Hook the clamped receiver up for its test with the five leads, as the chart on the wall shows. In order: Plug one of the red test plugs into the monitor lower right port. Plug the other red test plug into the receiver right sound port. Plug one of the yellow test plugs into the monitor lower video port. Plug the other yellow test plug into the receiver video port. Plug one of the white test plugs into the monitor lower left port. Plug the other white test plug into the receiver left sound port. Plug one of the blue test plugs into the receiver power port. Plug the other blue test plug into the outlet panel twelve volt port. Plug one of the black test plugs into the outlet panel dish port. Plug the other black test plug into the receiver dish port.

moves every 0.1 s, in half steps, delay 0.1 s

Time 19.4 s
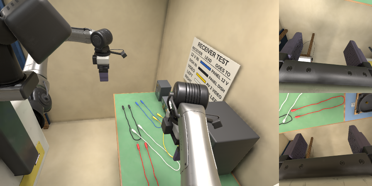C535 R535598323500600500516500401094e518569245 L464595418500600500517500401094e387558442

hold
B500502501
B500509502
B500518504
B500527507
B500535510
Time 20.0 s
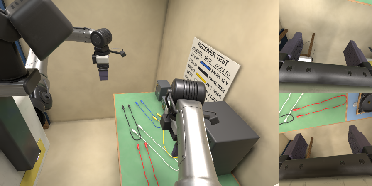C535 R535598326500600500517500401094e518569249 L463595421500600500517500401094e385558445

B500543512
B500550513
B500557515
B501562517
B503567518
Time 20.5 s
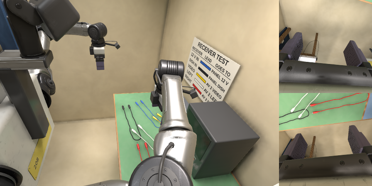C535 R529598355500600500521500402094e516569276 L454595446500600500521500402094e375558467

B504570519
B504572519
B505573520
B507573520
B508572519
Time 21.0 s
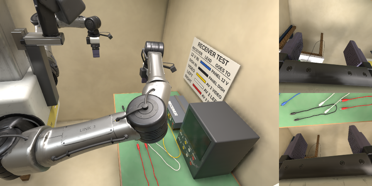C535 R519598404500600500528500404094e512569320 L437595489500600500529500404094e359558500

B508569518
B509565518
B509561517
B509555515
B509549513
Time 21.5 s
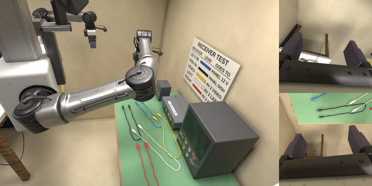C535 R511598443500600500534500406094e508569363 L424595523500600500534500406094e343558533

B508541511
B506533509
B505525507
B503517505
B502508502
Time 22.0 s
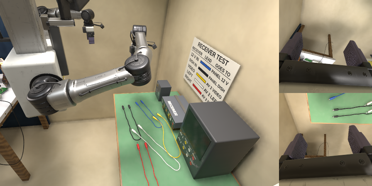C535 R505598469500600500538500407094e506569388 L415595546500600500538500408094e334558551

hold
hold
hold
hold
hold
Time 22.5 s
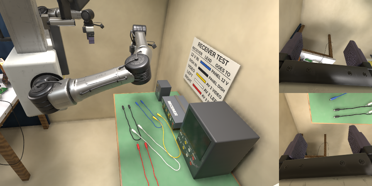C535 R505598470500600500538500407094e506569390 L415595546500600500538500408094e334558553

hold
hold
hold
hold
hold
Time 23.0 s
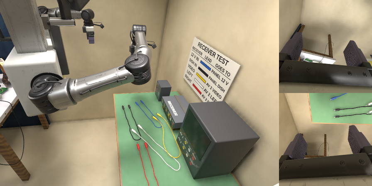C535 R505598470500600500538500407094e506569390 L415595547500600500538500408094e334558553

R497502499502500503500
R493502500507502510500
R489504502510504515500e505506482
R487504502515506519500e507504481
R482502502518508524500e508508473
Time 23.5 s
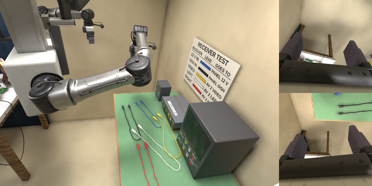C535 R504599470492600505536508407094e506570389 L415595547500600500538500408094e334558553

R477498501520510530500e510514467
R472494502523512535500e510516465
R471488503526516543500e510518457
R472480502529520548500e511520452
R474470500530524552500e510524443
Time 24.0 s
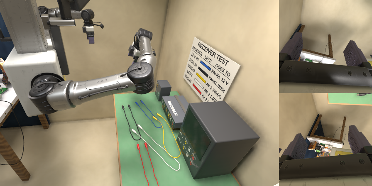C535 R497597471464589528518536408094e509573380 L415595547500600500538500408094e334558553

R477460498530528557500e509526441
R486448497530532564500e507528438
R496438493529536569500e505532435
R508430487530540574500e501530430
R526424481527544578500e497528423
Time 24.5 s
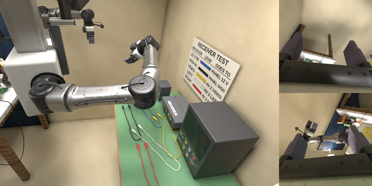C535 R493584470438549561467555423094e511580365 L415595547500600500538500408094e334558553

R546422475523548583500e493528421
R565426467521550587500e489534418
R582436458517552592500e486536421
R598450445514552594500e480536415
R610468435511554596500e476530420
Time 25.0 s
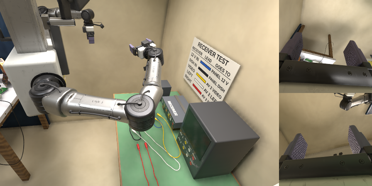C535 R508566462459492591410516460094e509587345 L415595547500600500538500408094e334558553

R618490425507554598500e470526419
R618514417506554599500e465526422
R613540409500552598500
R600564401497550600500
R584584395494548600500e455518429
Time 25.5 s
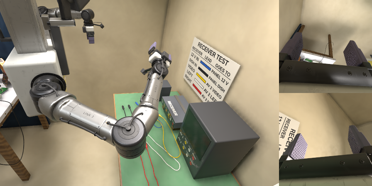C535 R538569440522479595423436504094e501594323 L415595547500600500538500408094e334558553

R563602392492546596500e453514433
R540614390488542594500e450514435
R515620392487540593500
R490618394485536589500
R466614398482534586500
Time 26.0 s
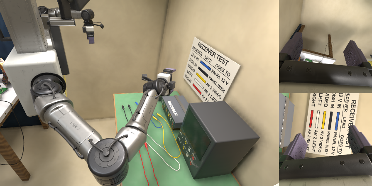C535 R549597412557525578505404527094e488598305 L415595547500600500538500408094e334558553

R448608403482530581500
R431598409481526577500
R421584416481522573500
R415570422480518568500
R412558431481514563500
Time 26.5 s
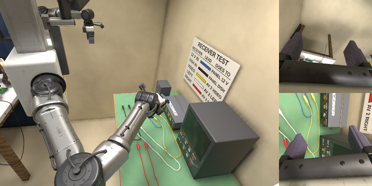C535 R532622388539572557571437531094e474596292 L415595547500600500538500408094e334558553

R412544439482512557500
R416532445484510551500
R426524453486508545500
R433516460486506538500
R443510468489504531500
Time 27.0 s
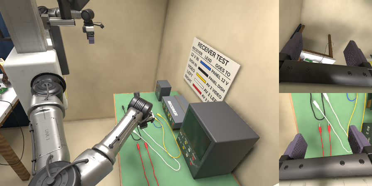C535 R511632373505590543594481528094e463595286 L415595547500600500538500408094e334558553

R455506475492502524500
R467504483495500518500
R479500490496500512500
R489500495
hold
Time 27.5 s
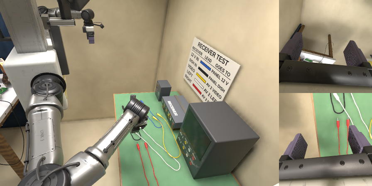C535 R501633368490592538596500527094e459594283 L415595547500600500538500408094e334558553

hold
hold
R506508501500500500460
R508518502500500500460
R515534505500500500460
R522546505
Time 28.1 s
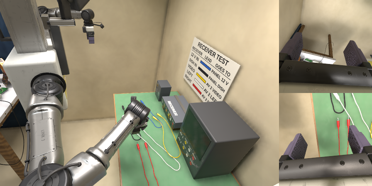C535 R502635368490592538596500527094e459594284 L415595547500600500538500408094e334558553

R527556504
R527560504500500500460
R527562504499500498460
R527562504499502498460
R525560505
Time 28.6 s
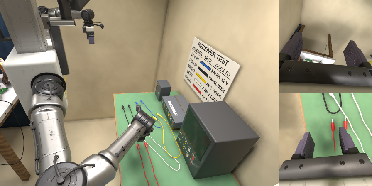C535 R509651369490592538596500527053e464597286 L415595547500600500538500408094e334558553

R524554503
R518542502
R513526501500500500500
R506514501
hold
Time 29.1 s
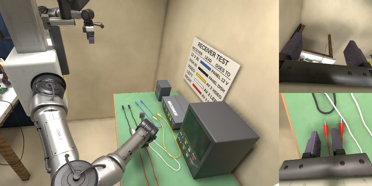C535 R513661370490592538596500527026e469601289 L415595547500600500538500408094e334558553

hold
hold
R499506498500504500500
R496518498500506500500
R496536498500506500500
R497548499
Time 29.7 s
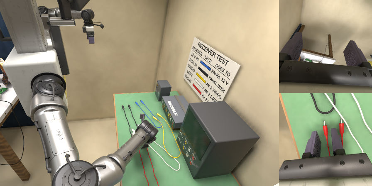C535 R513663370490592538597500524026e469601289 L415595547500600500538500408094e334558553

R499544498
R500532500
R500520500
R500512500
hold
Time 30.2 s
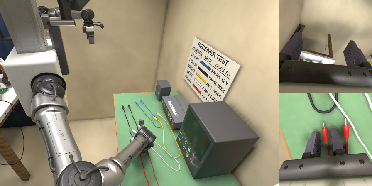C535 R513673369491592538597500523027e470603290 L415595547500600500538500408094e334558553

hold
R500506500500500500473
hold
hold
hold
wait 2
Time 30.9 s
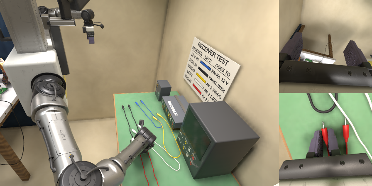C535 R513673369491592538597500523011e470603290 L415595547500600500538500408094e334558553

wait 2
R500500500500502500500
R500490500
R507474496500510500500
R518454491500522500500
R528442484500536500500
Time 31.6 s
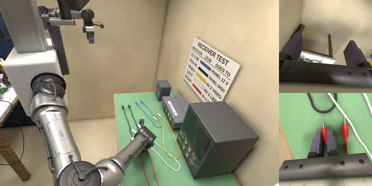C535 R513671369492592538598500520010e470603290 L415595547500600500538500408094e334558553

R535436480500548500500
R541442475500556500500
R548450471500558500500
R555466466500558500500
R561480462500558500500
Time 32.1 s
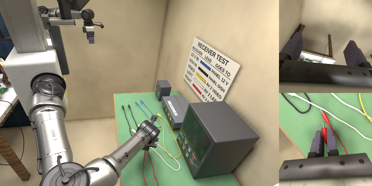C535 R523656363508592538597500478010e465598287 L415595547500600500538500408094e334558553

R565492460500556500500
R566498459499556498500
R567502456499558498500
R566502454499558498500
R562508457500558500500
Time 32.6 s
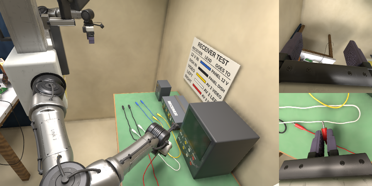C535 R539653353526592528573500432010e466598287 L415595547500600500538500408094e334558553

R560520460500558500500
R555530466499556498500
R548536475499552498500
R539534484500542500500
R529524493500530500500
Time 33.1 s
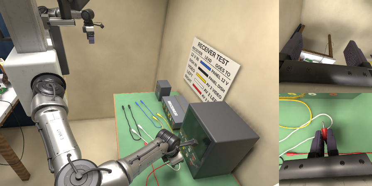C535 R554659343537592512531500405010e472602291 L415595547500600500538500408094e334558553

R517512501499516498500
R506504501499506498500
hold
R500500500
hold
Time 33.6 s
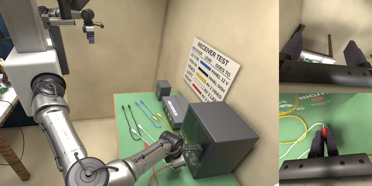C535 R558662342539592506517499401010e475604294 L415595547500600500538500408094e334558553

R507502500
R518504498503502501500
R526506500
R531502503
R529500505
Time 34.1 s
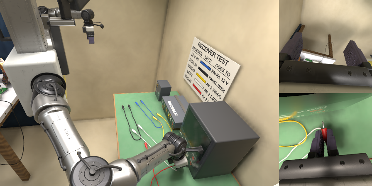C535 R562663342538592507516501401010e477605295 L415595547500600500538500408094e334558553

R524500503
R518500502
R517500503499502498500
R519498504501500497500
R521496503501500494500e510496508
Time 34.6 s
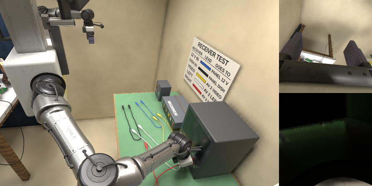C535 R568663343539592506516500401010e481607299 L414595547500600500538500408094e334558553

R519494504
R524492503501500494500
R525492505
hold
R514496503501500494500
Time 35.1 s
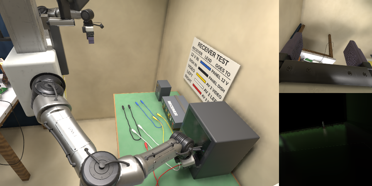C535 R569663343539592507516501401010e482606300 L414595547500600500538500408094e334558553

hold
hold
R506498501499500498500
R497500499498500501500
hold
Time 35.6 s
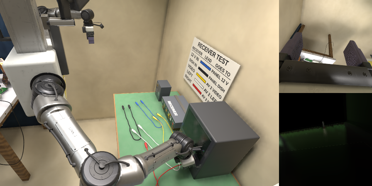C535 R569663343539592506516500401010e482606300 L414595547500600500538500408094e334558553

R496502501501500502500
hold
hold
R496502501500500500532
hold
hold
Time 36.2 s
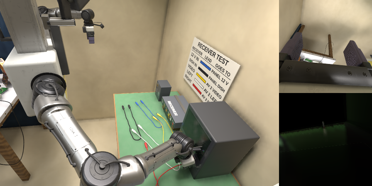C535 R569663343539592507516501401010e482606300 L415595547500600500538500408094e334558553

R494500499499500503500
R499500498
hold
hold
hold
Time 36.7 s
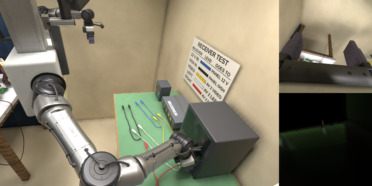C535 R569663343538592507516501401041e482606300 L415595547500600500538500408094e334558553

R498498501
R494492499
R487482502500496500500
R473474506500486500500
R462468515499472503500
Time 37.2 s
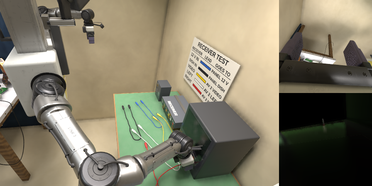C535 R568662343538592507517501401042e481605299 L415595547500600500538500408094e334558553

R453468526498458504500
R449472536498448504500
R444482539498442504500
R443490540498440504500
R441496541498440504500
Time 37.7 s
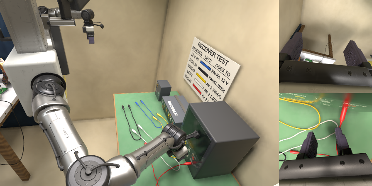C535 R555654350531593519552500415042e475602294 L415595547500600500538500408094e334558553

R442498543496440505500
R441500541496440505500
R441500541498440504500
R440502540497440502500
R440502540494440502500
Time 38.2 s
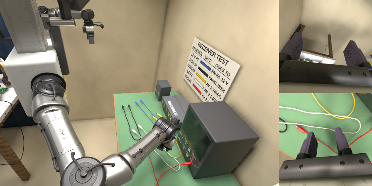C535 R540654361515595529589500454042e474602293 L415595547500600500538500408094e334558553

R442506539494440502500
R448514534496442501500
R458526528496444501500e515504512
R470534520496448501500
R485532510497460499500
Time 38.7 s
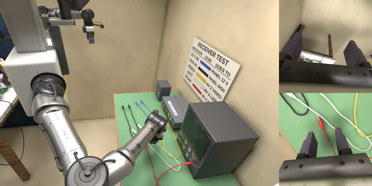C535 R526657370499596528600500506042e476603294 L415595547500600500538500408094e334558553

R494526502498474501500
R499514498
hold
R500500500500500500500
R500500500
R500502500500500500478
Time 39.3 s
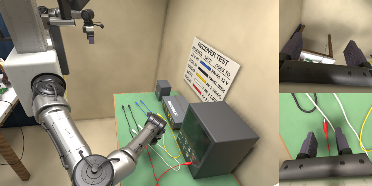C535 R524662372493596525596500527042e478605296 L415595547500600500538500408094e334558553

R499510498500504500500
R498524497499508498500
R498544497
R499556498500504500500
R500546500
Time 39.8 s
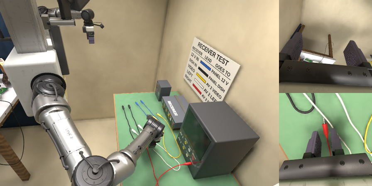C535 R524667371494597525597500524024e478606296 L415595547500600500538500408094e334558553

R502526499
hold
R500502500
hold
hold
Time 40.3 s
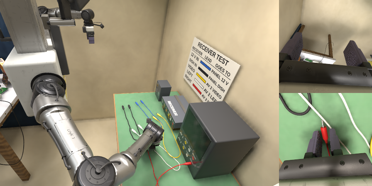C535 R524673371494597525597500523020e478608297 L415595547500600500538500408094e334558553

hold
R500502500500500500480
hold
hold
hold
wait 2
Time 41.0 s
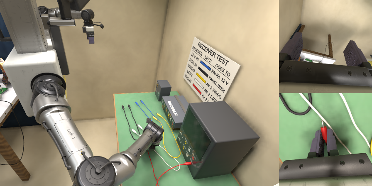C535 R524673371494597525597500523010e478608297 L415595547500600500538500408094e334558553

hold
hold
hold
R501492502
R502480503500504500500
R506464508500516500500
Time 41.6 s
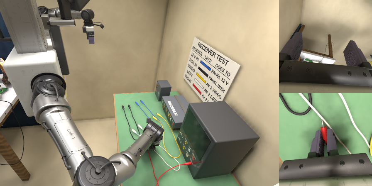C535 R524672371494597525597500522010e478608297 L415595547500600500538500408094e334558553

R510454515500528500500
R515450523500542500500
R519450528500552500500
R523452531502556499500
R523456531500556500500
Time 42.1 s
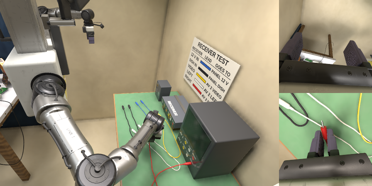C535 R527662375502597526600500494012e479606298 L415595547500600500538500408094e334558553

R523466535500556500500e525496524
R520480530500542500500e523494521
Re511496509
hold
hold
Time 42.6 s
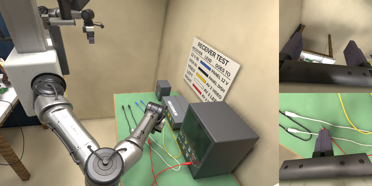C535 R532655382511597523590500456000e484605302 L415595547500600500538500408094e334558553

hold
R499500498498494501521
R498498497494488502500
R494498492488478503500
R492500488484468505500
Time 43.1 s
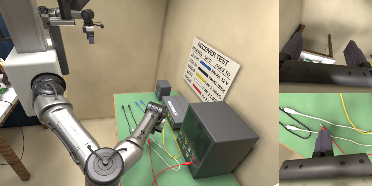C535 R531654382509597521592500461000e484605302 L415595547500600500538500408094e334558553

R493502486482462505500
R495502484481462503500
R493500486481462503500
R493500486481464503500
R495502489484472501500
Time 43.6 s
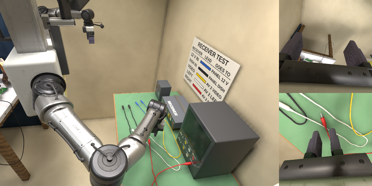C535 R529655378501600506600499494021e487605305 L415595547500600500538500408094e334558553

R497502492490482499500
R498500497496490501500
hold
hold
R500510500500504500500
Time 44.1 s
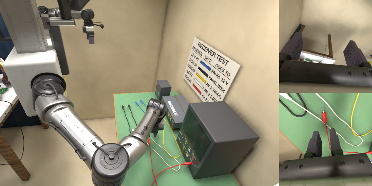C535 R529655376500600500600500506021e488605306 L415595547500600500538500408094e334558553

R497524499500506500500
R497548499500506500500
R497566499
R500572500
R500564500
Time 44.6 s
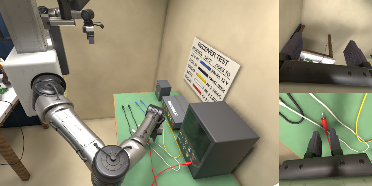C535 R528666376500600500600500503021e488608306 L415595547500600500538500408094e334558553

R500544500e503506505
R500522500e501502502
R500508500
hold
R500500500
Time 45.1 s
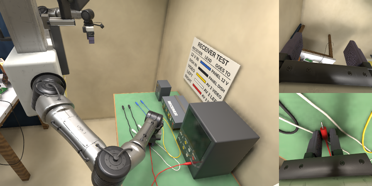C535 R528674376500600500600500503021e488610307 L415595547500600500538500408094e334558553

hold
R500500500500500500479
hold
hold
hold
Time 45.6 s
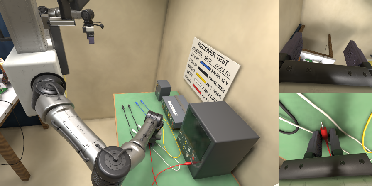C535 R528674376500600500600500503021e488610307 L415595547500600500538500408094e334558553

hold
hold
hold
hold
R500490500500502500500
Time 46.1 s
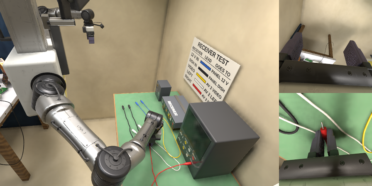C535 R528674376500600500600500503010e488610307 L415595547500600500538500408094e334558553

R501478502500506500500
R507462507500516500500
R510452512500528500500
R515446519500542500500
R517446525500552500500
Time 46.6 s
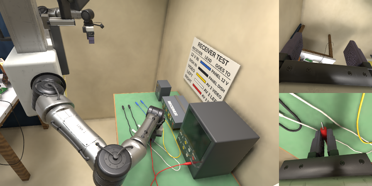C535 R529667378500600500600500492010e489609308 L415595547500600500538500408094e334558553

R520450527500556500500
R523456531500556500500
R526470536500556500500e526490533
R530482542500556500500
R534492547500556500500
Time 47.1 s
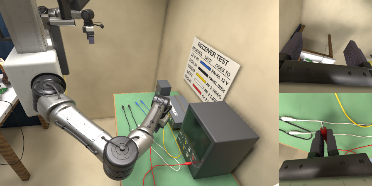C535 R535655386500600500581500441010e494607314 L415595547500600500538500408094e334558553

R535500549500556500500
R534512547502556499500
R533522543502556499500
R532530534500554500500
R531532525500550500500
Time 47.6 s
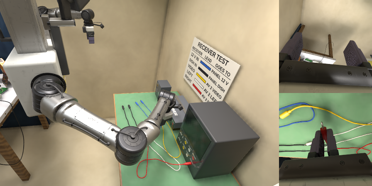C535 R543656397500600500547500412010e502609327 L415595547500600500538500408094e334558553

R524526515500540500500
R519514507499526498500
R511506502501512497500
hold
R500500500500500500500
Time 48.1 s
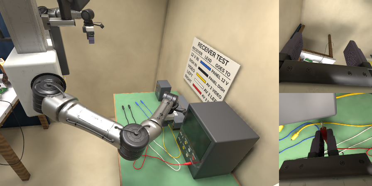C535 R549662401501600500517500402010e504612333 L415595547500600500538500408094e334558553

hold
hold
R506500501
R512502500502502499500
R518502502
R521500503
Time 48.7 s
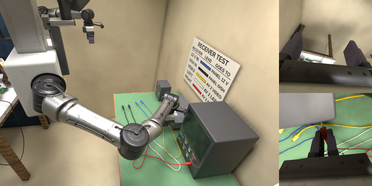C535 R551662401501600500517500401010e504612334 L415595547500600500538500408094e334558553

R519500504
R518500502499500498500
R517498503
R518496502501500497500
R521494503501500494500
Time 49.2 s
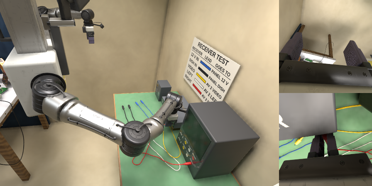C535 R555662402501600500517500401010e505613337 L414595547500600500538500408094e334558553

R523492502e503488505
R521492503501500494500
R523492502
hold
R514490500501502494500
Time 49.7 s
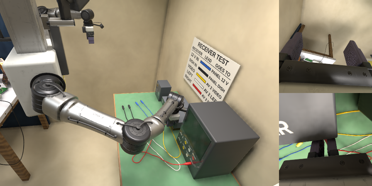C535 R557662402502600500517500402010e506611339 L414595547500600500538500408094e334558553

hold
hold
R504496499501500497500
R497498499500500500500
R494500499499500503500
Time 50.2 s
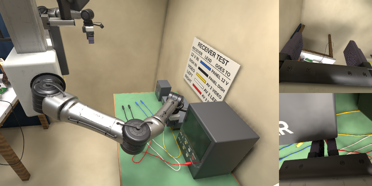C535 R557662402502600500517500401010e506611339 L414595547500600500538500408094e334558553

hold
hold
R494500499500500500518
hold
hold
hold
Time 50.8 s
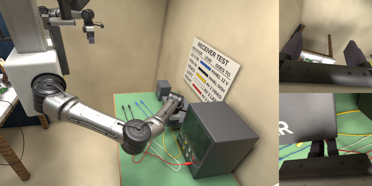C535 R557662402501600501517500401015e506612338 L415595547500600500538500408094e334558553

hold
hold
hold
R494492499
R488484500500496500500
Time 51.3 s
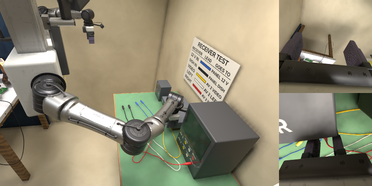C535 R557662402501600500517500401028e506612338 L415595547500600500538500408094e334558553

R484474505500486500500
R482468509500474500500
R485468517500458500500
R488472522498448501500
R492476527498442501500
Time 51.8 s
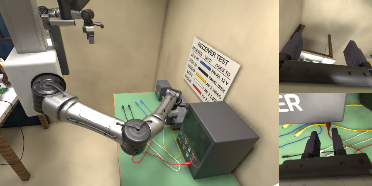C535 R553656404501600501535500406028e506609337 L415595547500600500538500408094e334558553

R492476527500440500500
R490478525501440502500
R490480528501440502500
R491486530500442500500e507484517
R489490531500442500500e508488523
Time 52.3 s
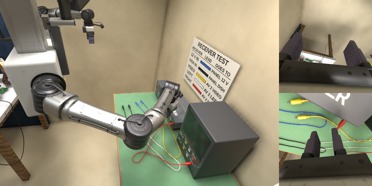C535 R551650411500600501578501437028e507607341 L415595547500600500538500408094e334558553

R488494532500440500500e508496526
R489500534500440500500e507498524
R487502535500440500500
R489500534500442500500
R489498534500442500500
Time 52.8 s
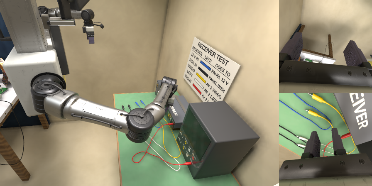C535 R548649419500600501598501481028e509605347 L415595547500600500538500408094e334558553

R489500534500442500500
R487500535500440500500
R487500535500440500500
R489500534500442500500
R488502532499442498500
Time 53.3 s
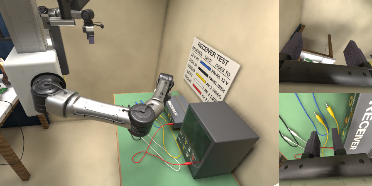C535 R545648428499600501594501534028e511605354 L415595547500600500538500408094e334558553

R492506527499442498500e504494524
R493512522500440500500
R496520512500442500500
R496528505500448500500
R498524501502460499500
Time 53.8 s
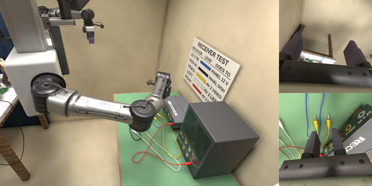C535 R543651435499600500560501580028e511605360 L415595547500600500538500408094e334558553

R500516500502474499500
R500508500500486500500
hold
hold
hold
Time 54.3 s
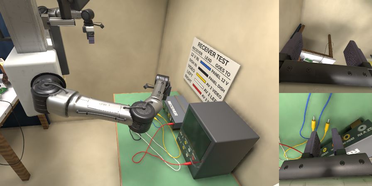C535 R542655435500600500541500591028e511607360 L415595547500600500538500408094e334558553

R502510499500504500500
R503522498502508499500
R503548498
R502566499500504500500
R500574500
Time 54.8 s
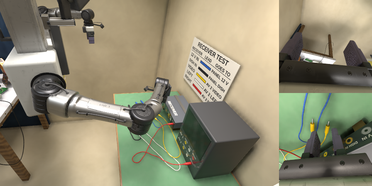C535 R543662435500600500544500590028e511610359 L415595547500600500538500408094e334558553

R500564500e495522503
R499544498
R500522500
R500508500
hold
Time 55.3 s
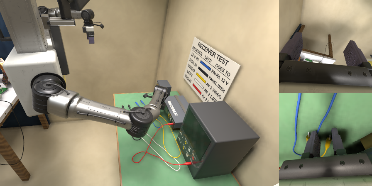C535 R543674435500600500545500589028e510616361 L415595547500600500538500408094e334558553

R500500500
hold
R500500500500500500471
hold
hold
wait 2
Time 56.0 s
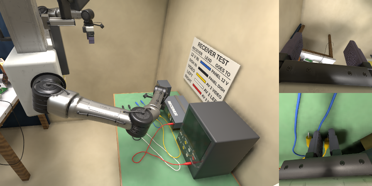C535 R543674435500600500545500589014e510616361 L415595547500600500538500408094e334558553

hold
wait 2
R499494503500502500500
R497488507500506500500
R493484522500516500500
R485484536500526500500
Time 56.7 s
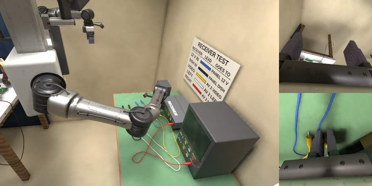C535 R542673435500600500547500588010e510615361 L415595547500600500538500408094e334558553

R481490551500534500500
R478494558500542500500
R476498561500544500500
R476498561500546500500
R476498561500544500500
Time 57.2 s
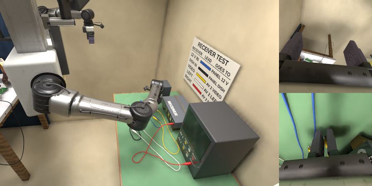C535 R538670448500600500572500569010e510616371 L415595547500600500538500408094e334558553

R476498559502544499500
R481504548502536499500
R485508536500528500500
R493510522501516502500
R498512511500508500500
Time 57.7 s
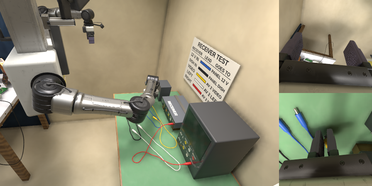C535 R532671461500600500591500541010e508618383 L415595547500600500538500408094e334558553

R501512502500502500500
R498512501
hold
hold
hold
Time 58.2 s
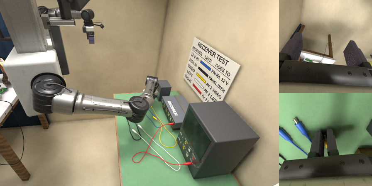C535 R532673463500600500593500538010e507620385 L415595547500600500538500408094e334558553

R502500499500500500515
hold
hold
hold
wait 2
R500498500
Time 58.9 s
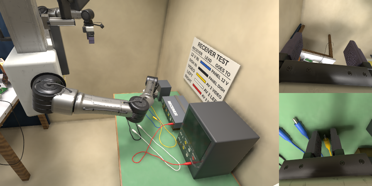C535 R532673462500600501593500538025e507620385 L415595547500600500538500408094e334558553

R500492500e503488498
R499482498503500501500
R503472493509500503500
R504466488517500508500
R508470483527500511500
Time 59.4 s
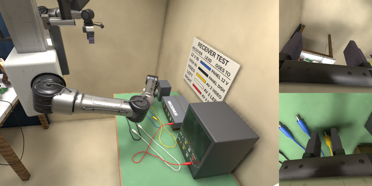C535 R532670462499600503593500538025e508618383 L415595547500600500538500408094e334558553

R508474480532500512500
R507476478533500514500
R508478480530500513500
R507482486524500511500
R505488489516500506500
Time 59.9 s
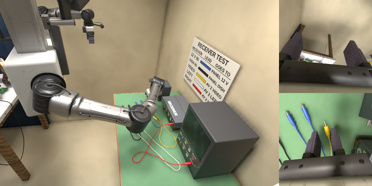C535 R534663457488595529593500537025e509621368 L415595547500600500538500408094e334558553

R502494496509500503500
hold
hold
hold
R498502501500494500500
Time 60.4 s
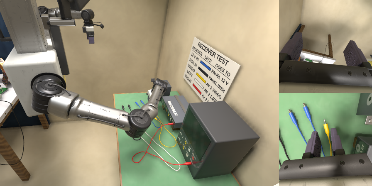C535 R535661456485592537593500537025e508622365 L415595547500600500538500408094e334558553

R499508503500490500500
R499524503499488498500
R501540502499490498500
R500548500
R500546500
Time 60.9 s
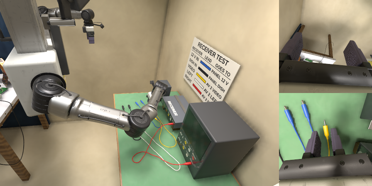C535 R535667456483592535590500545025e508624366 L415595547500600500538500408094e334558553

R500532500
R500516500
hold
R500502500
hold
hold
R500502500500500500474
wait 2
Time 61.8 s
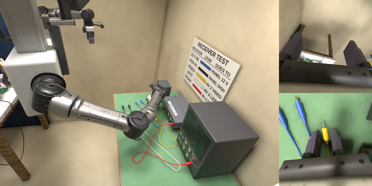C535 R535673456483592535590500545026e507627367 L415595547500600500538500408094e334558553

hold
hold
hold
hold
hold
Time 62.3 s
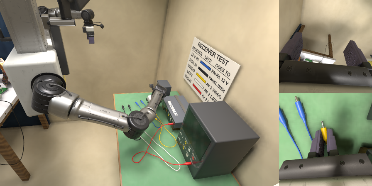C535 R535673456483592535590500545010e506627367 L415595547500600500538500408094e334558553

R500496500
R499486498500502500500
R502466489500510500500e507478481
R506444477500520500500
R510430457500532500500
R512430442501544502500
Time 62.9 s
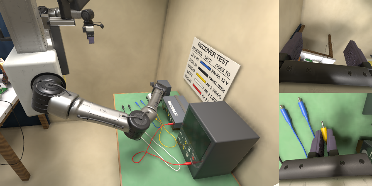C535 R535666454486592536593499538010e508624363 L415595547500600500538500408094e334558553

R515442425501552502500
R518462411500552500500
R519482401500552500500
R518494397501554502500e473486405
R518500392501554502500
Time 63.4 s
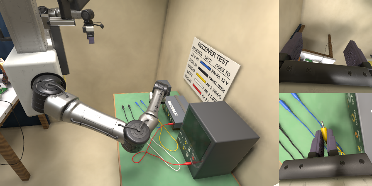C535 R539654434503592539600499495010e505618342 L415595547500600500538500408094e334558553

R521500390498552501500
R519500391498552501500
R519500391500554500500
R519502391500554500500
R520502389500554500500
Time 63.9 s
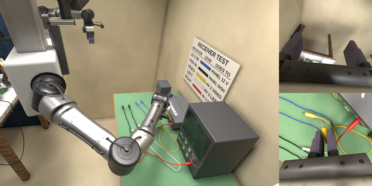C535 R544653406520592534586500449010e496615319 L415595547500600500538500408094e334558553

R519500391500552500500
R519500391500552500500
R518506392500552500500
R518516397500554500500e461480456
R519528413500550500500e474486472
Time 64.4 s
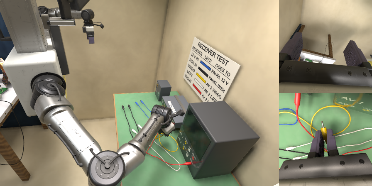C535 R549654377533592521552500415010e484610303 L415595547500600500538500408094e334558553

R522540435500546500500
R522540461498536501500
R521528484498522501500
R515512497499512498500
hold
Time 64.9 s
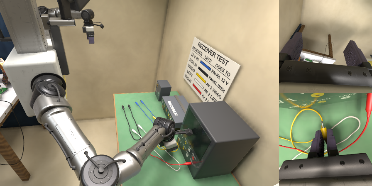C535 R554662363538592508520500402010e481610300 L415595547500600500538500408094e334558553

hold
R500500500
hold
R506500501501502502500
R514502503501506502500
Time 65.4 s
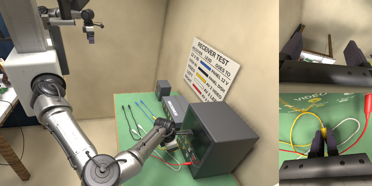C535 R556663362539592506516500401010e482611301 L415595547500600500538500408094e334558553

R524502503501508502500
R529500505
R529500505
R524500503
R518500502499500498500
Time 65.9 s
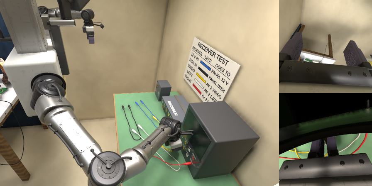C535 R562663363538592505512501401010e485612304 L415595547500600500538500408094e334558553

R517500503
R519498504499500496500
R521496503501500494500
R521494503
R524494503501500494500
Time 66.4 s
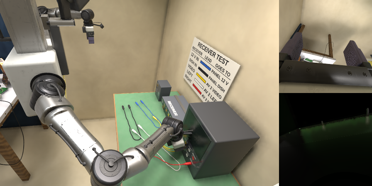C535 R564663364539592505513500401010e487613307 L414595547500600500538500408094e334558553

R524494503
hold
hold
R506498501502500499500
R497500499501500502500
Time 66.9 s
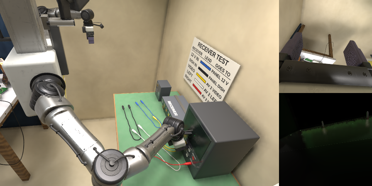C535 R566663364539592505513500401010e488614307 L414595547500600500538500408094e334558553

R494500499
hold
hold
R496502501498500501511
hold
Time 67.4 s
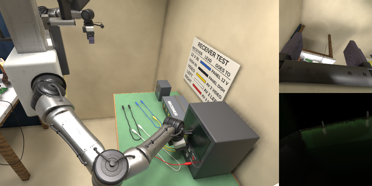C535 R566663364539592505513500401010e487613307 L415595547500600500538500408094e334558553

hold
hold
hold
hold
R499498498
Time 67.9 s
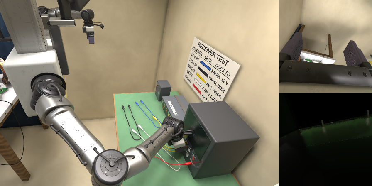C535 R565663364539592505513500401021e487614307 L415595547500600500538500408094e334558553

R494492499
R488482500501496502500
R479470509499488503500
R472460516498476504500
R467456529499462506500
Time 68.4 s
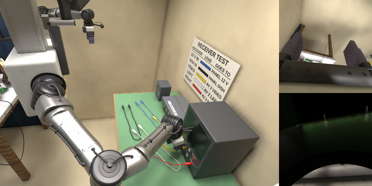C535 R562659365537593507518500402021e486612306 L415595547500600500538500408094e334558553

R463458539498452508500
R465462545497446509500
R466468551495444511500
R470480556494446509500e524492525
R473490561494446509500
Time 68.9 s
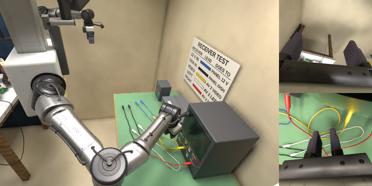C535 R553649376524595518560500420021e487609306 L415595547500600500538500408094e334558553

R477498563493446507500
R476500566493444507500
R476500566492444506500
R476500566491446504500
R477502563491446504500
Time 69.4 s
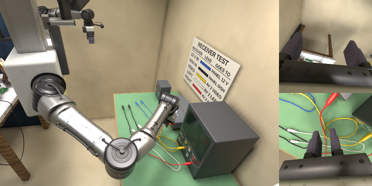C535 R546648393509598519591500458021e495610316 L415595547500600500538500408094e334558553

R477500563489446502500
R477500563489446502500
R480500564488446500500
R481500563490444499500
R484500563490444499500e525490560
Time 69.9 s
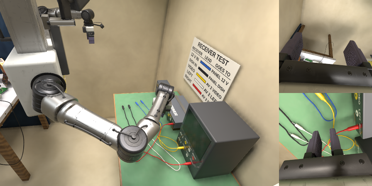C535 R541648409499599512600500506021e503611330 L415595547500600500538500408094e334558553

R495502561492446498500e524492566
R504506557491446497500e521494565
R509518542491448497500
R509526528492454496500
R505526511495466496500
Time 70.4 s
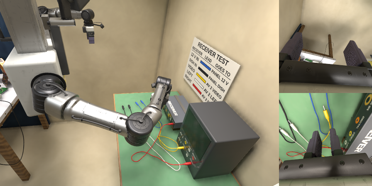C535 R541651423498600502585501552021e508610346 L415595547500600500538500408094e334558553

R502522503498478497500
R502514499499490498500
R502506499499496498500
R500500500
hold
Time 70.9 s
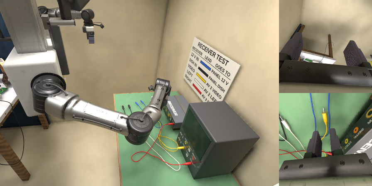C535 R541655424500600500577500564021e509612349 L415595547500600500538500408094e334558553

R500502500
R500514500
R500532500500502500500
R499554498
R499568498500502500500
R500568500
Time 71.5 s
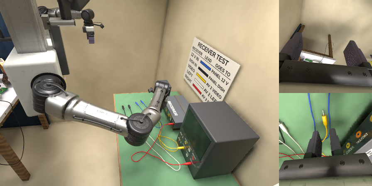C535 R541661424500600500577500563021e508615349 L415595547500600500538500408094e334558553

R500558500502502499500
R500538500
R500520500
hold
R500502500
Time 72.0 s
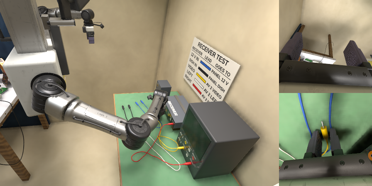C535 R541673423500600500578500562021e507621349 L415595547500600500538500408094e334558553

hold
hold
R500500500500500500479
hold
hold
hold
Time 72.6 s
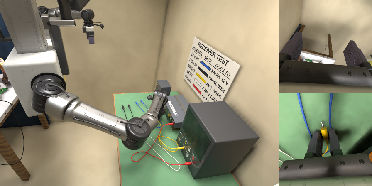C535 R541674423500600501578500562014e507621349 L415595547500600500538500408094e334558553

hold
hold
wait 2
R500490500500502500500
R500480500500506500500
R502470499500516500500
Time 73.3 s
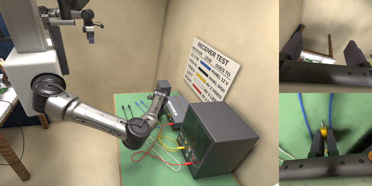C535 R541672423500600501579500562010e507621349 L415595547500600500538500408094e334558553

R501466497498528501500
R501466497500542500500
R502470499500552500500e502486496
R501474497500556500500e503484498
R501474497500558500500
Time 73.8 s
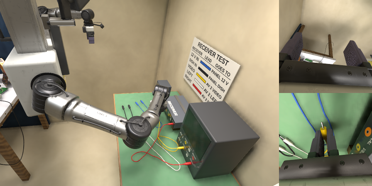C535 R541664423500600500595500532010e507618349 L415595547500600500538500408094e334558553

R501474497501558502500
R501474497501558502500
R501472497500558500500
R502474496500558500500
R504476495500556500500
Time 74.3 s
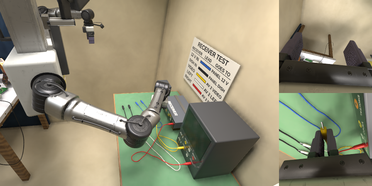C535 R541657422500600500598500480010e508616348 L415595547500600500538500408094e334558553

R502482492500556500500
R502492489500558500500
R503504486500558500500
R502514489501558502500
R503522493501558502500e497508495
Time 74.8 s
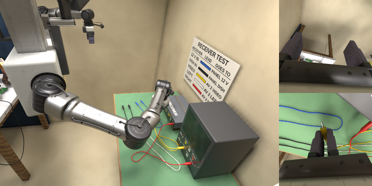C535 R542655420501600500578500438010e507616346 L415595547500600500538500408094e334558553

R505524497500558500500
R509520499500556500500
R513518501500554500500
R516514502500550500500
R514510503500538500500
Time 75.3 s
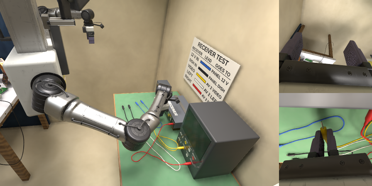C535 R544661419500600500533500406010e506619346 L415595547500600500538500408094e334558553

R511506502500526500500
R506502501500514500500
hold
hold
R507502500501500497500
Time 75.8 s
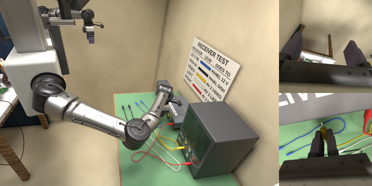C535 R546662419500600500517500401010e506620348 L415595547500600500538500408094e334558553

R513504501499500496500
R518502502
R519500504
R519500504
R517500503
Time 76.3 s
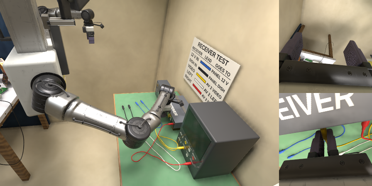C535 R550662420502600500517500401010e507620350 L415595547500600500538500408094e334558553

R517498503
R518494502501500497500
R523494502501500494500
R523492502
R523492502501502494500
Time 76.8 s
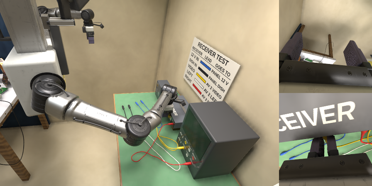C535 R553662421502600500518500402010e508619352 L414595547500600500538500408094e334558553

R524492501500502493500
R522490500
hold
hold
hold
R506496498501500497500
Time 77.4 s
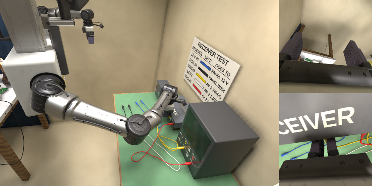C535 R554662421503600500517500402010e508619354 L414595547500600500538500408094e334558553

R496498498500500500500
R494500499
hold
hold
R494500499499500503531
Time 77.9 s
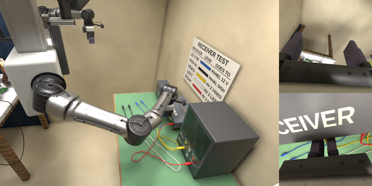C535 R554662421503600500517500402010e508620353 L415595547500600500538500408094e334558553

hold
hold
hold
hold
hold
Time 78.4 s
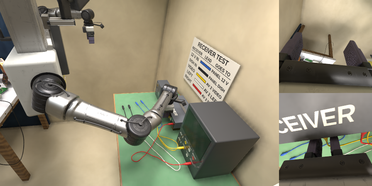C535 R553662421502600500517500402024e508620353 L415595547500600500538500408094e334558553

hold
hold
R496496498
R492488498
R483480497501492497500
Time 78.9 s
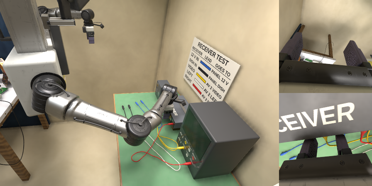C535 R553662421502600500517500402041e507620353 L415595547500600500538500408094e334558553

R474474493502478496500
R467474486503464493500e495486460
R466480482503454493500e492484452
R466486482504446492500
R466488482504442492500
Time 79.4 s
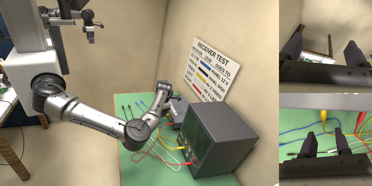C535 R546656418507600503544500410041e507617345 L415595547500600500538500408094e334558553

R465490483506442491500
R463494484507442493500
R462498482508442494500
R462500482508440494500
R462500482508442494500
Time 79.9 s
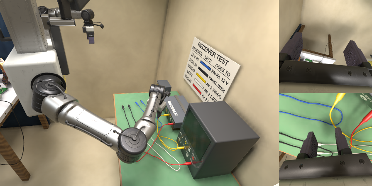C535 R537654414509599513580500441041e502616332 L415595547500600500538500408094e334558553

R462500482509442496500
R462500482511442498500
R462500482511442498500
R459502481510442501500
R459504481510442501500e481492467
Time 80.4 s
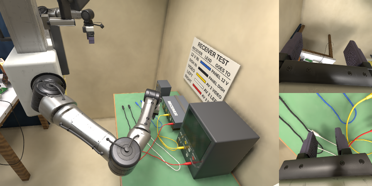C535 R526654408502597526600500495041e497616321 L415595547500600500538500408094e334558553

R462508482511440502500
R466514484511440502500
R472522487509442503500
R481526493508446504500
R491528497508454504500
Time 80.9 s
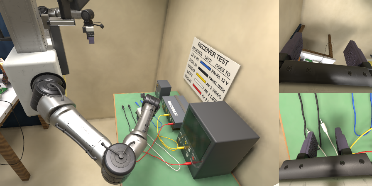C535 R517658404484594531589500546041e493616315 L415595547500600500538500408094e334558553

R497522499505466504500
R498514501502480503500
hold
hold
hold
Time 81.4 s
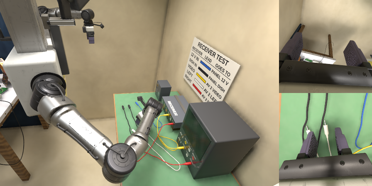C535 R516662405475592530577500564041e493619317 L415595547500600500538500408094e334558553

R501516497502500499476
R501532497
R501548497
R499552498
R500538500
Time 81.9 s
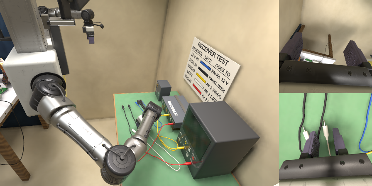C535 R516669404475592530577500564028e492621317 L415595547500600500538500408094e334558553

R500520500499502498500
hold
R500502500
hold
hold
R500502500500500500482
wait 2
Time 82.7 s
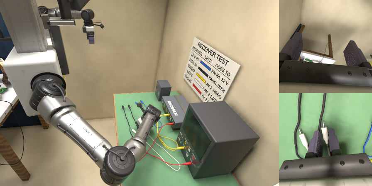C535 R516673404476592530577499563017e492623317 L415595547500600500538500408094e334558553

hold
hold
hold
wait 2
R500492500500502500500
R503480498500506500500
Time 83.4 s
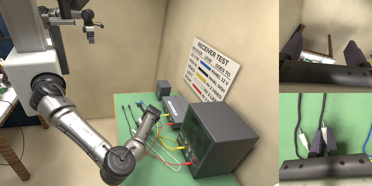C535 R516673404476592530577500563010e492623317 L415595547500600500538500408094e334558553

R508460490500516500500
R514446481501528502500
R520442472501542502500e486462464
R528444467500554500500
R531448460500558500500
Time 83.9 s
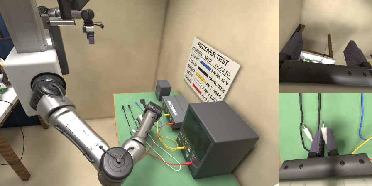C535 R519663400482592535588500547010e490618312 L415595547500600500538500408094e334558553

R534458456500558500500
R538474449500558500500
R542490444502558499500
R544498440502558499500
R545500437500558500500
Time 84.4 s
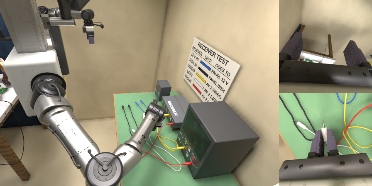C535 R528654388502592539600500496010e483610302 L415595547500600500538500408094e334558553

R545500437500558500500
R545500437500560500500
R544500435500558500500
R545500434500558500500
R545500434500558500500
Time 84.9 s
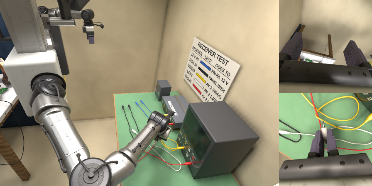C535 R540654372521592533584500446010e476607295 L415595547500600500538500408094e334558553

R542504436500558500500
R540516440500558500500
R539528446500558500500
R536534460500556500500
R533536471499550498500
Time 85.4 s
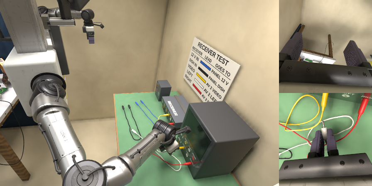C535 R551657356535592518545501411010e474606293 L415595547500600500538500408094e334558553

R528530484499538498500
R520518494500524500500e516504513
R512506500500512500500e510500508
hold
hold
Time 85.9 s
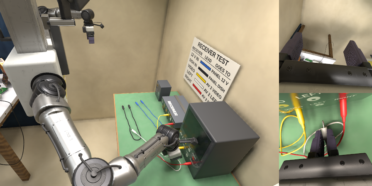C535 R557663352539592507517500401010e477609296 L415595547500600500538500408094e334558553

hold
R508502502498500501500
R518504505
R526502507
R528500506
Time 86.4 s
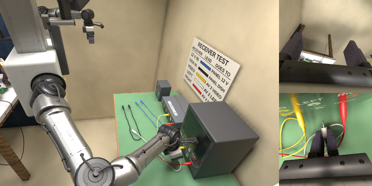C535 R558663352539592506516500401010e479610298 L415595547500600500538500408094e334558553

R525500505
R521500503
R518500502
R517498503501500497500
R519496504
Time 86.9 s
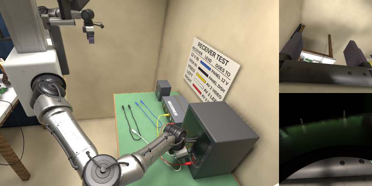C535 R565663353538592506516500401010e482612301 L415595547500600500538500408094e334558553

R521494503501498494500
R521494503
R522494505501500494500
hold
hold
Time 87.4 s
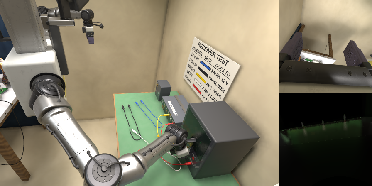C535 R566664353539592506517500401010e484612303 L414595546500600500538500408094e334558553

hold
hold
R503498501502500499500
R494500499501500502500
R493500500499500503500
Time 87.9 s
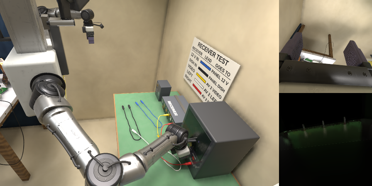C535 R567663354539592506517500401010e484612303 L414595547500600500538500408094e334558553

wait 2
R493502500
hold
R493502500501500502510
R493502500499500503508
hold
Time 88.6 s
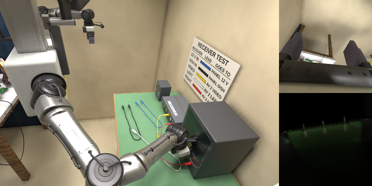C535 R567663354539592506517500401010e483612303 L415595547500600500538500408094e334558553

hold
R496500498500500500500
hold
hold
R496494501
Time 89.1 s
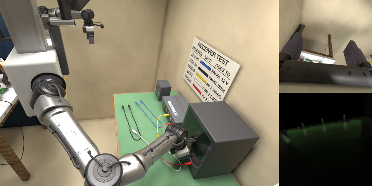C535 R566663353538592506517500401018e483612302 L415595547500600500538500408094e334558553

R487484502500496500500
R476472507500486500500
R465466516499476503500
R457468526499462503500
R452474536499450503500
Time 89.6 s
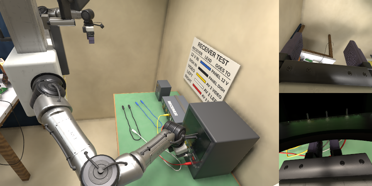C535 R562658355537592509525499403018e481610300 L415595547500600500538500408094e334558553

R448482541498444504500
R447488542498444504500
R447496542498444504500
R445500544498444504500
R445500544498444504500
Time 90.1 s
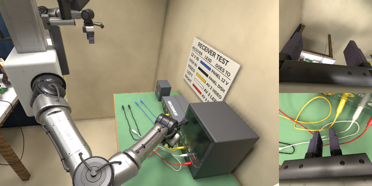C535 R550654364528593522563499423018e478607297 L415595547500600500538500408094e334558553

R445500544498444504500
R444502542497442502500e505498504
R444502542497442502500e509496506
R445500541498444501500e511498509
R445500541498444501500e510510512
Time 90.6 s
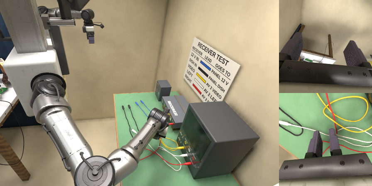C535 R534654376510595530595500469018e479607298 L415595547500600500538500408094e334558553

R444498539496444501500e514508515
R443502540496444501500
R445500541496444501500
R446502538498444501500
R448508537497444499500
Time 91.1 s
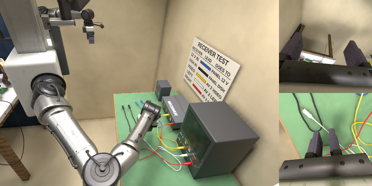C535 R519654387495596528598500519018e483610302 L415595547500600500538500408094e334558553

R451514535497444499500
R463526527497446499500
R475534517497452499500
R487532506497464499500
R496524501499476498500
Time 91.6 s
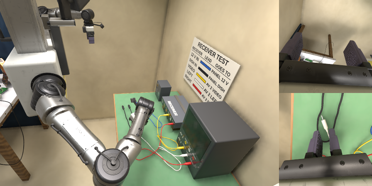C535 R508659395483596520577500563018e488614308 L415595547500600500538500408094e334558553

hold
R500506500500496500500
R500500500
hold
R498502501
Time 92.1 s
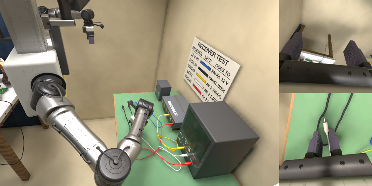C535 R508662395481597518569500572018e489616310 L415595547500600500538500408094e334558553

R494512506
R489524509500498500500
R491540508
R494550506500498500500
R497542502
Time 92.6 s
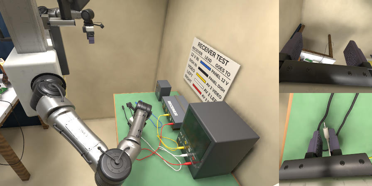C535 R506669396481597518569500572018e489618311 L415595547500600500538500408094e334558553

R500526500
R507510496
R509504492
R511500491
R509502492
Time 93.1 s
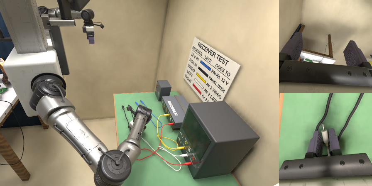C535 R507673395481597518569500573018e488620311 L415595547500600500538500408094e334558553

R507502493
R504502495499500498500
hold
hold
R502502496499500498482
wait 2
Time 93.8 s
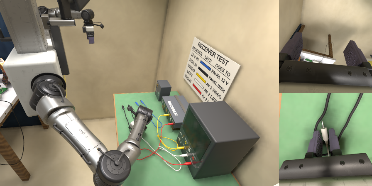C535 R508673395481597518569500573018e488620310 L415595547500600500538500408094e334558553

hold
hold
R501500502
hold
hold
hold
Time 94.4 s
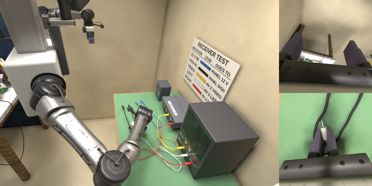C535 R508673394482597517569500573010e488620310 L415595547500600500538500408094e334558553

R500492500
R501482502501504502500
R508468504501516502500
R512460507500528500500
R518458510500542500500
R522462512501550502500
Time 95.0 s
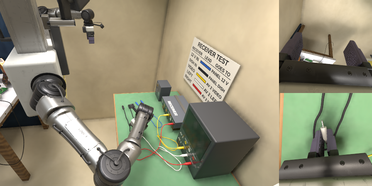C535 R509668395483597519576500565010e488618310 L415595547500600500538500408094e334558553

R525464512503554501500e502482496
R528464513503556501500
R528464513503556501500
R528468513503556501500
R529474515502556499500
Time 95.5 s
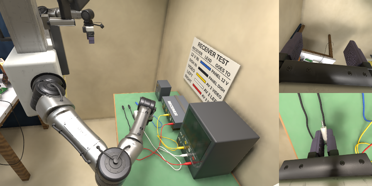C535 R515659398492596526596500527010e489615310 L415595547500600500538500408094e334558553

R534480516500556500500
R538490518502556499500
R541496519502556499500
R540500517502556499500
R543500517502556499500
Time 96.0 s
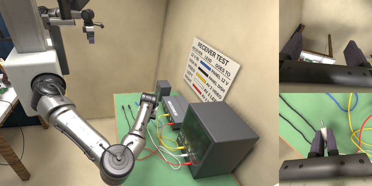C535 R524654402507596528597500477010e492615314 L415595547500600500538500408094e334558553

R543500517502556499500
R543502517502556499500
R542506516502556499500
R539514515502556499500
R535520513501556497500e515510533
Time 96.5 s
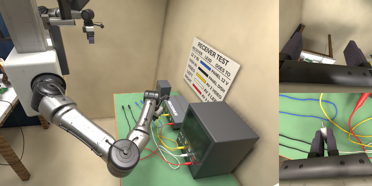C535 R536654407521595521570500429010e496618321 L415595547500600500538500408094e334558553

R531526511501556497500
R532524508501554497500
R530524506502550499500
R524516503500538500500
R516510502500524500500
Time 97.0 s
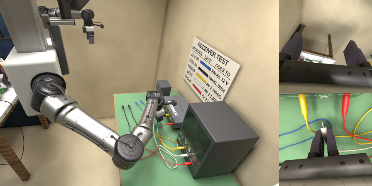C535 R544660409530595510532500405010e500622330 L415595547500600500538500408094e334558553

R508504502499512498500
hold
hold
hold
hold
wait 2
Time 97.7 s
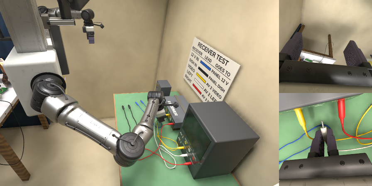C535 R547662410532595505517499401010e500623333 L415595547500600500538500408094e334558553

R508500502502502503500
R519502504502502506500
R528502506501502504500
R529502507
R523500506
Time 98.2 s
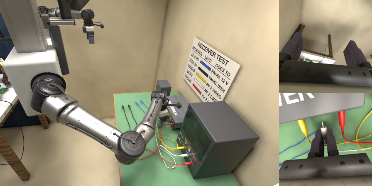C535 R551662410529596505516500401010e501623335 L415595547500600500538500408094e334558553

R519500504
R518498502
R520496501501500497500
R523496502
R523494502501502494500
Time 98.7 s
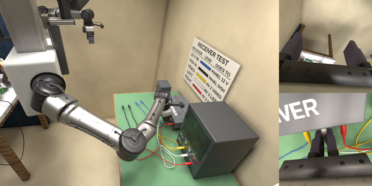C535 R555662411529596505516501401010e502623338 L414595547500600500538500408094e334558553

R524494501500502493500
R524492501
R519492500
hold
hold
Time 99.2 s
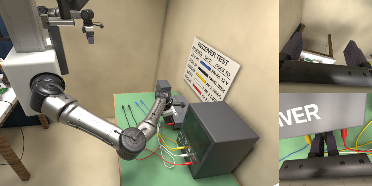C535 R556662412529595505516500401010e503623339 L414595547500600500538500408094e334558553

R509496499501500497500
R502500499500500500500
hold
R503498498501502497500
R509498499
R512496500501500494500
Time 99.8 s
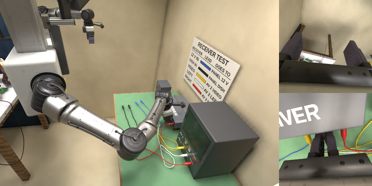C535 R556662412529596505516500401010e503623338 L415595547500600500538500408094e334558553

R514496500
R519494500
hold
hold
hold
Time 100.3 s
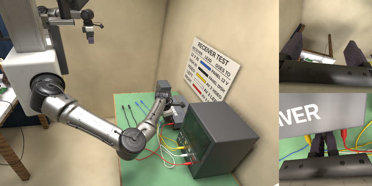C535 R556662412530595505517500401010e503623339 L414595547500600500538500408094e334558553

R507496500501502497500
R496498498500502500500e500494493
R494498499
hold
R494500499
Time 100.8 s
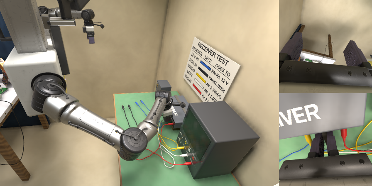C535 R556662412530595505516500401010e503622338 L415595547500600500538500408094e334558553

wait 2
R496500498
R499500498
R506498498499500498500
R512496500499500496500
R516496499
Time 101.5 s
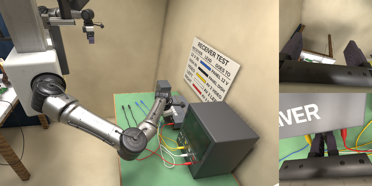C535 R556662412530595505516500401010e503622338 L414595547500600500538500408094e334558553

R522494500502502496500
hold
R522494500501502494500
hold
hold
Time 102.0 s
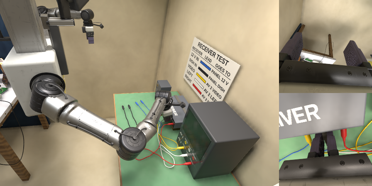C535 R556662412530595505516501401010e503622339 L414595547500600500538500408094e334558553

R512500500501500497500
R502504499500500500500
hold
R503502498
R509502499501502497500
R512500500499502496500
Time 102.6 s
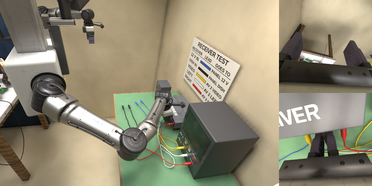C535 R556662412530595506516501401010e503623338 L414595547500600500538500408094e334558553

R517500501
R520498501
R522498500
R522498500501500494500
hold
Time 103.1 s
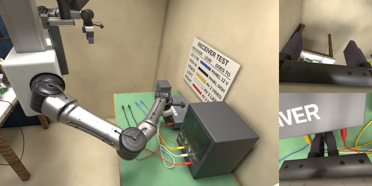C535 R556662412530595505516500401010e503622339 L414595546500600500538500408094e334558553

R522498500501502494500
hold
hold
R509498499501500497500
R496498498499500503500
R494498499
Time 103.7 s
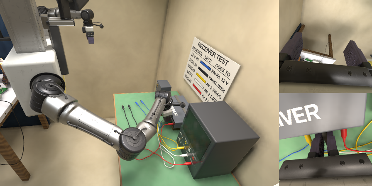C535 R556662412530595505516500401010e503623338 L414595547500600500538500408094e334558553

R494500499
hold
hold
R496498498500500500500
R499494498
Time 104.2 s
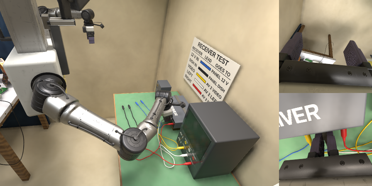C535 R556662412529595505516500401010e503623338 L415595547500600500538500408094e334558553

R506492498501502497500
R512492500501502494500
R519492500
R522490500501500494500
R524490501
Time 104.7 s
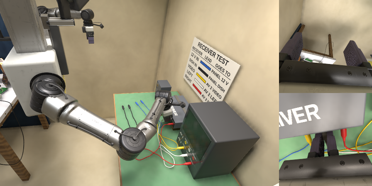C535 R556662412530595505516501401010e503623338 L414595547500600500538500408094e334558553

hold
R524490501500502493500
hold
hold
R512496500501502497500
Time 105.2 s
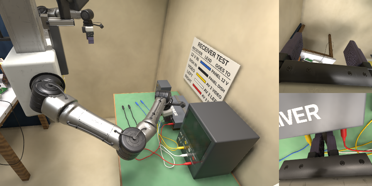C535 R556662412530595505516500401010e503622339 L414595546500600500538500408094e334558553

R502502499501500502500
R502502499500500500500
R503500498
R509498499501502497500
R514496500501502497500
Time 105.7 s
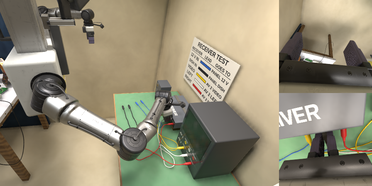C535 R556662412530595505516500401010e503623338 L414595547500600500538500408094e334558553

R519496500501500494500
R522496500
R524494501
hold
hold
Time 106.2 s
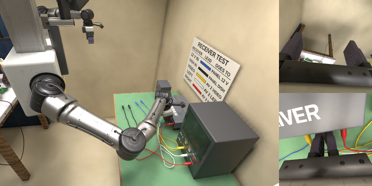C535 R556662412530595505517501401010e503623339 L414595546500600500538500408094e334558553

hold
R509496499501502497500
R496498498500502500500
R494498499
R494498499498500501500
hold
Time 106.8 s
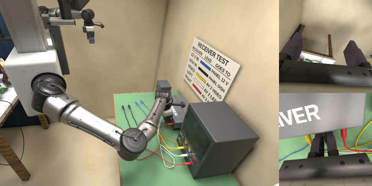C535 R556662412530595505516500401010e503623338 L415595547500600500538500408094e334558553

hold
R494500499501500502516
hold
hold
hold
hold
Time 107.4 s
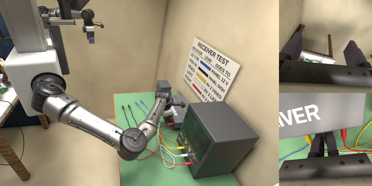C535 R556662412529596505516501401010e503623338 L415595547500600500538500408094e334558553

hold
R500498500
R494492499
R488484500500498500500
R481476510500488500500
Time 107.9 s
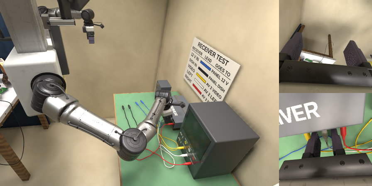C535 R555661412529596505516501401026e503623338 L415595547500600500538500408094e334558553

R472470523500474500500
R468472538500460500500e507486507
R466480551498450501500e510486515
R466486558498446501500
R466492558500444500500
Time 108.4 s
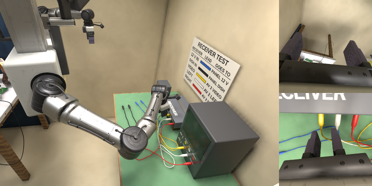C535 R548655419526596512541500409026e504620339 L415595547500600500538500408094e334558553

R466496558501444502500
R465500559499444503500
R465500559498444501500
R465500559500444500500
R464500557500442500500
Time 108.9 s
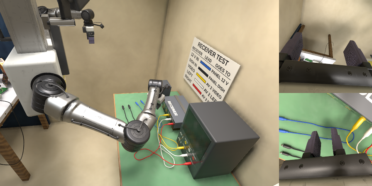C535 R539654434516596523580500441026e506620347 L415595547500600500538500408094e334558553

R465500556500444500500
R465498556500444500500
R465498556498444501500e509492549
R464500557498444501500e507492551
R465502556500444500500
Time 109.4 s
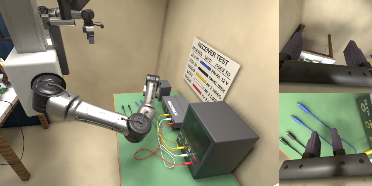C535 R530654449503596527599500488026e508620358 L415595547500600500538500408094e334558553

R466508554499444498500
R467514548499444498500
R474524536500446500500
R482532524500450500500
R491532511500462500500
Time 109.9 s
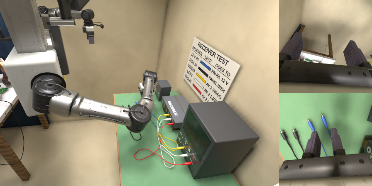C535 R522656462490596525593500538026e509621371 L415595547500600500538500408094e334558553

R497524502500476500500
R500514500
R500506500499496498500
R500500500
R500498500500500500500
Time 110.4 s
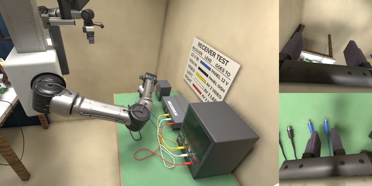C535 R520662463485596522583500555026e508623374 L415595547500600500538500408094e334558553

R502500499
R502510499500506500500
R502522499500508500500
R500544500500508500500
R501558502
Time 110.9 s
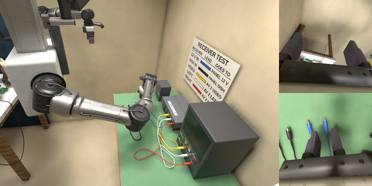C535 R521664463486597522585500553026e507624374 L415595547500600500538500408094e334558553

R501550502
R500528500
R500510500
hold
R500500500
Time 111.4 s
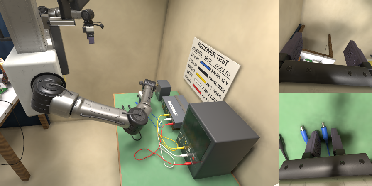C535 R521673463486597522586500551026e506629374 L415595547500600500538500408094e334558553

hold
R500500500500500500473
hold
hold
hold
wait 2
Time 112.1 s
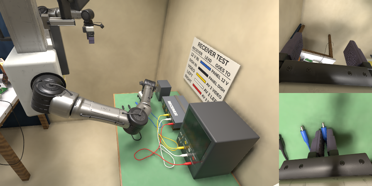C535 R521673463486597522586500551010e506629374 L415595547500600500538500408094e334558553

hold
R502492499500502500500
R502480499500506500500
R503466498500518500500e508480490
R507460496500530500500
R510458493500544500500
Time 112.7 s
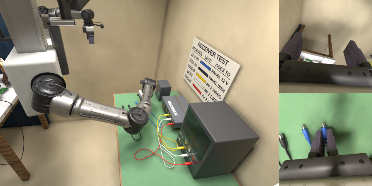C535 R521670463488597523589500546009e506627373 L415595547500600500538500408094e334558553

R510462493500554500500
R510464493500558500500
R513464491500560500500
R513464491500560500500
R515466490501560502500
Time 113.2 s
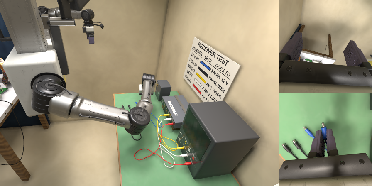C535 R524660461500597526600500501009e508623370 L415595547500600500538500408094e334558553

R517474486501560502500
R520484480500560500500
R525492476500560500500e502492489
R527500472500558500500
R527506475500558500500
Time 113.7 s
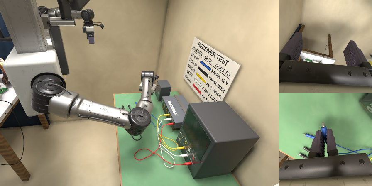C535 R529654457513596523586500449009e508622367 L415595547500600500538500408094e334558553

R523512477500560500500
R520520480500560500500
R521526484500560500500
R522526490498558501500
R521522496500552500500
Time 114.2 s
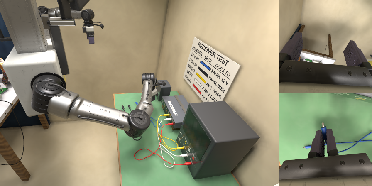C535 R535658451523596513547500412009e507624366 L415595547500600500538500408094e334558553

R519516500500540500500
R514510500500526500500
R507504500500514500500
hold
hold
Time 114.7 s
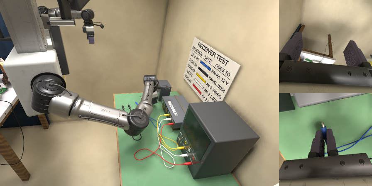C535 R539661451525597505518500402009e507627370 L415595547500600500538500408094e334558553

R511500502499498498500
R522502505
R530500506
R533500507e504486514
R528498506
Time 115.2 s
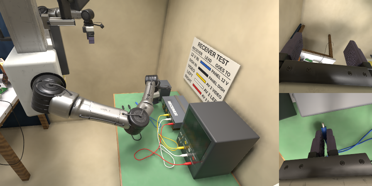C535 R543662451526596504518500402009e507626372 L415595547500600500538500408094e334558553

R519498504
R513498501
R513498501
R516496502501500497500
R520496501501500494500
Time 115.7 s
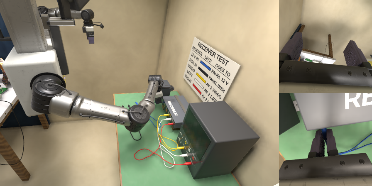C535 R547662452526597504518500402009e507624374 L414595547500600500538500408094e334558553

R523494502
R526494502501502494500
R523494502501502494500
hold
hold
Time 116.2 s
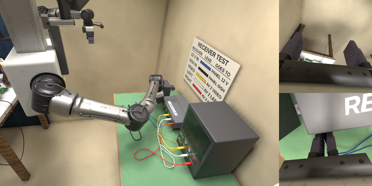C535 R549662453526596504518500402009e507623375 L414595547500600500538500408094e334558553

hold
R506496498501500497500
R497498499500500500500
R494500499
hold
hold
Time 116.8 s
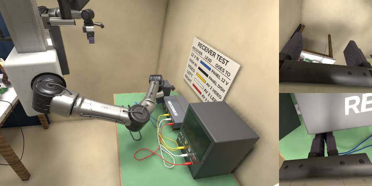C535 R549662453526596505518500402009e507624374 L415595547500600500538500408094e334558553

R494500499499500503516
hold
hold
hold
hold
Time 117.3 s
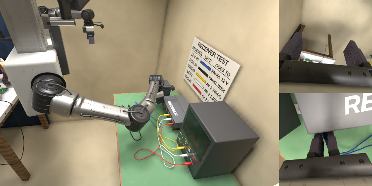C535 R548662453526596505518500402017e507624374 L415595547500600500538500408094e334558553

hold
R500498500
R494492499
R487486499499496498500
R478478500499486498500
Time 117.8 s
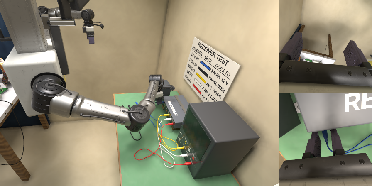C535 R548661452526597505518500402025e507624374 L415595547500600500538500408094e334558553

R471474500500476500500
R466476503502462499500
R464484507502452499500
R462488508501446497500
R463490510502444499500e503492479
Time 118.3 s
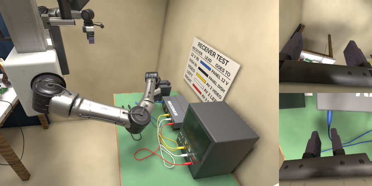C535 R540655453525596512542500409025e508623369 L415595547500600500538500408094e334558553

R463494510502444499500e502492482
R462498508502444499500
R459500508502444499500
R459500508502446499500
R459500508502446499500
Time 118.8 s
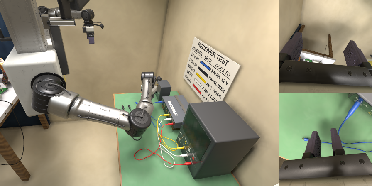C535 R530654455517596524581500442025e508622365 L415595547500600500538500408094e334558553

R459500508502444499500
R459500508500444500500
R459500508501444502500
R459502508503444501500
R461506506503444501500
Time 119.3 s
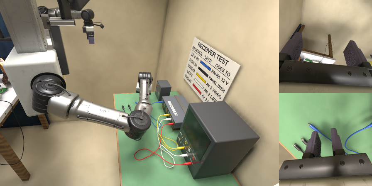C535 R520654457504595531599500488025e508622363 L415595547500600500538500408094e334558553

R467514505503444501500
R473520503503444501500
R482526502503448501500
R488528500501452502500e499504506
R496524501501462502500
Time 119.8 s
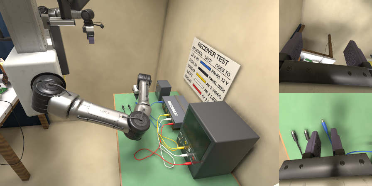C535 R512657458489594531594500533025e507625364 L415595547500600500538500408094e334558553

R500516500500474500500
R501510497500488500500
R499504498500496500500
hold
hold
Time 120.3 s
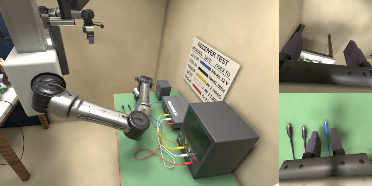C535 R511662458481594528583500556025e507625365 L415595547500600500538500408094e334558553

R501508502500504500500
R501520502500508500500
R500542500500508500500
R500556500
R499550498500502500500
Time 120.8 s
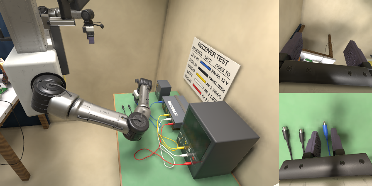C535 R511668458482594529585500552025e506627365 L415595547500600500538500408094e334558553

R500528500
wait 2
R500500500
hold
R500500500500500500474
hold
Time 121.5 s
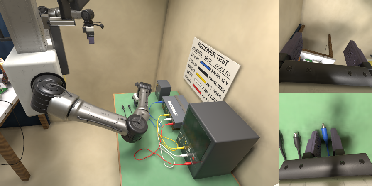C535 R511673458483594529586500552025e505631365 L415595547500600500538500408094e334558553

hold
hold
hold
hold
hold
hold
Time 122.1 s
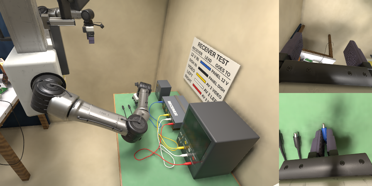C535 R511673458483594529586500552009e505631365 L415595547500600500538500408094e334558553

hold
R500490500500502500500
R501480502500506500500
R505466504500518500500
R510460508500530500500
R515458512500544500500
R516460513500554500500
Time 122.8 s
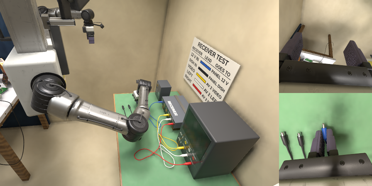C535 R512667459486594531591500541009e506629364 L415595547500600500538500408094e334558553

R516460513500558500500
R518460512500560500500e507482510
R519464514500560500500e507482514
R521468517502560499500e505486518
R524480522502560499500e503492529
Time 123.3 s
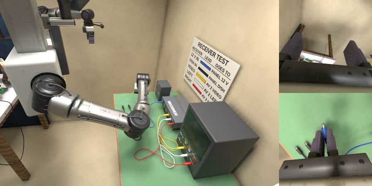C535 R516658462501594534600500496009e507625367 L415595547500600500538500408094e334558553

R530488523500560500500
R534496526500560500500
R535498527500560500500
R532504527500560500500
R530510523502558499500
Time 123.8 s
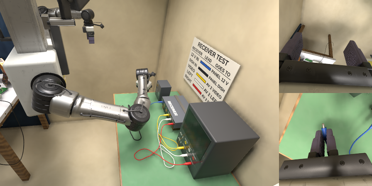C535 R525654469520594527580500440009e507623376 L415595547500600500538500408094e334558553

R527520518502558499500
R524528515500560500500
R525528512500558500500
R525524510500552500500e491502537
R522516505500540500500
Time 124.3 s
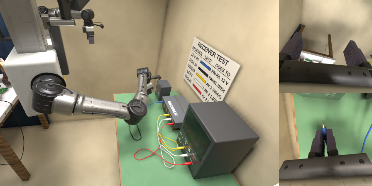C535 R532659473531594513538500408009e505626388 L415595547500600500538500408094e334558553

R516508499500528500500
R507504500
hold
R500500500499500498500
hold
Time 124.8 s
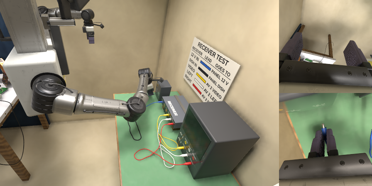C535 R535661474533594506518500402009e504626392 L415595547500600500538500408094e334558553

R500500500500500500500
R501500502
R511502502501502502500
R524504503
R532504505
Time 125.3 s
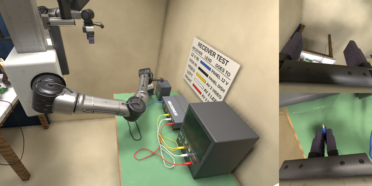C535 R537662474533594506517500401009e504626392 L415595547500600500538500408094e334558553

R533500507
R528498506
R521500503
R513500501
R513500501501502497500
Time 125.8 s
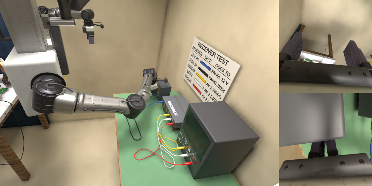C535 R543662475533594506517500401009e503624395 L415595547500600500538500408094e334558553

R516498502
R520496501501500494500
R523496502501500494500
R524494501
hold
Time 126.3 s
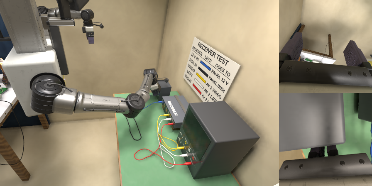C535 R545662476534594506516500401009e503624396 L414595546500600500538500408094e334558553

hold
R517496501
hold
hold
R506498498501500497500
R497500499500500500500
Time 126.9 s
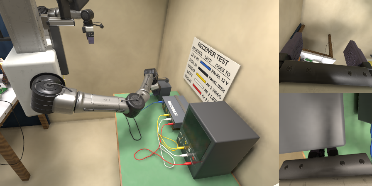C535 R545662476534594506516500401009e503624397 L414595546500600500538500408094e334558553

R494500499
hold
hold
R494502499501500502513
hold
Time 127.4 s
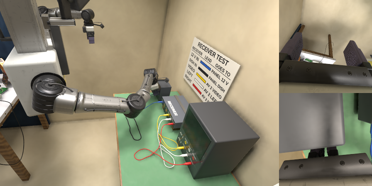C535 R545662476534594506516500401009e503624396 L415595547500600500538500408094e334558553

hold
hold
hold
hold
R500498500
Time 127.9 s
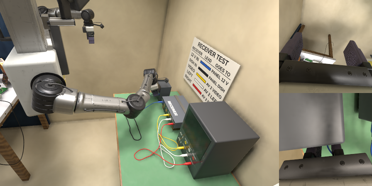C535 R544662476533594506516501401022e503625396 L414595547500600500538500408094e334558553

R494492499
R486484497500498500500
R475476490498488501500
R466470484498476501500
R457472475498462501500e515494447
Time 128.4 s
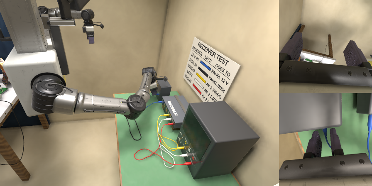C535 R541658474533594508522500402022e504624394 L415595547500600500538500408094e334558553

R452480471499450503500e515496440
R449488466499444503500
R447492468498444504500
R445496467498444504500
R445500467498444504500
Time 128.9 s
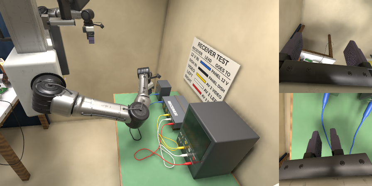C535 R528654467525595520562500422022e507624379 L415595547500600500538500408094e334558553

R446502466498442501500
R446502466498442501500
R445502464497442502500
R445502464497444502500
R445502464497444502500
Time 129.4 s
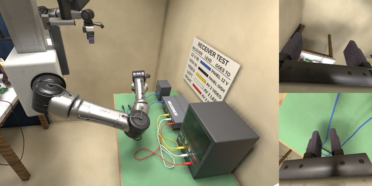C535 R515654459513595527591500458022e507625366 L415595547500600500538500408094e334558553

R445502464498444501500e499492462
R449506466498444501500
R453514469497444499500
R462528475496446501500
R473534484497452499500
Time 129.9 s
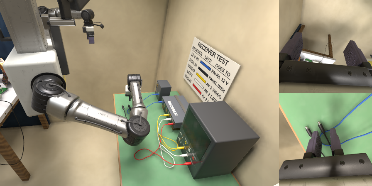C535 R500656449497596527599500513022e507624356 L415595547500600500538500408094e334558553

R487532492498462501500
R495524496498474501500
R500512500
hold
R500500500500500500500
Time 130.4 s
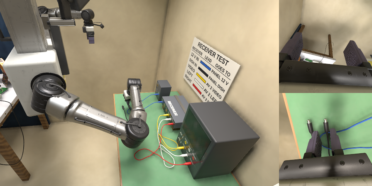C535 R498662447490596524593501537022e506627355 L415595547500600500538500408094e334558553

R500500500
R501502502
R498514511499504498500
R493528522499506498500
R492544524500506500500
R494554520500504500500
R498542508
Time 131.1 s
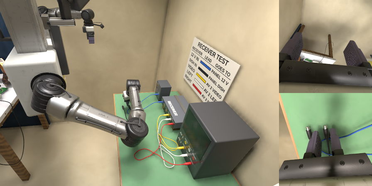C535 R497668451491597524594500534022e505630358 L415595547500600500538500408094e334558553

R501522497
R506508484
R508502476
R508502476
R506502480
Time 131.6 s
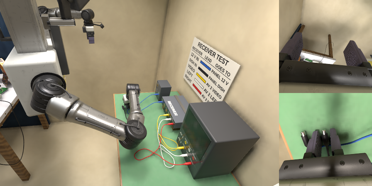C535 R497674450492597524594500533022e504632357 L415595547500600500538500408094e334558553

hold
hold
hold
R501502497
hold
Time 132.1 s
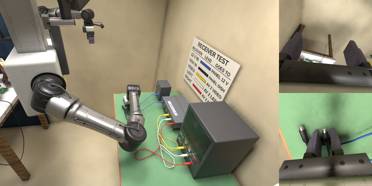C535 R498673447491597525594500533023e503632354 L415595547500600500538500408094e334558553

R501496497
R501492497
R503492491
R508496483500502500500
R506504484
R502510492
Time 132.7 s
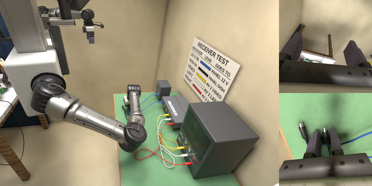C535 R499672445492597524595500532023e503631353 L415595547500600500538500408094e334558553

R499510498
R498504501
hold
hold
R500496500
R502492499500498500500
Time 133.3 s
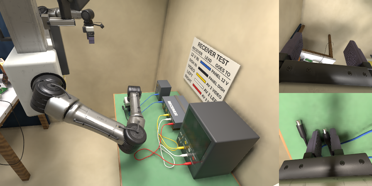C535 R499674444492597524595500532022e503632352 L415595547500600500538500408094e334558553

R508492490502492499500
R511496483502486499500
R507504486500488500500
R504510495
R500510500
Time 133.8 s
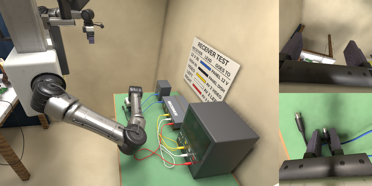C535 R501673442490597524592500539022e503631349 L415595547500600500538500408094e334558553

hold
hold
R498496501
R498488501
R498472504500502500500
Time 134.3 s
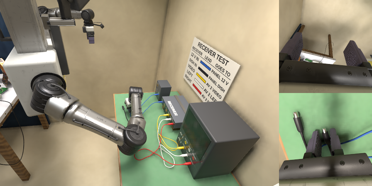C535 R501673442490597524592500540022e503631350 L415595547500600500538500408094e334558553

R497462507500504500500
R491460515500506500500
R487464523500508500500
R488472522500508500500e510484522
R493482514500506500500
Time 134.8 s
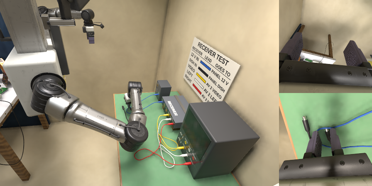C535 R499665445491597524593500536022e505628353 L415595547500600500538500408094e334558553

R497492507500504500500
hold
hold
hold
R502506496500492500497
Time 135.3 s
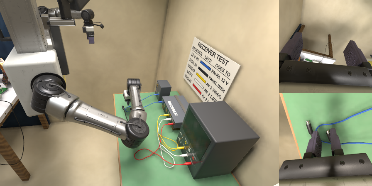C535 R498662447492597524595500533022e506626355 L415595547500600500538500408094e334558553

R506512491500486500500
R508522487500480500500
R510532486500476500500
R508542490500482500500
R504544495500492500500
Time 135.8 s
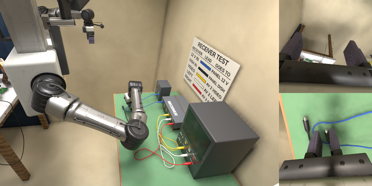C535 R500667445489597523589500545019e505627353 L415595547500600500538500408094e334558553

R502534496
R503518493
R508506487500500500500
R511502481
R512502478
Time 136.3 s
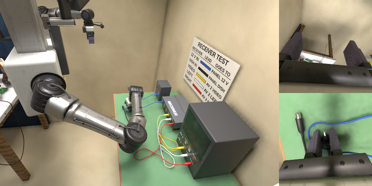C535 R500673444488597523588500548019e504630351 L415595547500600500538500408094e334558553

R510502482
hold
hold
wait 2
R501502497500500500480
hold
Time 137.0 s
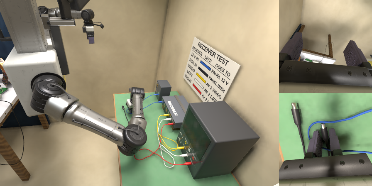C535 R502673440487597523588500548019e503629348 L415595547500600500538500408094e334558553

hold
hold
hold
hold
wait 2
R501492502
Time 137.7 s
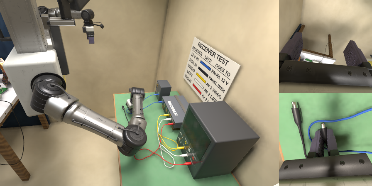C535 R502673440487596523588500548012e503629348 L415595547500600500538500408094e334558553

R502480503500504500500
R507460510500518500500
R509444518500532500500
R515434526500544500500
R518434531500552500500
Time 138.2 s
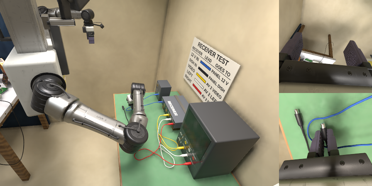C535 R504664442491597525594500534012e505627349 L415595547500600500538500408094e334558553

R519436533500558500500
R520438535500558500500
R525450541500560500500
R529466548500560500500
R533482557502558499500e507486562
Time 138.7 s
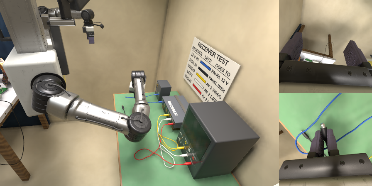C535 R510650452504597525598500482012e508621359 L415595547500600500538500408094e334558553

R536492562502558499500
R537498564500560500500
R536500565500560500500
R536500565502558499500
R537500564502558499500
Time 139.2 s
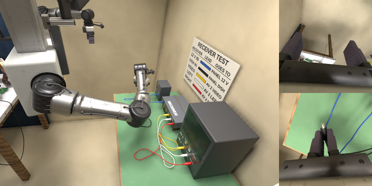C535 R519648468517597520575500434012e509619377 L415595547500600500538500408094e334558553

R537500564500560500500
R536502562500558500500
R538504554499556498500
R536508541501550497500
R531510525502538499500
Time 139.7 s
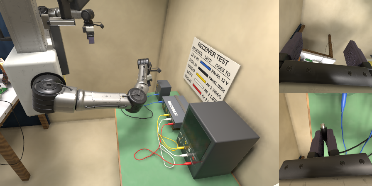C535 R529649483524597508533500406012e504617398 L415595547500600500538500408094e334558553

R522508512500524500500
R514504503500512500500
hold
hold
hold
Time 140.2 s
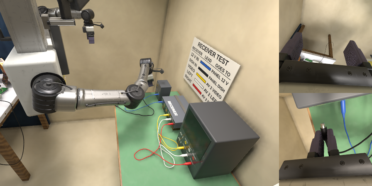C535 R533650486526596505518500402012e502617405 L415595547500600500538500408094e334558553

hold
hold
hold
R511502502500502500500
R524502503499504498500
R533500507
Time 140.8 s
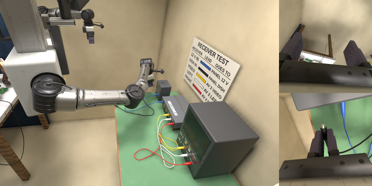C535 R534650486526597505517500402012e502616405 L415595547500600500538500408094e334558553

R533500507e498482518
R528500506
R521500503
R513500501
R511500502
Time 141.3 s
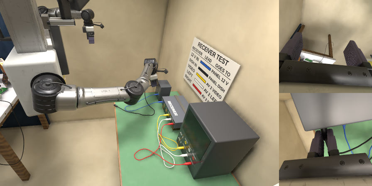C535 R541650487526596504516500401012e501613409 L414595547500600500538500408094e334558553

R516498502501502497500
R520498501
R522496500501500494500
R524496501
hold
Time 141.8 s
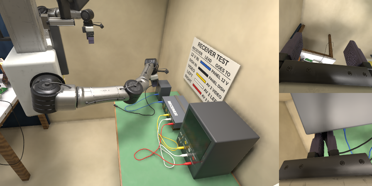C535 R542650488527596504516500401011e500612410 L414595547500600500538500408094e334558553

R516496499501502494500
hold
hold
R506498498500500500500
R496500498
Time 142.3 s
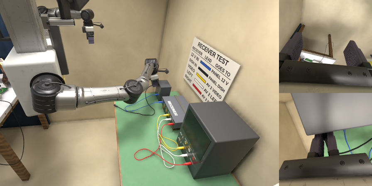C535 R543650488527596504516500401011e500612410 L414595547500600500538500408094e334558553

R494502499500500500500
hold
R494502499
hold
R494502499499500503514
hold
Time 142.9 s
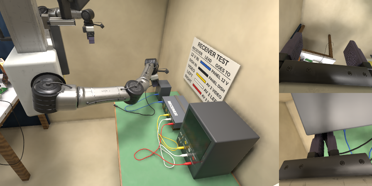C535 R543650488527596504516500401011e500613410 L415595547500600500538500408094e334558553

hold
R494502499
hold
hold
R500498500
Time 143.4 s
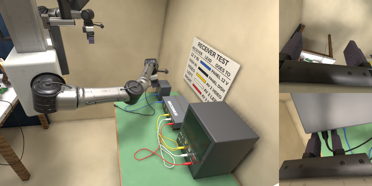C535 R542651487526596504516500401026e500613410 L415595547500600500538500408094e334558553

R494492499
R486486497500498500500
R475480490500488500500
R462480482500476500500
R449486474500462500500
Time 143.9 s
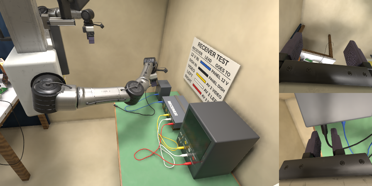C535 R540649487526596504518500402026e502613407 L415595547500600500538500408094e334558553

R443496468498450501500e521512438
R442500466498444501500
R441500465500444500500
R439502466501444502500
R439502466499442503500
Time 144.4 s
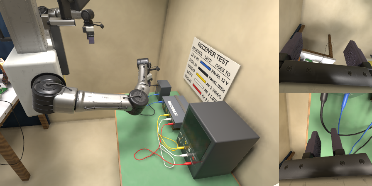C535 R525646479522596515558499419026e507617392 L415595547500600500538500408094e334558553

R439502466498442501500
R439502466498442501500
R438502464498444501500
R438500464498444501500e504502459
R438500464500442500500e504498459
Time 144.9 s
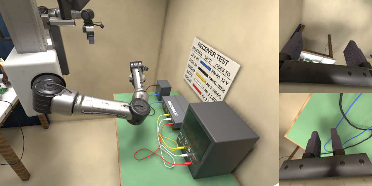C535 R509646470512596524591499458026e508620379 L415595547500600500538500408094e334558553

R438502464498442501500
R438502464498444501500
R440500463499444503500
R440500463501444502500
R440502463500444500500
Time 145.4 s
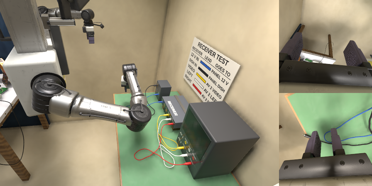C535 R493646460499597526600499507026e509620370 L415595547500600500538500408094e334558553

R444512465498444501500
R449522469498442501500
R456536474498444501500
R464548478500444500500
R475554483500448500500
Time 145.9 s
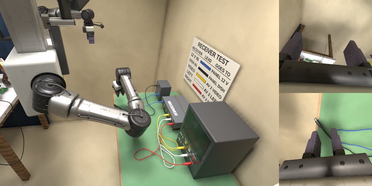C535 R479650452486597521583500556026e508623365 L415595547500600500538500408094e334558553

R483552489500452500500
R493542493500464500500
R498528497500476500500
R500514500
hold
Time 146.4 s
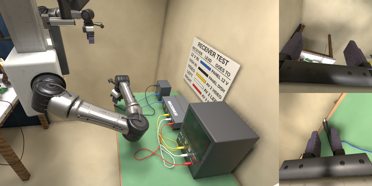C535 R475661449479597515558500581026e506628364 L415595547500600500538500408094e334558553

hold
hold
R500514500
R500532500
R500546500
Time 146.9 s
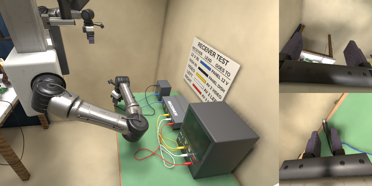C535 R475665449479597515556500583026e506629364 L415595547500600500538500408094e334558553

R500550500
R502538499
R502520499
R500506500
R500502500
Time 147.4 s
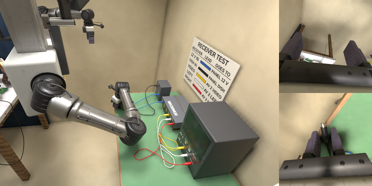C535 R475673449479597515556500583026e504633363 L415595547500600500538500408094e334558553

hold
hold
R500500500500500500474
hold
hold
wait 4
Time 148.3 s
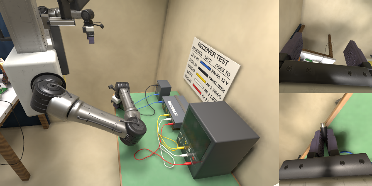C535 R475673449479597515556500583012e504634363 L415595547500600500538500408094e334558553

hold
R500496500
R500486500500502500500
R507472500500512500500
R516458499500524500500
R527448497498538501500
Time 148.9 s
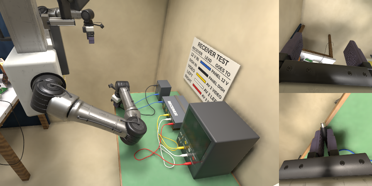C535 R476671449479597515559500581011e504632363 L415595547500600500538500408094e334558553

R534446497500550500500
R541450497500556500500
R543454496500558500500
R549460494500560500500
R555474493500560500500e504480481
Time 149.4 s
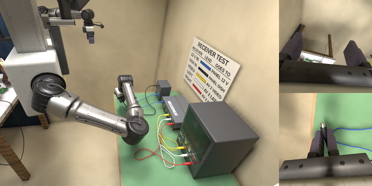C535 R484658448487597522588500548011e506627359 L415595547500600500538500408094e334558553

R561488491500560500500
R565496493500560500500
R567498492500560500500
R567500492500560500500
R567500489499560498500
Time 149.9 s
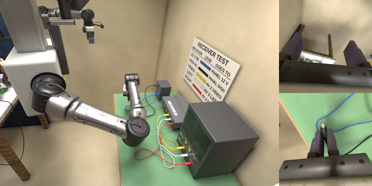C535 R500654446501597526600500495011e506624354 L415595547500600500538500408094e334558553

R567500489499558498500
R567500489502558499500
R567500489502560499500
R566500488499560498500
R564502489499558498500
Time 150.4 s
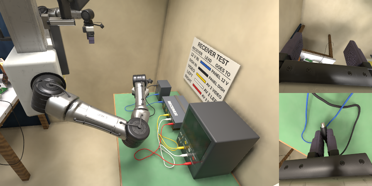C535 R518654443514597522583500444011e506624353 L415595547500600500538500408094e334558553

R563508490500558500500
R558516490500560500500
R554524491500558500500e501506516
R551530493499556498500e500506519
R543528496501546497500
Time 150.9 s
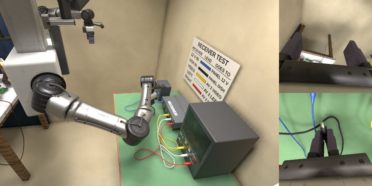C535 R534657441523597511543500410011e506625357 L415595547500600500538500408094e334558553

R531520499502534499500
R517512501500520500500
hold
hold
hold
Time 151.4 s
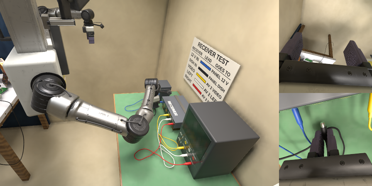C535 R541662440525597504517500401011e506627361 L415595547500600500538500408094e334558553

hold
R512500504502500499500
R525502505
R533500507
R535500506500502500500
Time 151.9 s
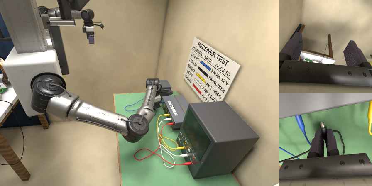C535 R543662441526597505517500402011e506627362 L415595547500600500538500408094e334558553

R528500506
R519500504
R513500501
R511498502
R516496502501500497500
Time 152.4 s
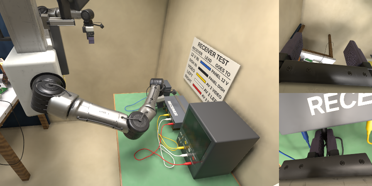C535 R549662442525597504517500401011e507626365 L414595547500600500538500408094e334558553

R520496501501500494500
R523494502
R526494502501500494500
hold
hold
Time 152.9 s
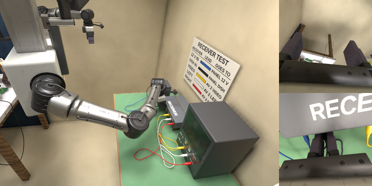C535 R550662442526597504517500401011e507625366 L414595546500600500538500408094e334558553

R517494501501502494500
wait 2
R507496500501500497500
R497498499500500500500
R496500501
hold
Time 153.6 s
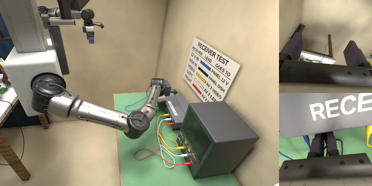C535 R550662442526596504517500401011e507626365 L415595547500600500538500408094e334558553

hold
hold
R494500499501500502515
hold
hold
hold
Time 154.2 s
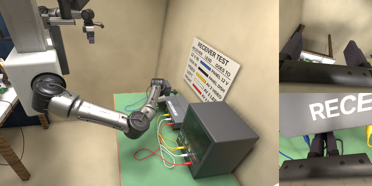C535 R550662442526596505517501401011e507626365 L415595547500600500538500408094e334558553

hold
hold
hold
hold
R497496499
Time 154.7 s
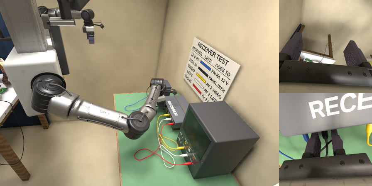C535 R550662442526597505517501401026e507626365 L415595547500600500538500408094e334558553

R492488498
R481470496
R467450493499498498500
R456434484499496496500e507472471
R451426470501496494500
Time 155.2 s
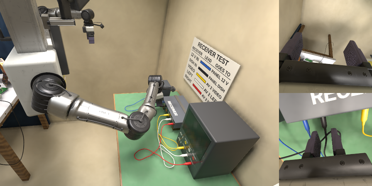C535 R545654441527596505518500402026e507624363 L415595547500600500538500408094e334558553

R453428450501494494500
R458434432502494496500
R463438422502494496500
R466438415499494496500
R466440415499494496500
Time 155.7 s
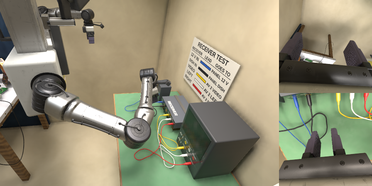C535 R533637426531595508523501403026e507618347 L415595547500600500538500408094e334558553

R466440415501496494500e478452409
R467440417501496494500e474444409
R468442418499494496500e469450417
R472452432501494497500e469466432
R481466453
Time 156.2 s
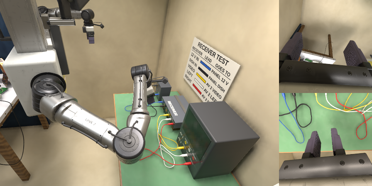C535 R525621404536593510527500404026e501607325 L415595547500600500538500408094e334558553

R490480473
R495490489500500500500
hold
R500500500
hold
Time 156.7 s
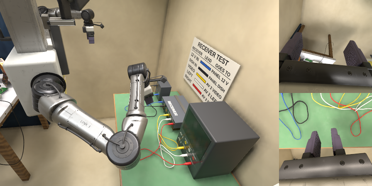C535 R522618399536593511528500404026e497604318 L415595547500600500538500408094e334558553

hold
hold
hold
hold
hold
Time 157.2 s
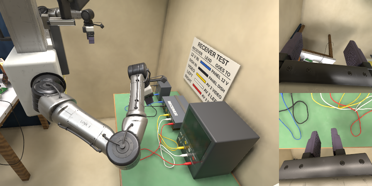C535 R522618399536593511528500404026e497604318 L415595547500600500538500408094e334558553

hold
hold
hold
hold
hold
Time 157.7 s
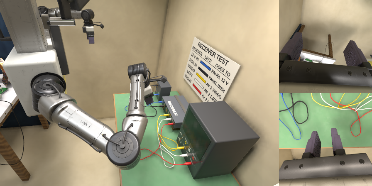C535 R522618399536593511528500404026e497604318 L415595547500600500538500408094e334558553

done
